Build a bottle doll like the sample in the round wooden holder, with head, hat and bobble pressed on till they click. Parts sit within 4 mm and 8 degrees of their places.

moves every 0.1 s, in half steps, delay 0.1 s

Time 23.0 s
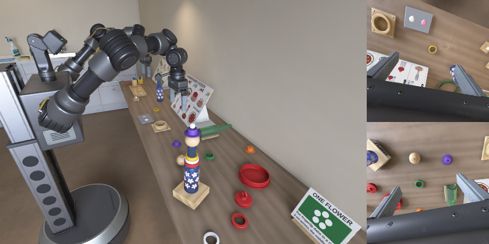C528 R496590461500600500453500588110e452522417 L436587589500600500453500588110e374521579

hold
R498508499500494500500 L498502499500504500500
R497518498499486502500e498496496 L497508498499512502495e495492497
R497540493498472503500e501502496 L495518497499528502500e493486493
R499560487497454505495e511514490 L493528496499544504494e491490496
R504574483495442504500 L493538493498554503500e491498506
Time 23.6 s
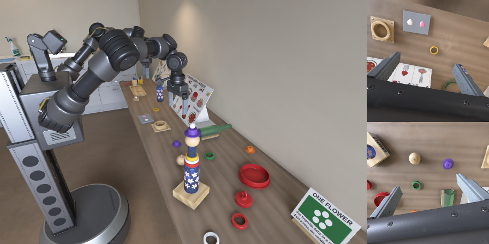C528 R495596460498600498439500580105e452522416 L435590588498600500467500594099e373520578

R511578483495436504500 L497546491499562502494
R517574485494434506500 L497548491501564498500
R525568483492434505495e527536517 L498548492499564497494e494522534
R534562481492434502500e527538517 L499548494498564496500e498530539
R542556480493434500496e526540515 L501548498498564496494e499532538
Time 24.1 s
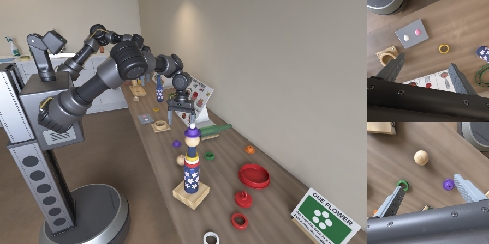C528 R500616455497600491404500530100e458530418 L434602586498600500525500597087e372522583

R547548478491434499500e525542514 L502544501499564497500e500528529
R552544474491434499497e520538513 L499540504499564497494e501528527
R559536472492432497500e518534509 L500534512498564499500e503522521
R565528470491432496496e519536500 L500528519500564500495e506518513
R569520464492434495500e517534492 L499520528503564502500e507514507
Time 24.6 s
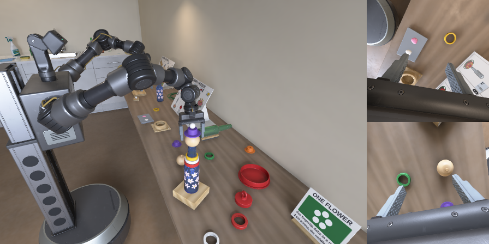C528 R515628449505598484406500467089e464541422 L435614588500600499576500564070e372530590

R574510460493434493497e514532483 L499510535508564503496e507506500
R579498451491434492500e513530473 L497500548512564503500e505496492
R579486444492434490497e510526463 L497490560517562504500e502494494
R578474439493438488500e504520453 L498480573522560503500e497494498
R575460429493442488500e500510448 L501470587526560500497e490494505
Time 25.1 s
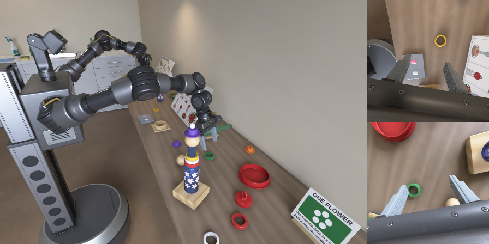C528 R536629436522596485443500418083e468549417 L434614601499599510600500509066e373531591

R565450425495448490500e496504447 L507464595525556497500e482492510
R556444424496454488497e493500448 L511462600525552495500e478498519
R548444422496460488500e492498450 L517464602524546492500e476512530
R544444417499464487500e492500454 L523466603523540491500e481520533
R539450414499466487500e491504456 L529470602520536491500e489528531
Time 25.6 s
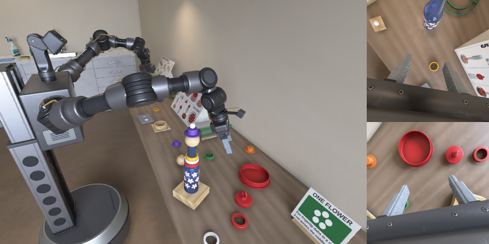C528 R552615415536593494484500401080e468551403 L437605627513594530592499461063e368531595

R536456409499468487500e491506458 L536470599518532490500e496532528
R527470403499470487500e492512454 L538476592515526491500e510538521
R520488396502470487500e492520447 L539482590513522492500e526546512
R513516403502472487500e488530435 L535490571510516492500e531544504
R505544408500476488500e484542423 L527496546506510494500e532534495
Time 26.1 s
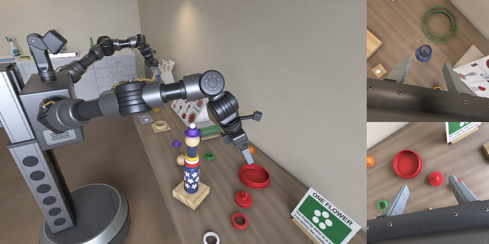C528 R559607389547588507514501401080e466553391 L447598653529588537579500439063e371540600

R496564421502480489500e478550416 L519496526e526522489
R490578434502482489500 L510496514e517516492
R488590445501484491500 L505500508501500498500
R487594458503488492500
R485594469504490493500
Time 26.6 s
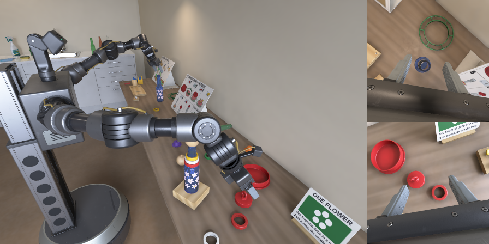C528 R558628370553583517532500405080e460567370 L450598658532587538577500436063e377546599

R484592473503490495500
R487574480502492497500
R490550489
R495524497501498498500
hold
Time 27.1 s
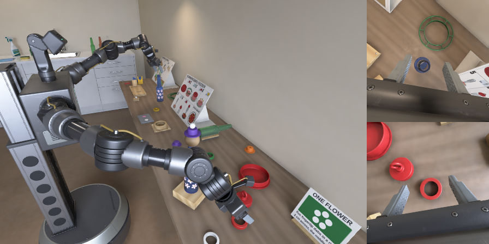C528 R555647365554581522538500407080e455579361 L450598658532587538577500436063e377546599

hold
hold
R500502500
L499508502
L497520501
R499498502 L497536501
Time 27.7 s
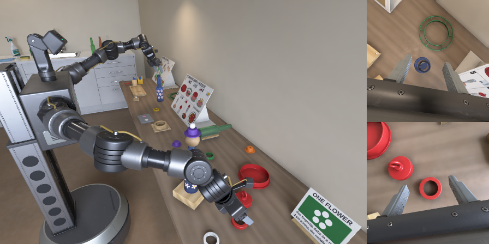C528 R555648365554581523538501408080e455580361 L450599658532587538577500436063e377547599

L496550502
L497550501
L499544502
L500532500
L500522500
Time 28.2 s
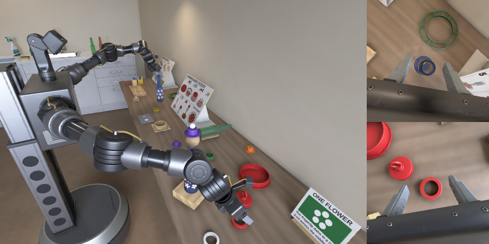C528 R555648365554581523538500408080e455580361 L450611659532587538577500436063e373551605

hold
hold
hold
L498500499500500500460
L498500499500500500460
L500500500500500500460
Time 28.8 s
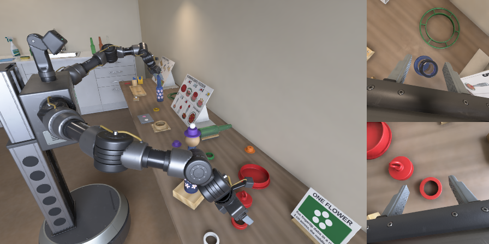C528 R555648365554581523538501408080e455580361 L450613659532587538577500436063e372553606

hold
L500500500500500500460
L500500500500500500467
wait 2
L500494500
L500482500
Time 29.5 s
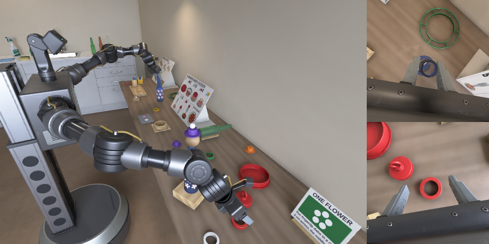C528 R555648365554581523538500408080e455580361 L450613659532587538577500436032e372553606

L500464500
L498446499
L498442499
L500454500
L500474500
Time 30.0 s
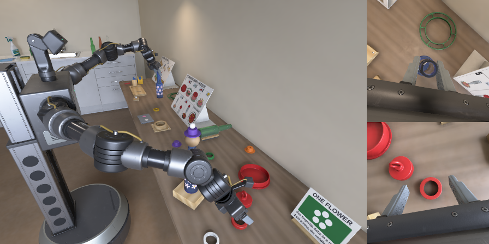C528 R555648365554581523538500408080e455580361 L450604659532587538577500436032e375549602

hold
hold
hold
hold
L504494486500504500500
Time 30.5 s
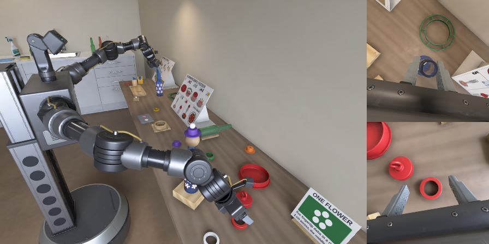C528 R555648365554581523538500408080e455580361 L450601659532587538577500436032e375547600

L510492470500510500500
L517488444500516500500
L522486419500522500500
L524486404500526500500
L524490394498530499500
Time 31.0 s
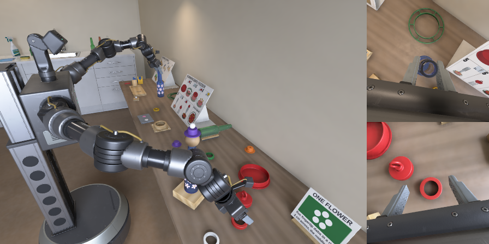C528 R555648365554581523538500408080e455580361 L454598645537587534567501426032e372544602

L522492393498528499500
L519494393499528502500e491480492
L519492390499528502500
L517490389500526500500
L513488392500522500500
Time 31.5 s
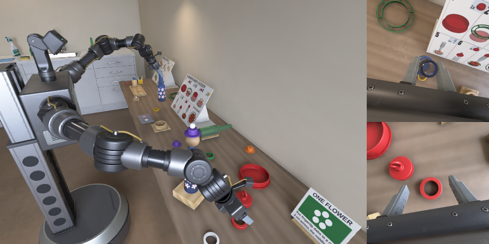C528 R555648365554581523538500408080e455580361 L460596615544587523545500411032e368539601

L510484392498522499500
L509480394498522499500
L509478394500520500500
L508478393499518502500e520474463
L507482390499516502500e519476460
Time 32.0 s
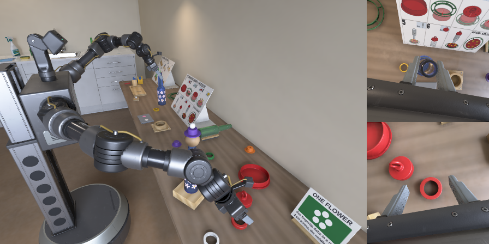C528 R555648365554581523538500408080e455580361 L463592586548587513527500404032e371534595

L505490393500516500500e522482462
L503498392500516500500
L501508396500512500500
L500522397500512500500
L500534405500510500500
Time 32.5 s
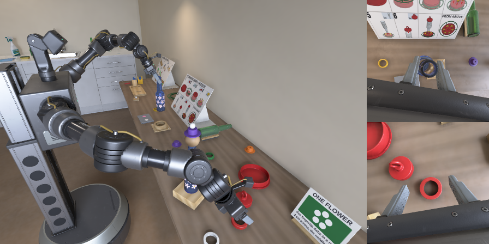C528 R555648365554581523538500408080e455580361 L464592556549587507514500401032e378530585

L501538417500508500500
L499534440
L498524463498504499500
L497514479
L497506491
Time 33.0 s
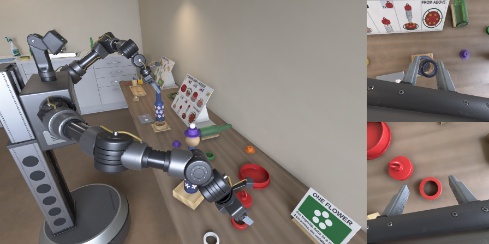C528 R555648365554581523538501408080e455580361 L465600539550587504508500400032e386533578

L498502496
hold
hold
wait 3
L501506503
L501516503
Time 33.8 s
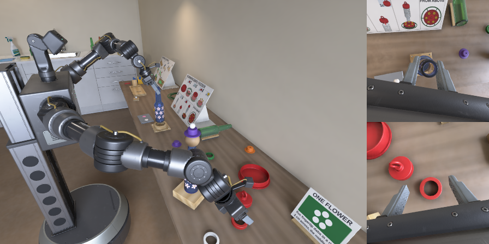C528 R555648365554581523538500408080e455580361 L464601538550587504508500400032e386533577

L501520503
L500518500
L498518499
L498518499
L500520500e504504498
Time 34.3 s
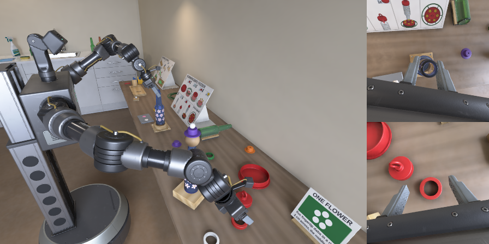C528 R555648365554581523538501408080e455580361 L465606538550587504508500400032e388536578

L499520502e504504498
L499516502502500501500
L499512502
hold
L497500501
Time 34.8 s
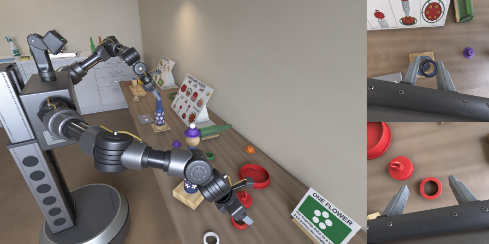C528 R555648365554581523538501408080e455580361 L465611538549587504508500400032e389538578

hold
hold
L499500502500500500526
hold
L500500500
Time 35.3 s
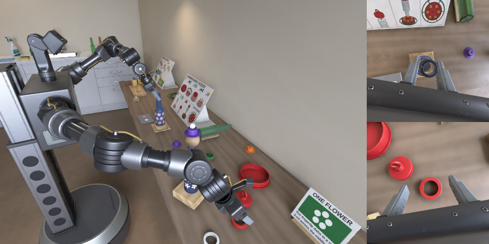C528 R555648365554581523538501408080e455580361 L465611538550587504508500400036e389538579

hold
hold
hold
hold
R502512501 L493486500
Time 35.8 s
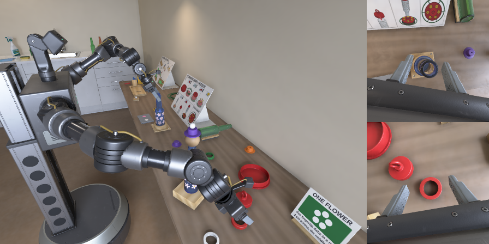C528 R555648365554581523538501408080e455580361 L465611538550587504508500400058e389538579

R503528502 L486470500
R502544501 L477450499
R502554501 L464436500500502500503
R500546500 L452436512502506501500
R500528500498500499460 L447452527501508503500
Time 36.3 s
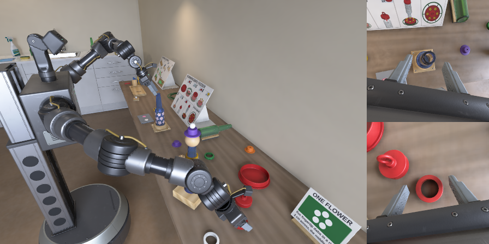C528 R555659365554581523538501408080e457585363 L458600538550587503506500400061e384532580

R499510502498500499460 L455488554499508502500
R498502503500500500460 L469524577499506502504
R499498502500500500460 L485552586
R502500501500500500460 L497564586e475546560
R501500498500500500490 L500572584500498500500e480550553
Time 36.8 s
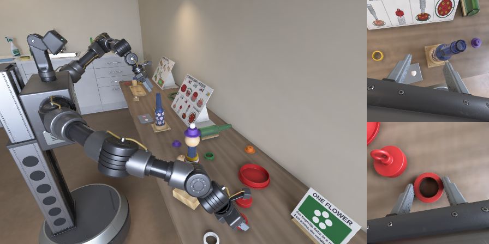C528 R555661365554581522538500408057e457587363 L450603556549587500501500400065e372534595

R498500499500500500490 L503572583500496500500
R498500499500500500490 L502572585500496500500
R500498500 L500572584500496500503
R500490500 L497574582501496498500
R499478502 L494574582501496498500
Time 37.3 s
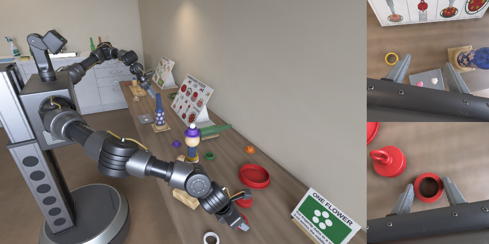C528 R555661365554581523538500408057e457587363 L450623579549587502504500400068e366549608

R499462502 L493574584501496498500
R500450500 L493572581499494497500e472548529
R500456500 L492570578
R500472500 L493562569501496498500
R500488500 L495548552501496498500
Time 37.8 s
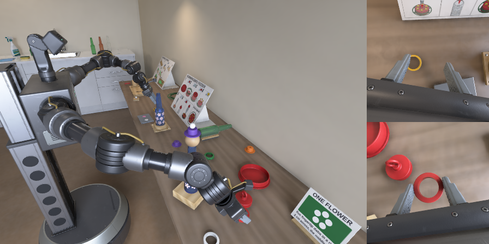C528 R555651365554581522538500408057e456582362 L448643601549587504508500400068e359564617

R500496500 L496530531
L498512513500498500500
L501502503
hold
hold
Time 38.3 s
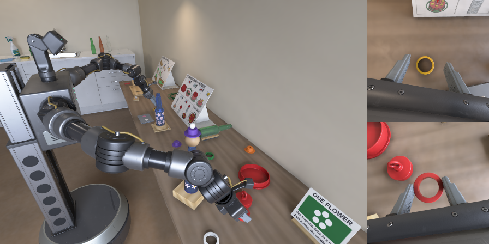C528 R555650365554581523538500408057e456581362 L448649607550587505510500401068e357569619

R503486502
R507468507
R514442516
R518418524
R520406535
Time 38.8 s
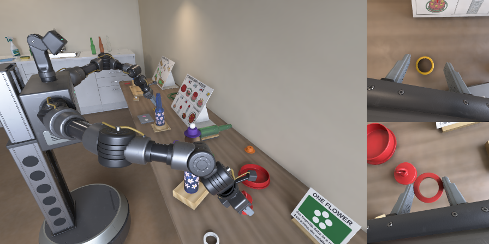C528 R558640367554581523538500408057e457578364 L448649607550587505510500401068e357569619

R520404542499498502500
R518404552500496500500
R514410559500496500500
R509416568500494500500e509444544
R505422577500494500500e505448539
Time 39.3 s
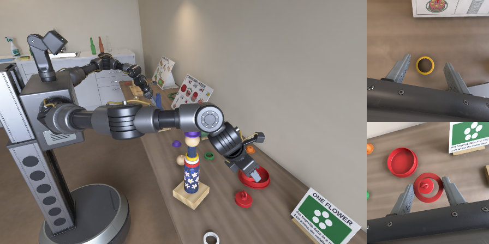C528 R562615381554581524541501409057e463564376 L448649607550587505510500401068e357569619

R498430587500494500500
R494440594500492500500
R487448597500490500500
R481458600500490500500
R475464601500490500500
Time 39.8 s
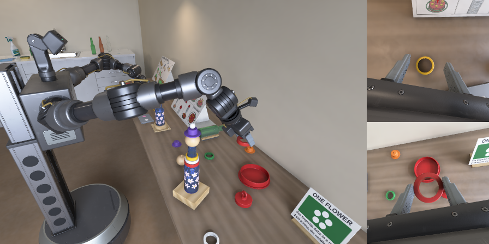C528 R560598406552581528547500412057e463553384 L448649607550587505510500401068e357569619

R471470603500490500500
R466476604500488500500
R460480603502488501500
R455482599502490501500
R451484597500490500500
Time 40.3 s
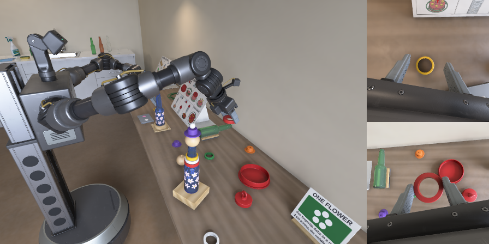C528 R551591434549581533556500417057e462548387 L448649607550587505510500401068e357569619

R447488599500488500500
R444490597502488501500
R439492594502488501500
R436492592500488500500e499482523
R434494591500490500500
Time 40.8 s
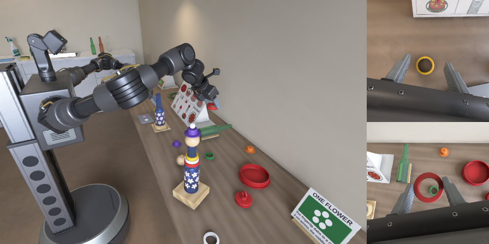C528 R536588461545581538564500423057e462545391 L448649607550587505510500401068e357569619

R431494588502490501500
R429498587501488503500
R428500585499488502500
R427502584500490500500
R426500585500490500500
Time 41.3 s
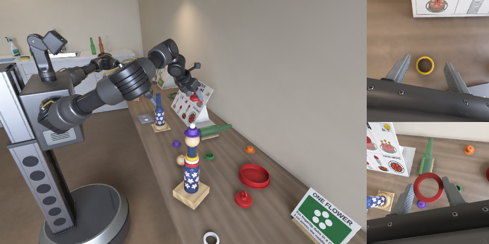C528 R516587484541581541571500430057e463541400 L448649607550587505510500401068e357569619

R425502582502490501500e498480547
R423506581502490501500
R422506580500490500500
R423508579500490500500
R423510579500492500500
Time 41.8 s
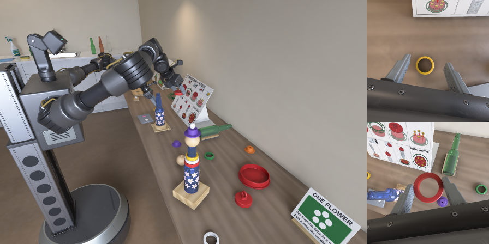C528 R495588507538581545577500436057e462537413 L448649607550587505510500401068e357569619

R423512579500492500500
R422512580500490500500
R424514577502492501500e484488573
R425514575502492501500
R432514568500492500500
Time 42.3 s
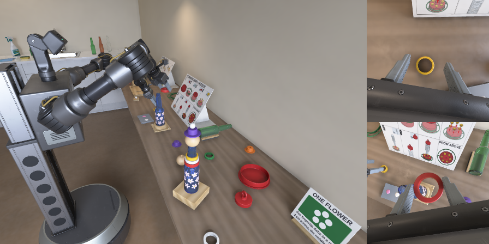C528 R474592528534581548582500442057e460534433 L448649607550587505510500401068e357569619

R449512553500494500500
R466508538
R480504520
R490502508500498500500
R496502502
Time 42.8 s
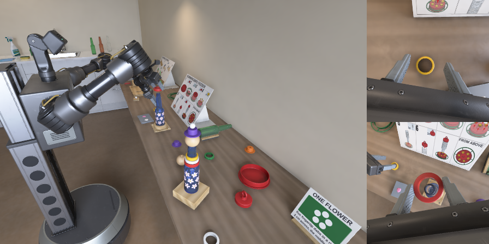C528 R463595539532581549584500445057e456534446 L448649607550587505510500401068e357569619

hold
hold
hold
R499510497
R499520494
R499524497
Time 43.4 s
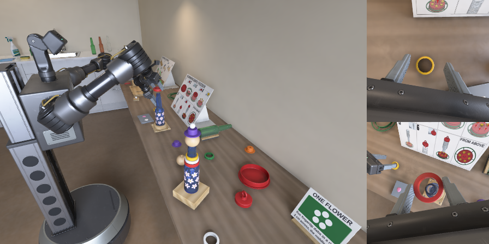C528 R463596539532581549584500446057e456534447 L448649607550587505510500401068e357569619

R501526498
R498536499
R500542500
R500548500
R500552500
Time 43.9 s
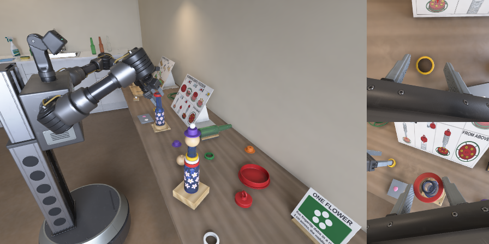C528 R463605539532581549584500446057e459539447 L448649607550587505510500401068e357569619

R500552500
R500552500
R498550499e510526507
R498546499e508522505
R501536498
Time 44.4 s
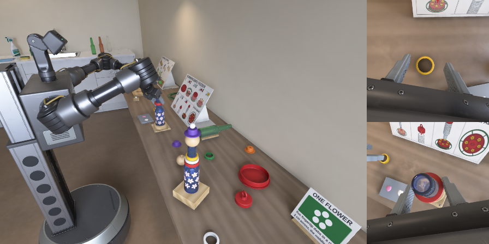C528 R463619539532581549584500446057e462548450 L448649607550587505510500401068e357569619

R500522500
R500510500
R498502499500500500526
hold
hold
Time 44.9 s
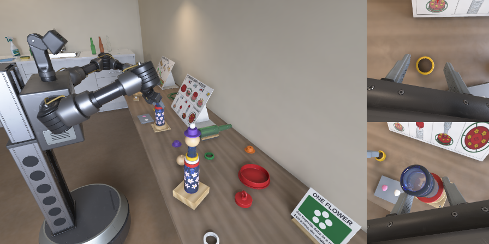C528 R463625539532581549584500446057e463551451 L448649607550587505510500401068e357569619

hold
hold
hold
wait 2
R495492490
R488480478
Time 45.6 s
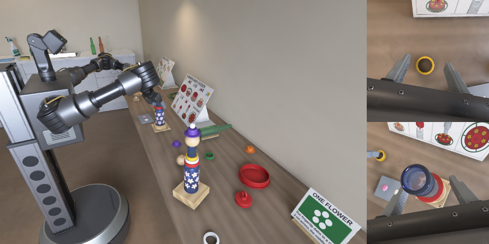C528 R463624539532581549584500446083e463551451 L448649607550587505510500401068e357569619

R477468461
R474462448
R495474435500498500500
R522492422500496500500
R542508413499494502500
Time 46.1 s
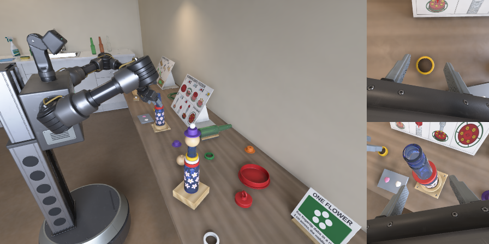C528 R459617527532581550584500446083e464545441 L448648607550587505510500401068e357569619

R549518406499494502497e523526384
R546522403500494500500e515532381
R542522403500496500500e507536383
R538524401499496502500e498538382
R533526398497496501500
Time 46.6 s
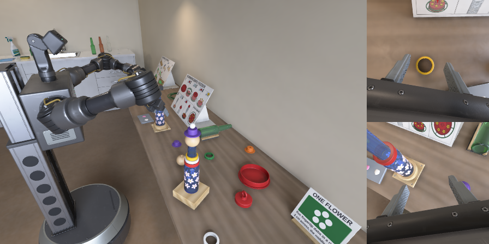C528 R471621502529581551587500451080e469553409 L448649607550587505510500401068e357569619

R529528397
R524530397
R520530399
R518532395499500502496
R514530394e445536397
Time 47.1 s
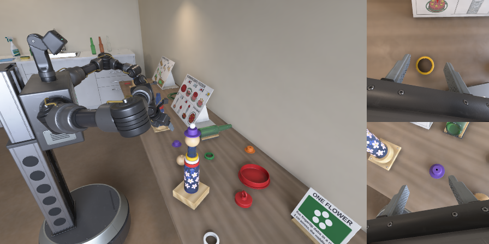C528 R479629474528581551588500452080e463565378 L448649607550587505510500401068e357569619

R511530395497502501500
R508530393497504501500
R503530392499506502500
R502528394500508500500
R501526391498510499500
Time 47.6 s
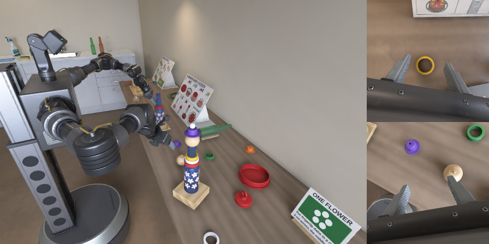C528 R482637445528582550587501450076e446576351 L448649607550587505510500401068e357569619

R501524391498510499497
R499522395500510500500
R501520391500514500500
R504516391500516500500e415538462
R507514390500516500500
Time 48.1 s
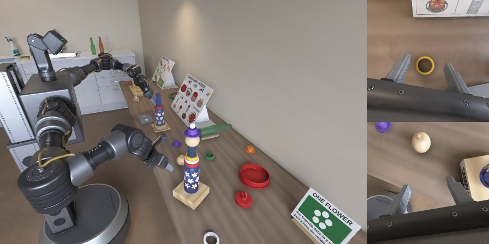C528 R482644415533582547581500442073e422587334 L448649607550587505510500401068e357569619

R513512392501516498500
R522512393500518500500
R531510394500520500500e459516490
R543508397501520498500e479514496
R554506402499520497500e500504500
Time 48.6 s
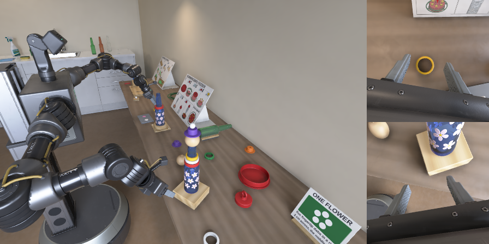C528 R487647385541581542571501429073e404594328 L448648607550587505510500401068e357569619

R566504409498518499500
R575502418500518500500
R584500426500516500500
R590500435498516499500
R593500446498514499500
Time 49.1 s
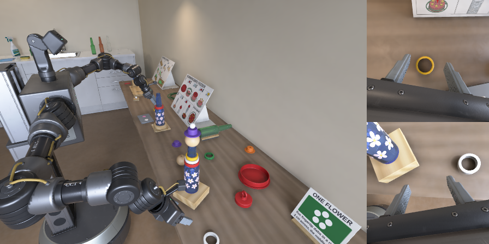C528 R505648361547581535558501419073e411591330 L448649607550587505510500401068e357569619

R587500454498512499500
R571498468499508497500
R548498481498506499500
R530498491498504499500
R517498496
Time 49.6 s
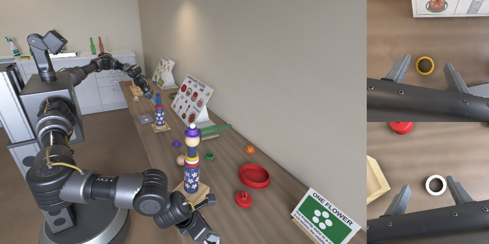C528 R525648350551580531551501414073e428585337 L448649607550587505510500401068e357569619

hold
R502500501
hold
hold
R501512498
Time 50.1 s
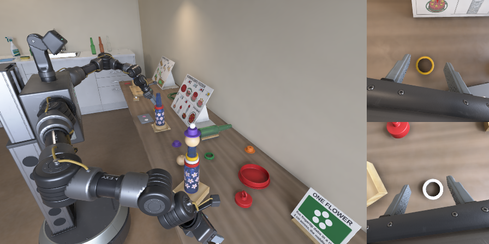C528 R527648349552580530550500414073e430585338 L448649607550587505510500401068e357569619

R503526495
R503542495
R502552494
R499544497
R500528500
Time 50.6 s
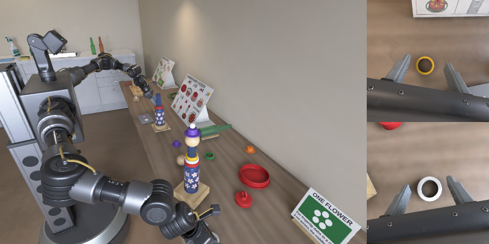C528 R528658348551580530550500413073e431585339 L448649607550587505510500401068e357569619

R499512502
hold
R498500499
R498500499500500500460
R500500500500500500460
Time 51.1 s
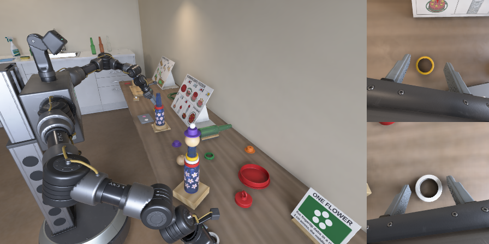C528 R528661348552580530550500413073e432586339 L448649607550587505510500401068e357569619

R500500500500500500460
R500500500500500500460
R500500500500500500460
R500498500500500500490
R500498500500500500490
R500490500500500500490
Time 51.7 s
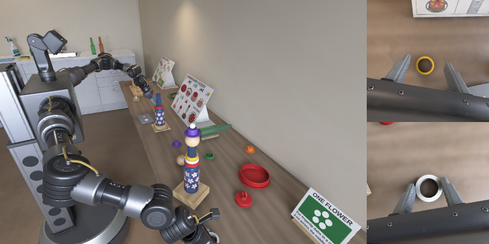C528 R528661348552580530550500414051e432586340 L448649607550587505510500401068e357569619

R500478500
R500462500
R499452502
R499458502
R500470500
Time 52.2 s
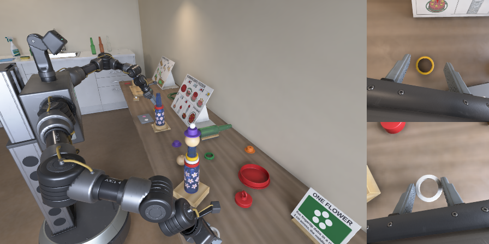C528 R528651348552580530550500414051e431585339 L448649607550587505510500401068e357569619

R500486500
R500496500
hold
hold
R487498506500498500500
R471496512500496500500
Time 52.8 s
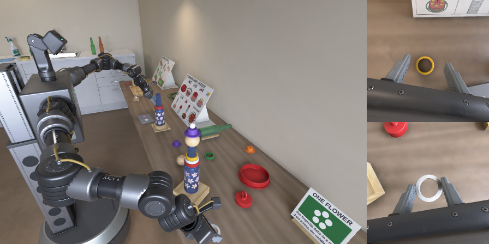C528 R527650348551580530550500414051e431585339 L448649607550587505510500401068e357569619

R445492522500492500500e451516473
R422490535500486500500e431526467
R412488548500482500500e427532469
R407484559502480501500
R412480569502480501500
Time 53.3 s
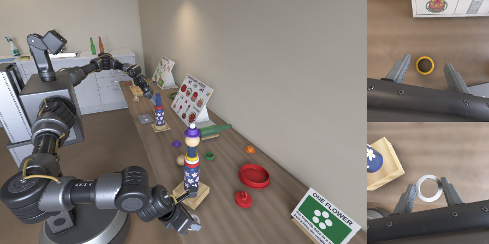C528 R509647357548580535559499420051e416590331 L448648607550587505510500401068e357569619

R419480576502478501500
R428476585502476501500
R439474589502476501500e489510498
R450472596501478503500
R458468601501478503500
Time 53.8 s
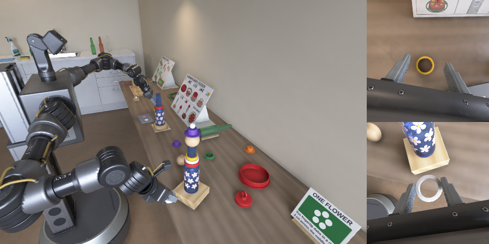C528 R489641379540580544574499433051e405594328 L448648607550587505510500401068e357569619

R466466604502478501500
R472464606502480501500
R480464604502480501500
R486462603502482501500
R489460605500484500500
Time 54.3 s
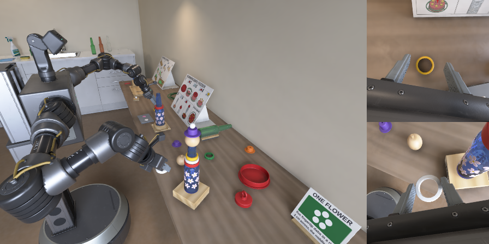C528 R482631407531580551585500448051e414589331 L448649607550587505510500401068e357569619

R491458606500484500500
R493458603502484501500
R494458601502486501500
R497456600500488500500e576452559
R497454600500490500500e571444563
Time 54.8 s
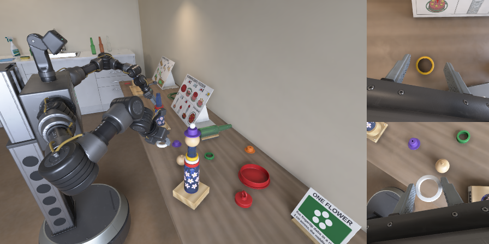C528 R480620435523581554592500460051e435579342 L448649607550587505510500401068e357569619

R496454602501490498500
R496456602501490498500
R495458599502492501500
R495458599502492501500
R492460600501494498500
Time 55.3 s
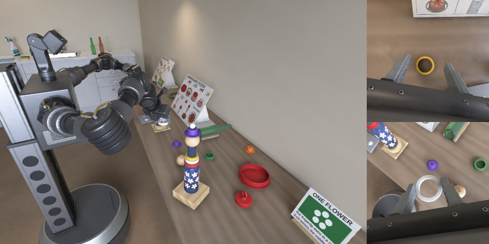C528 R478608462518581556595501468051e453564362 L448649607550587505510500401068e357569619

R491464602501494498500
R488466602500494500500e533454593
R486470603500494500500e526454596
R483472603e521458597
R482476605503496499500
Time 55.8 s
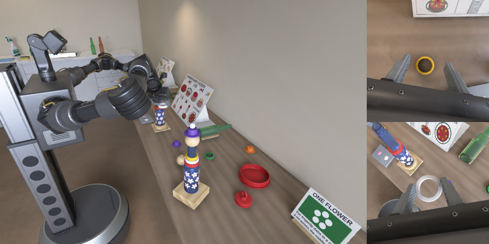C528 R475599491516581557596500474051e464552387 L448649607550587505510500401068e357569619

R479480606500496500500
R478486603500496500500
R476488603501496498500
R471492603
R469496599503498499500
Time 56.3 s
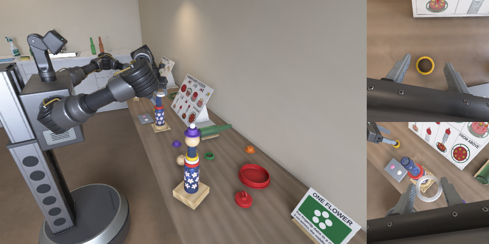C528 R469595520514581557597500477051e466545416 L448649607550587505510500401068e357569619

R471500589502498501500e486488584
R478502567500498500500
R486500543
R492500523
R495500511
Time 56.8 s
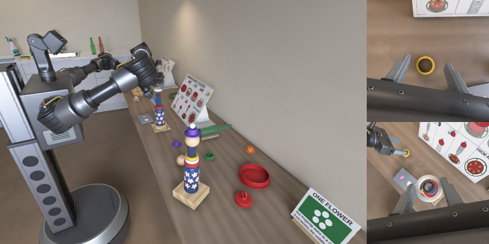C528 R463595539513581558598500479051e463542437 L448649607550587505510500401068e357569619

R499500504
hold
hold
R498500499
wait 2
R499510497
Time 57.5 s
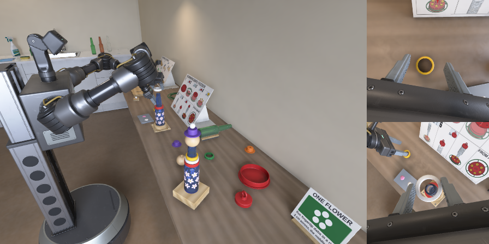C528 R463595540513580558598500478051e463542439 L448649607550587505510500401068e357569619

R499520497
R501522498
R500524500
R500530500
R500534500
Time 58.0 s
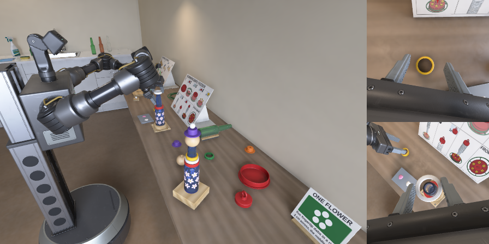C528 R462601539513581558598500478051e464545439 L448649607550587505510500401068e357569619

R500540500
R500546500
R500548500
R501546498
R499544497
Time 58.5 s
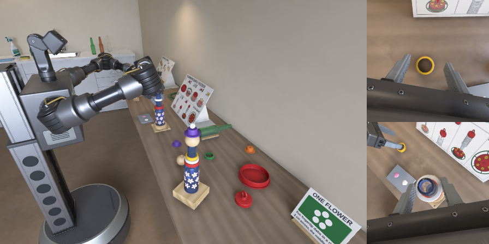C528 R462612540513581558598500479051e467552440 L448649607550587505510500401068e357569619

R498540499
R500530500
R500520500
hold
R500502500500500500525
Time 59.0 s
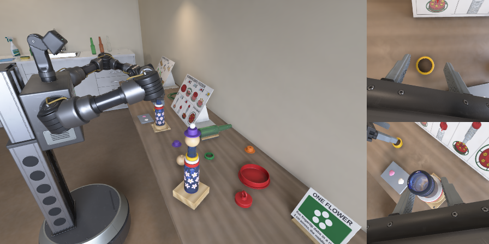C528 R463621539513580558598500479051e469558440 L448649607550587505510500401068e357569619

hold
hold
hold
hold
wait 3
R496492488 L500512500
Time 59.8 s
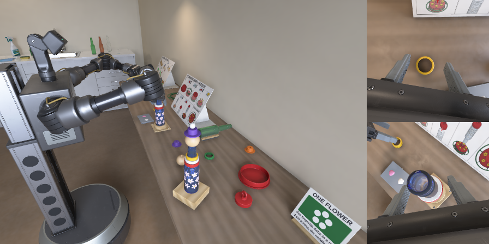C528 R463621539513580558598500479076e469558440 L448649607550587505510500401068e357569619

R495482475 L500528500
R492468457 L498544499
R492460440 L497552501
R502474423497500501500e502476427 L500542500
R517492411494500501500e502486416 L498526499500500500460
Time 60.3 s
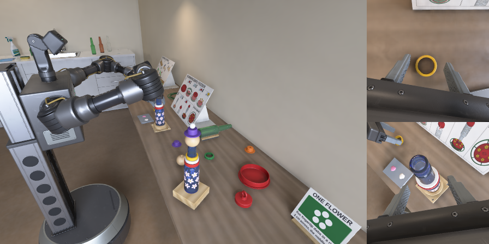C528 R461615531513580558598500478076e469554431 L448657607550587505510500401068e358574620

R532510404493500503500 L498514499500500500460
R543522401493502503500 L500504500500500500460
R548530405492504502500 L500500500500500500460
R551534407489504502500 L500500500500500500490
R552536412491506503500 L500500500500500500490
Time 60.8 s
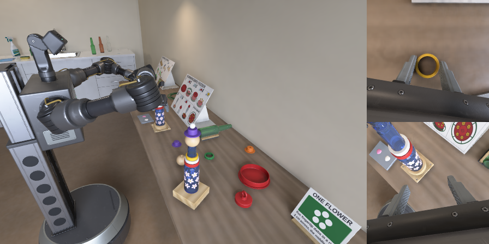C528 R472618503513584553597500476076e470558404 L448661607550587505510500401045e358577620

R553538411492506502500e490524427 L500500500500500500490
R552536410492506502500e486520429
R550534408494506501500e483522431 L500498500
R548536407494508501500 L499490502
R547534406494508501500 L499478502
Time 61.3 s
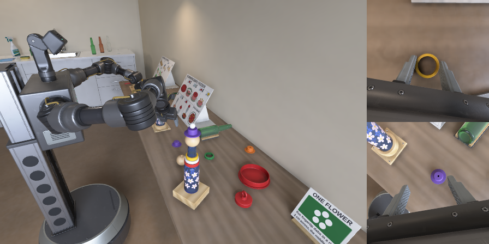C528 R484627480514587547596500472076e467563387 L448661607550587505510500401045e358577620

R542536406494508501500 L500462500
R539538406494506501500 L501450498
R538536412496506502500 L499458497
R534532422497506501500 L500472500
R524526441497506501500 L499488502
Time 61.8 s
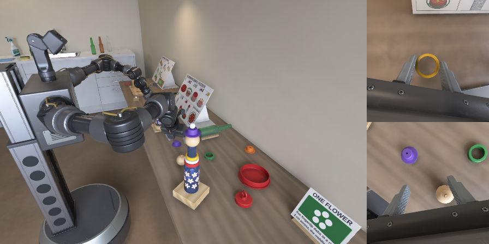C528 R496637455515590542594501466076e461571370 L448651607550587505510500401045e357571620

R516516465497504501500
R508508484
hold
hold
hold
L500498500
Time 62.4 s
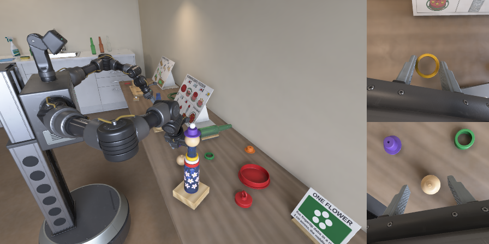C528 R500642446516590540593500463076e458574366 L448650607549587505510500401045e357570620

hold
hold
L500498500
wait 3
L503490492
L506476480500502500500
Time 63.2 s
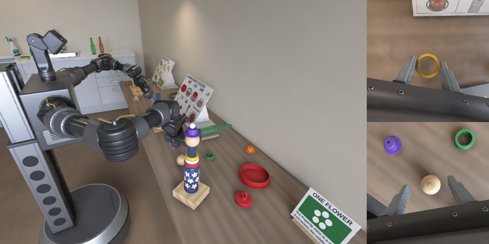C528 R500641446516590540593500463076e458574366 L448649607550587505510500401045e357570620

L513454461500504500500e517464485
Re498492499 L517438444500506500500
L519426434500508500500
L520424429500508500500
L520424429502508501500
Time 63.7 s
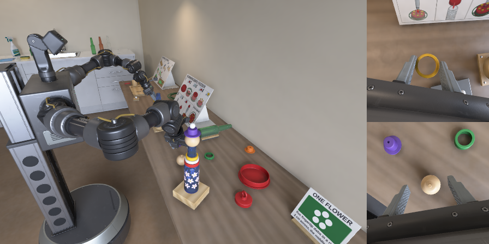C528 R500642446516590540593500463076e458573366 L451636595550586503506500400045e361561615

L519424427500508500500
L519422427500506500500
L517420430499506502500
L514416430499506502500e522442455
L513416432500504500500e517440452
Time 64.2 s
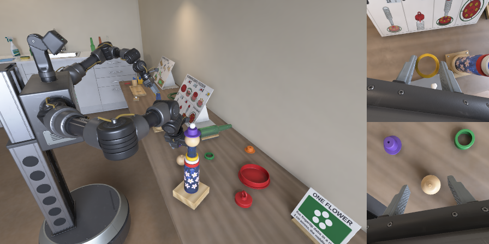C528 R500642446516590540593500463076e458573366 L457615576550587500499500400045e369547605

L510418433500504500500e517444449
L511420431500506500500e518448447
L514428423500506500500
L516444417500506500500
L514476416500506500500
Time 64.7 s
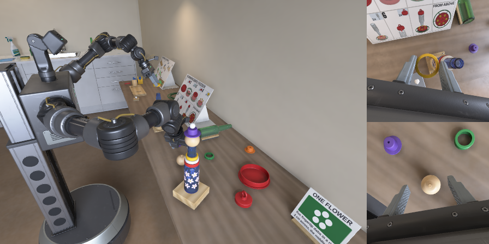C528 R500641446516590540593500463076e458573366 L460593556550587497494500400045e374532591

L514506423
L512524445500504500500
L509526468
L504520483
L500512493
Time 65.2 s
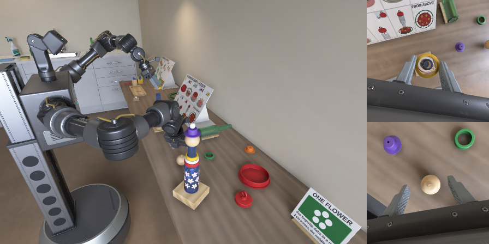C528 R500642446516590540593500463076e458573366 L464593539549587496490500400045e382531581

hold
hold
L500500500
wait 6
L499512502
L498522503
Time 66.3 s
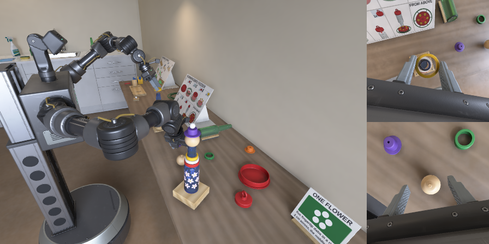C528 R500642446516590540593500463076e458573366 L464595538550587495490500400045e383532580

L499526504
L501526503
L500534500
L498540499
L500546500
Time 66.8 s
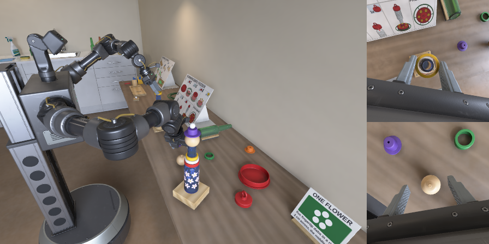C528 R500641446516590540593500463076e458573366 L464602538549587495490500400045e385536582

L499550502e509524508
L499550502e509522508
L500542500
L500532500
L498522499
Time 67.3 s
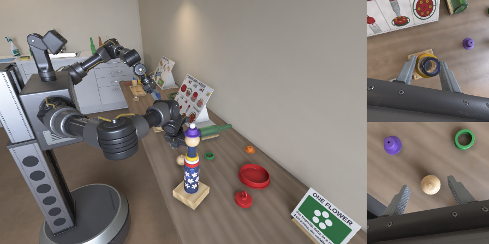C528 R500641446516590540593500463076e458572366 L464615538549587495490500400045e388543584

L500510500
L500502500500500500526
hold
hold
hold
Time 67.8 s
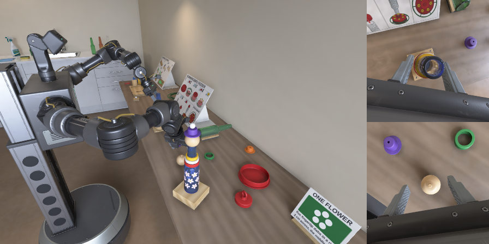C528 R500642446516590540593500463076e458573366 L464618538550587495490500400069e389545585

hold
hold
R500512500 L487492501
R500526500 L475482503
R498544499 L458468506
R498558499 L442462512
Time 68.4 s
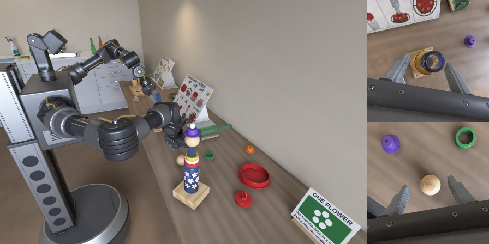C528 R500644446516590540593500463076e458574366 L461616538550587495490500400071e387543586

R500560500 L432476532500502500500
R500554500 L430494552499504502496
R499540502 L434512572499504504500
R499524502500500500460 L437520583499502504492e428516567
R500512500498500499460 L441524591501502506500e423522567
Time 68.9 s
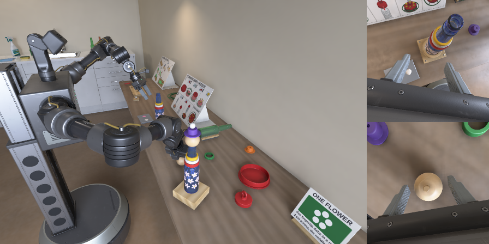C528 R500659446515590540593501463076e459580367 L444612549549587494488500401067e372541599

R500504500500500500460 L449524593501502506496e425528561
R498500499500500500460 L457526596501500506500e428534556
R500498500500500500460 L463526598501498506495e431532548
R500498500500500500490 L467526598501496506500e437530538
R500500500500500500490 L471528600501496506497e437530535
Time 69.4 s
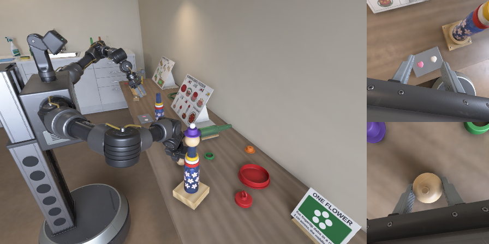C528 R500660446515590540593500463052e459581367 L431619575545589495488500401054e352548615

R500500500500500500490 L471528603499496504500
R500498500 L472526601499496504497
R500488500 L471528600501494503500
R500478500 L469528599502494501500
R498462499 L465528599502496501500
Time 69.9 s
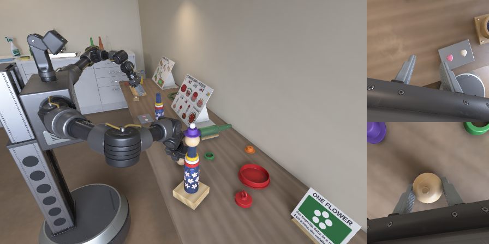C528 R500660446515590540593500463052e459580367 L423626602542591496492499400048e336558623

R500452500 L462528599500496500497e449524512
R500458500 L461528596501494498500e451520509
R500472500500500500500 L458528594
R500486500 L456528593501496498500
L456528593501494498500
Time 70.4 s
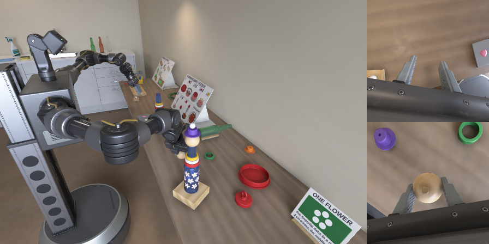C528 R500650446516590540593500463052e459577366 L412634629542591498496500400045e322565627

L453530594
L455528592501496498500
L456528586501494498500
L460524579500494500500
L469518559
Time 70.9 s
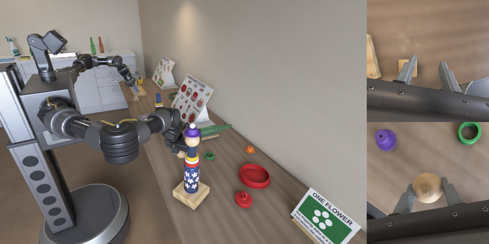C528 R500649446516590540593500463052e458577366 L400642654543590500500500400045e314571628

L483512534
L493506515
hold
L500498500
hold
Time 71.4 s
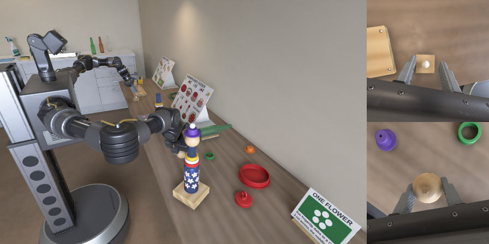C528 R500649446516590540593500463052e459577366 L395645663543590500501500400045e315573628

R499498502
R495490511500498500500
R491480525500496500500
R481466547500492500500
R473454568500488500500e522468543
R465444580500486500500e524458554
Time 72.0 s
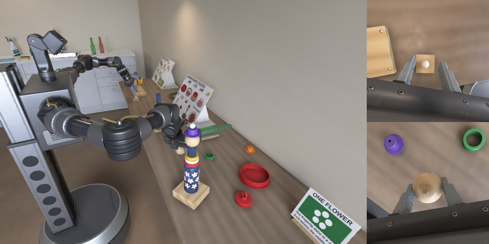C528 R498645452514590541594500466052e460575369 L395645663543590500501500400045e315573628

R463440586500488500500
R462440585500488500500
R462438585500486500500
R462438585500486500500
R461438582500488500500
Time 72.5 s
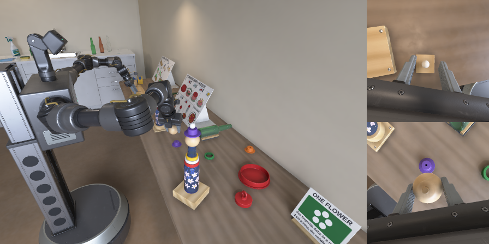C528 R488629475510590542598500478052e467563386 L395645663543590500501500400045e315572628

R460438584502490501500
R459436581500490500500e501448575
R458436583500488500500e496446576
R458438583502488501500
R456440583502490501500
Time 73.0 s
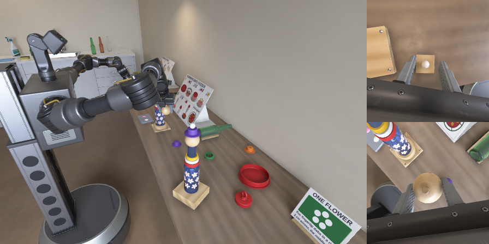C528 R477612497505591542599500488052e468550407 L395645663543590500501500400045e315572628

R456442583500492500500
R458450583500492500500
R460456579501492498500
R470468561501494498500
R481480540500496500500
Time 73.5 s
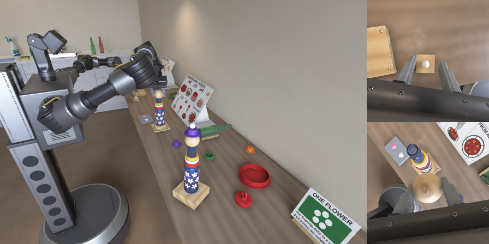C528 R465597520501590543600500497052e464540429 L395645663543590500501500400045e315572628

R490488522502498501500
R495494511
hold
hold
hold
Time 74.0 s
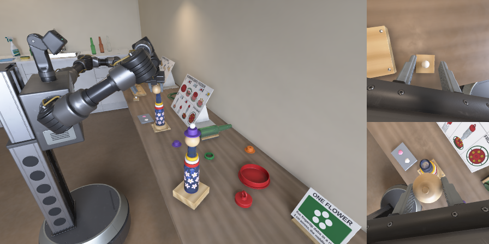C528 R462594526500590543600500499052e462538435 L395645663543590500501500400045e315572628

R498500511
R499502523
R500504540
R500504552
R500508548
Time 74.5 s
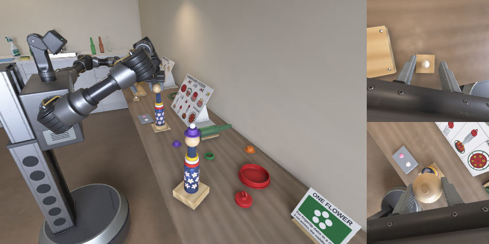C528 R462595533500590543600501499052e461538440 L395645663543590500501500400045e315572628

R502514534
R501516517
R499516504
R500516500
R501514498
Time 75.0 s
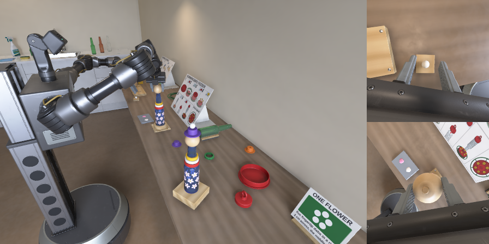C528 R462599539500590543600500499052e459540448 L395645663543590500501500400045e315572628

R500508500
hold
hold
hold
R498504499
R498510499
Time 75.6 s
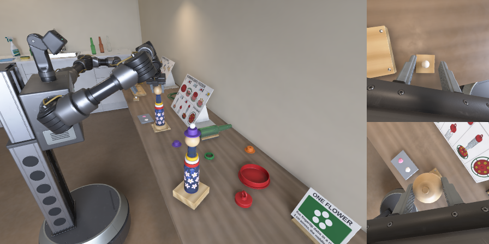C528 R462601540500590543600500499052e460542448 L395645663543590500501500400045e315572628

R501514498
R501514498
R500514500
R500516500
hold
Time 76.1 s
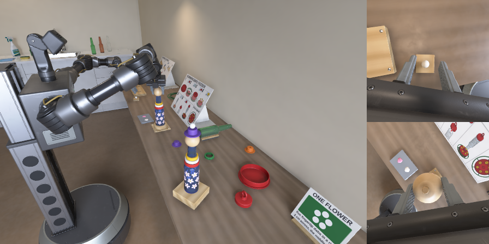C528 R462603539501590544600500499052e461543447 L395645663543590500501500400045e315572628

hold
R500506500
R500500500
R500496500
R498492499
R498492499
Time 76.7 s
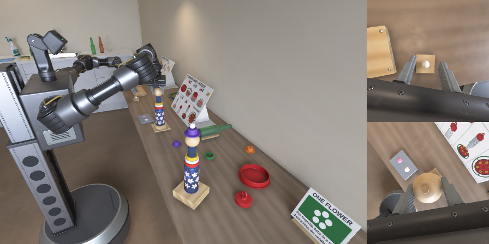C528 R462603539500590543600500499052e461543447 L395645663543590500501500400045e315573628

hold
R500496500
hold
hold
R498502499
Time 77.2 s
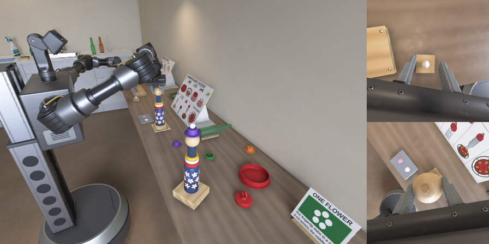C528 R462602540500590543600500499052e461543448 L395645663543590500501500400045e315572628

R498506499
hold
R501500498500500500526
hold
hold
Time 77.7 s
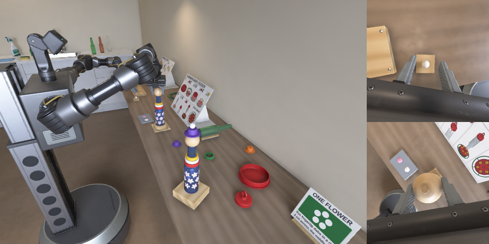C528 R462603539500590543600500499052e461543448 L395645663543590500501500400045e315572628

hold
hold
hold
hold
hold
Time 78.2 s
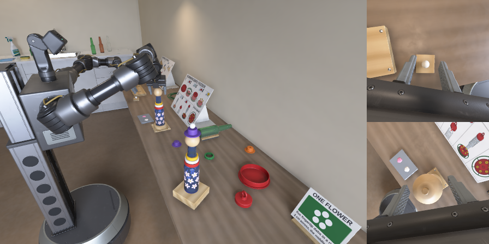C528 R462603539501590543600500499078e461543448 L395645663543590500501500400045e315572628

R499488494e494486494
R499472487
R499450476
R501438465500498500497
R507450452500496500500
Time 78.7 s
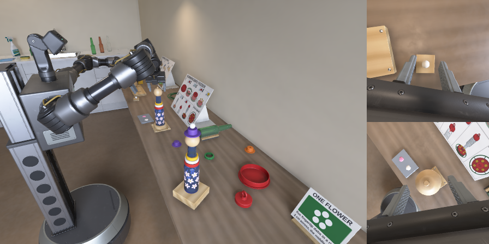C528 R462595536501590543600500499078e460539445 L395645663543590500501500400045e315573628

R512478441500494500492
R526520431497492501500
R540552431497492501495
R548574438497494501500
R547582447497496501497
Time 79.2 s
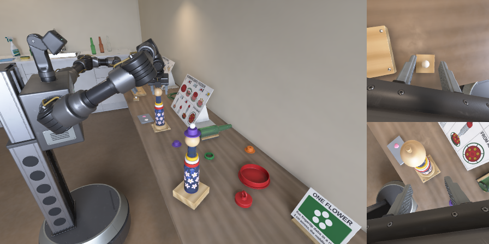C528 R469598519498591542600500505065e463539430 L395645663543590500501500400045e315573628

R546586451
R545586453500498500500
R543586452
R541586448503498499497
R537584443e512550445
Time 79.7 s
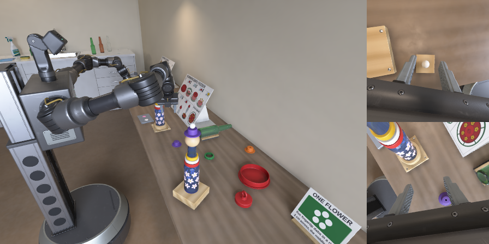C528 R481622506497591541600500507058e470554418 L395645663543590500501500400045e315573628

R534582444e508548448
R532580444502498501500e505546456
R528572449
R521556461
R514536475
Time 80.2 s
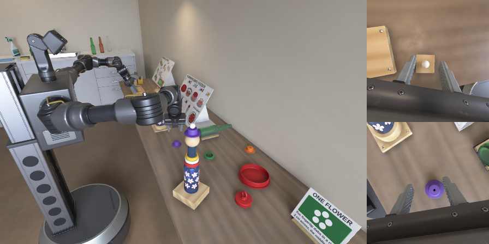C528 R490643491495590543600501509059e472568404 L395645663543590500501500400045e315572628

R509520487
R505510492
hold
hold
hold
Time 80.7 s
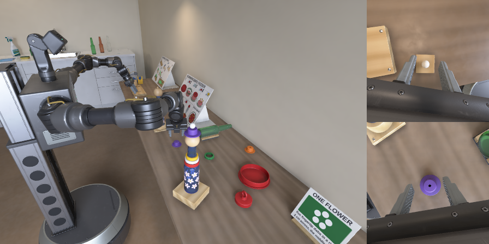C528 R492647488496590543600501509059e473571402 L395645663543590500501500400045e315572628

R498514499
R498530499
R498546499
R500552500501500498500
R501546498
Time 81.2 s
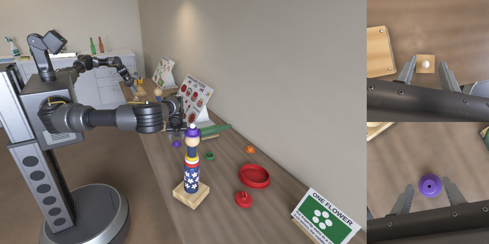C528 R491655488496590543600500509059e473575402 L395645663543590500501500400045e315572628

R500528500
R500514500
hold
hold
R500498500500500500460
R498498499500500500460
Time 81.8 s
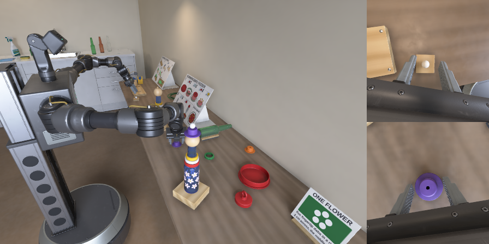C528 R492660488496590543600500509059e473579402 L395645663543590500501500400045e315572628

R498500499500500500460
R500500500500500500460
R500500500500500500461
hold
R500498500
R500490500
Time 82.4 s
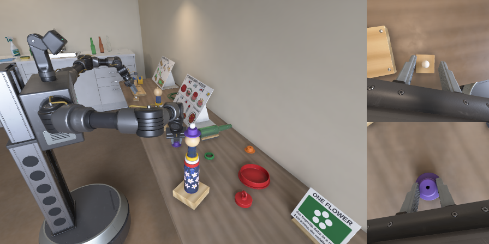C528 R491660488496590543600500509034e473579402 L395645663543590500501500400045e315572628

R500478500
R500462500
R500452500
R500458500
R498472499
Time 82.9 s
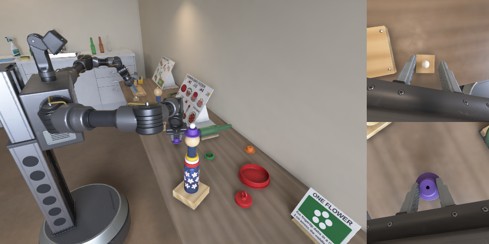C528 R492653488496590543600500509034e473575402 L395645663543590500501500400045e315572628

R500486500
hold
hold
hold
R497490505
R492476512500498500500
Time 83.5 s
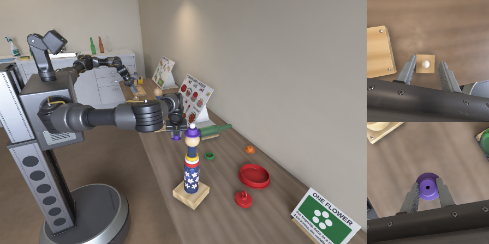C528 R491649488496590543600500509034e473573401 L395645663543590500501500400045e315572628

R485452523500496500500
R477434532500496500500
R471422541500494500500e495448530
R469416544500494500500 Le498492499
R468412546499494502500
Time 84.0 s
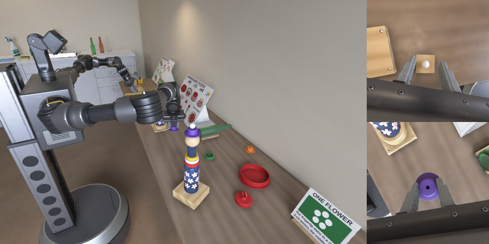C528 R487635495495590543599500512034e472565406 L395645663543590500501500400045e315573628

R469412544
R469412544500496500500
R468412541500494500500
R468412541
R468412541500496500500
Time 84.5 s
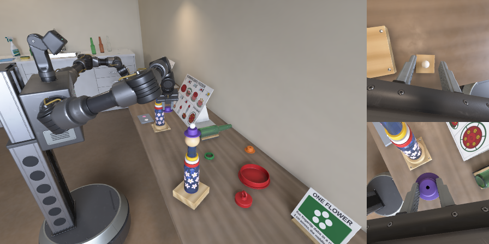C528 R478611507493590542599500517034e469550417 L395645663543590500501500400045e315571628

R466414545
R466420549500498500500
R465434554500496500500
R466448556
R473466545
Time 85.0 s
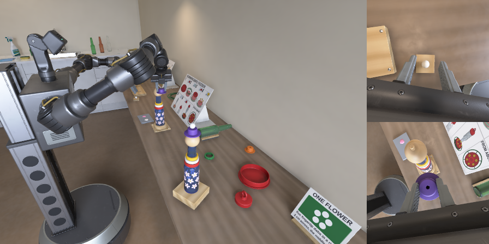C528 R469589520491590542598500520034e461536430 L395645663543590500501500400045e315571628

R483482530
R491490518502498501500
R496496509
hold
hold
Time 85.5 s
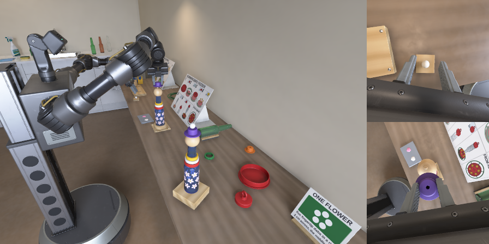C528 R464584528490590542598501521034e458533438 L395645663543590500501500400045e315571628

hold
R497500508
R494502520
R492504535
R489506546
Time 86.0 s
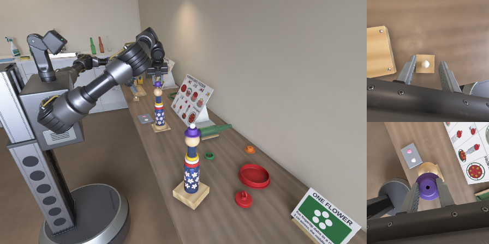C528 R464584531490590542598501521034e457533440 L395645663543590500501500400045e315571628

R491510539
R494514527
R497516512
R498518503
R500514500
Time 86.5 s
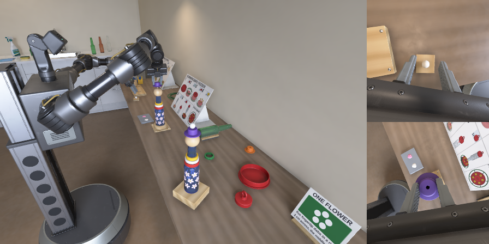C528 R462588539490590542598501521034e456534449 L395645663543590500501500400045e315571628

R500512500
hold
hold
R501500498
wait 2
R500504500
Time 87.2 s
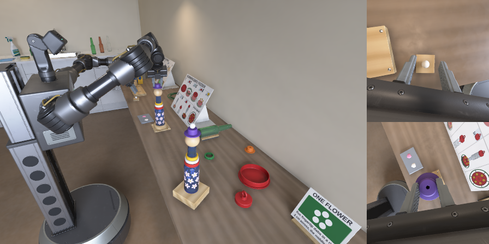C528 R462590539490590542598501521034e457536448 L395645663543590500501500400045e315571628

R500510500
R498512499
R498510499
R500508500
R500508500
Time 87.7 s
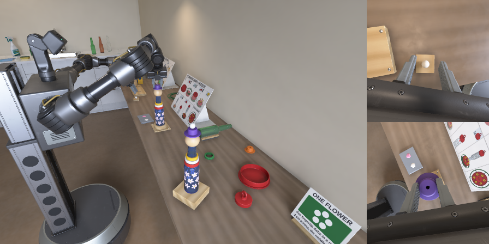C528 R462591539491590543598500521034e458537448 L395645663543590500501500400045e315571628

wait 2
R500502500
R500498500
R500494500 L500500500
R498492499
R498492499
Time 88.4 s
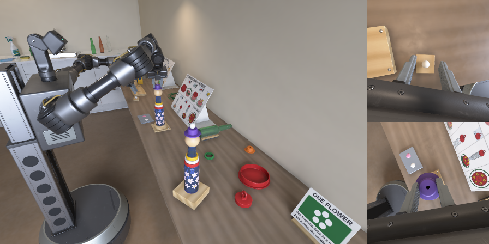C528 R462591539491590542598500521034e457537448 L395645663543590500501500400045e315572628

hold
hold
hold
R498502499
R498506499
hold
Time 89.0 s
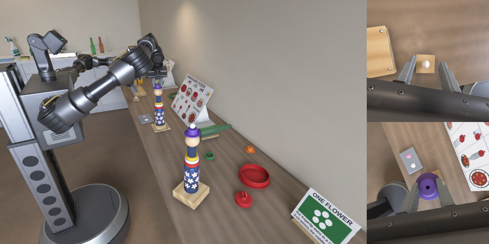C528 R462591539491590542598500521034e457536448 L395645663543590500501500400045e315571628

R499500497500500500527
hold
R500500500
hold
hold
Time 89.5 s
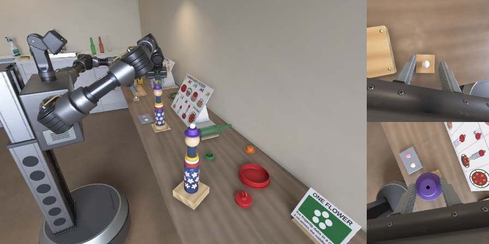C528 R462591539491590542598500521055e457537448 L395645663543590500501500400045e315571628

hold
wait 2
R502490494 L500510500
R503478485 L498522499
R507462471 L498538499
R513454458 L498548499
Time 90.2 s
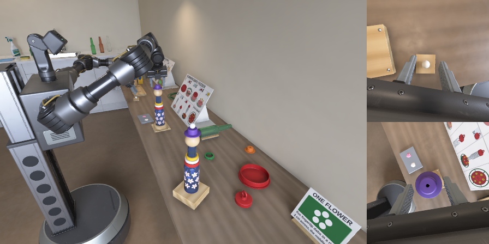C528 R462589538491590542598500521061e457536447 L395648663543590500501500400045e315573628

R528466449502500501500 L498544499
R546490444504500501500 L498530499
R562514445504502501500 L500516500
R573532447502504501500e519518455 L503508499500498500460
R570536450499506502500 L500504500500498500460
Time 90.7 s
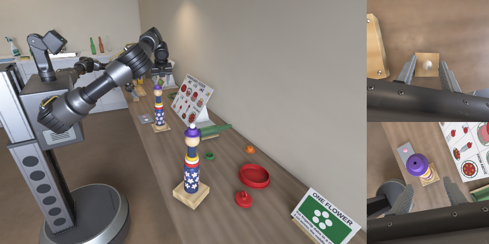C528 R472584524491589545598500520061e460534434 L395657663543590500501500400045e315577628

R563530455497506501500 L500502500500500500460
R543522466497506498500 L500498500500500500472
R526514479
R511508490
hold
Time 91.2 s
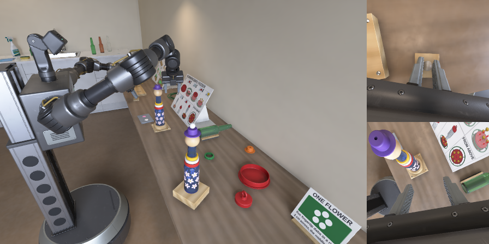C528 R486591514493590544599500516061e463538428 L395658663543590501502500400018e315577628

hold
R498498499
L498490499
L498478499
L500462500
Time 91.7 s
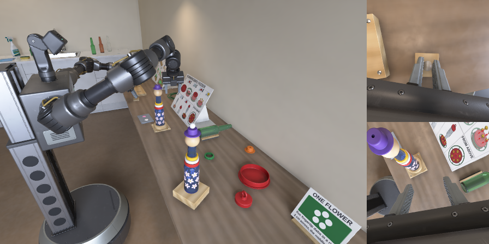C528 R487591514493590544599500516061e463538427 L395656663543590501502500400018e315577628

L500452500
L500458500
L501472498
L503486499
L500496500
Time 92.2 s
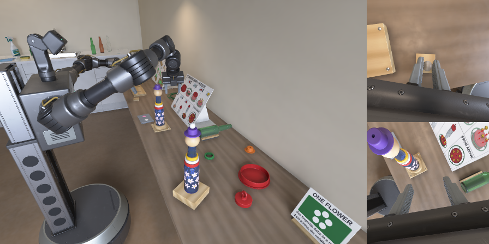C528 R486591513493590544599500516061e463538427 L395647663543590501502500400018e314573628

hold
hold
L507492490500502500500
L516484475500506500500
L532470454500508500500
L542456435500510500500
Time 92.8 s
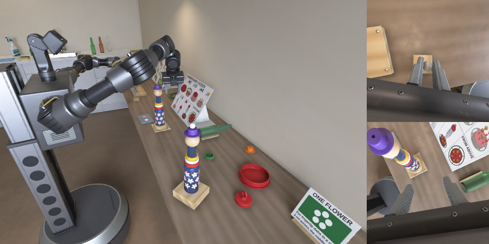C528 R486591514493590544599500516061e463538427 L396645660543590500500500400018e315572628

R501500498 L550448423500514500500
L551448418500514500500e528466494
L552448417500514500500
L550448416500514500500
L548448415500514500500
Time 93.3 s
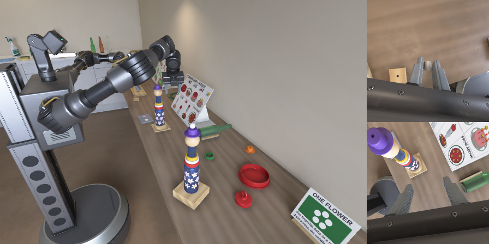C528 R487592513493590544599500516061e463538427 L410632640543590495488500401018e321565627

L548448415498514499500
L548448415497512501500
L548446415499512502500
L545446412500512500500e547456478
L543446411500512500500
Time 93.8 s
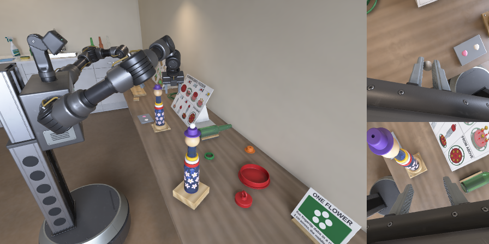C528 R487591514493590544599500516061e463538427 L423617617541590490476500403018e333556623

L542446413500512500500
L542446413498512499500
L541444412498512499500
L539446411500510500500
L539448411500510500500
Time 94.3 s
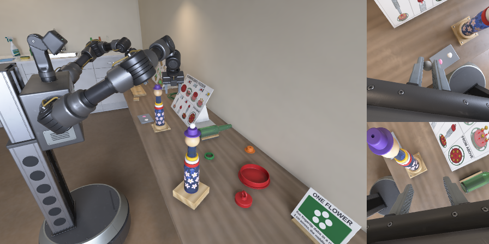C528 R487592514493590544599500516061e463538427 L435602592540590485466500406018e346545616

L539448406500510500500e552456453
L539452406500510500500e551456447
L539454406500508500500
L542458406498508499500
L543462404498508499500
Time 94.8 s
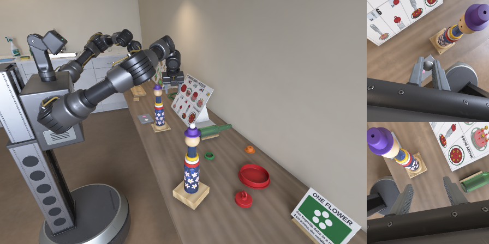C528 R487592513493590544599500516061e463538427 L446589567539591482458500409018e361533602

L540468409500506500500
L538472412500506500500
L529480433
L519488455499504497500
L511494476
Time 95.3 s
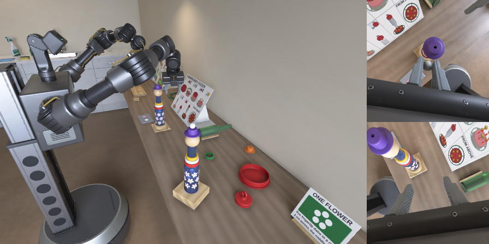C528 R487591513493590544599500516061e463538427 L456581544537591480453500412018e375527585

L505496489
hold
L499500497
hold
hold
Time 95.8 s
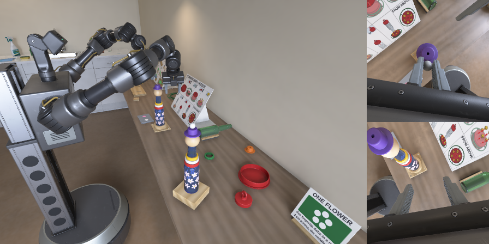C528 R487591513493590544599500516061e463538427 L458580540538590479452500413018e376527583

L509502497
L518504490
L526510486
L526516486
L515518491
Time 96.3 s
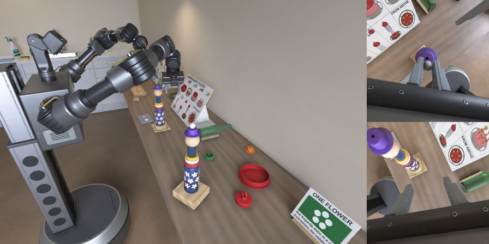C528 R487591513493590544599500516061e463538427 L461581538538590479452500413018e379528580

L506516499500500500500
L500514500
L500514500
hold
L500502500
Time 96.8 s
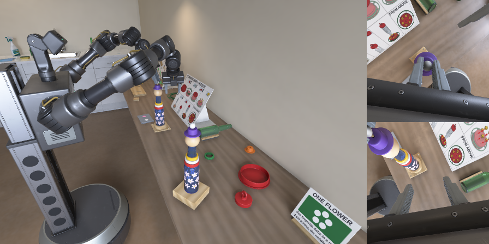C528 R487591514493590544599500516061e463538427 L464585537538590479452500413018e382530580

hold
hold
L498504499
L500506500
L500508500
L500506500
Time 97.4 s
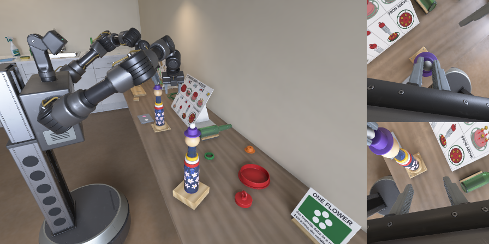C528 R487591513493590544599500516061e463538427 L464587537538590479451500413018e382531580

L499506502
hold
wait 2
L500500500
L500496500
L500494500
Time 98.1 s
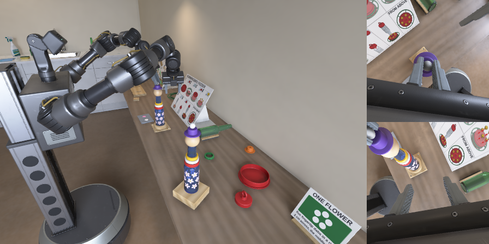C528 R487591513493590544599500516061e463538427 L463587537538590479451500413018e382531581

L500492500
hold
hold
hold
L500502500
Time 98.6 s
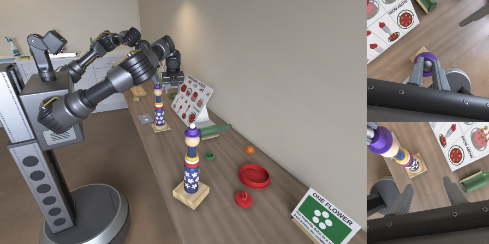C528 R487591513493590544599500516061e463538427 L464586537538590479452500413018e382530580

L498506499
hold
L499500502500500500526
hold
L500502500
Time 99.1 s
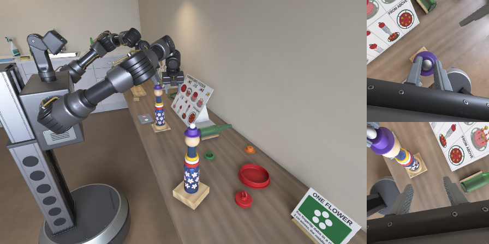C528 R487591513493590544599500516061e463538427 L464587537538590479451500413031e382531580

hold
L497498501
L493490503
L487478506
L474462514
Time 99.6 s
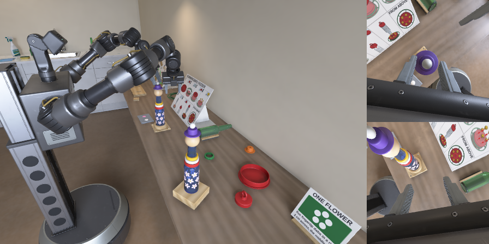C528 R487592513493590544599500516061e463538427 L463586538538590479452500413044e382531581

L460450522
L448450528
L440456533e444470528
L440462533
L446464532
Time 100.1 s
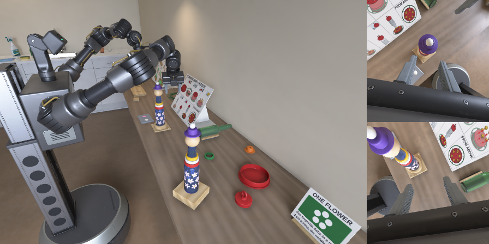C528 R487591514493590544599500516061e463538427 L448572546538590479451500413044e367523588

L459472523
L475482513e472486506
L490494505
L497498501
L500500500
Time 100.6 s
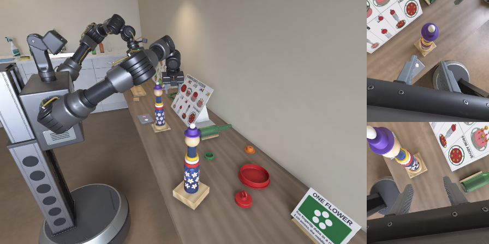C528 R487591513493590544599500516061e463538427 L442568549538590479451500413044e361520590

hold
hold
hold
hold
hold
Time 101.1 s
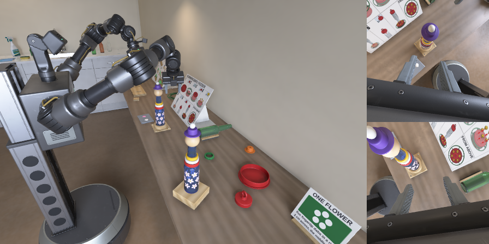C528 R487591513493590544599500516061e463538427 L442568549538590479451500413044e361520590

hold
hold
hold
hold
hold
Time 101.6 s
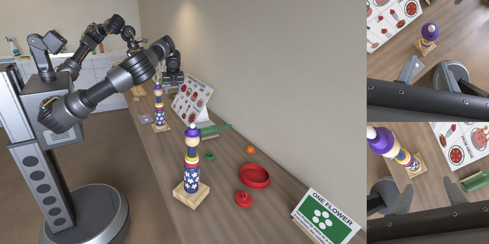C528 R487591513493590544599500516061e463538427 L442568549538590479451500413044e361520590

done
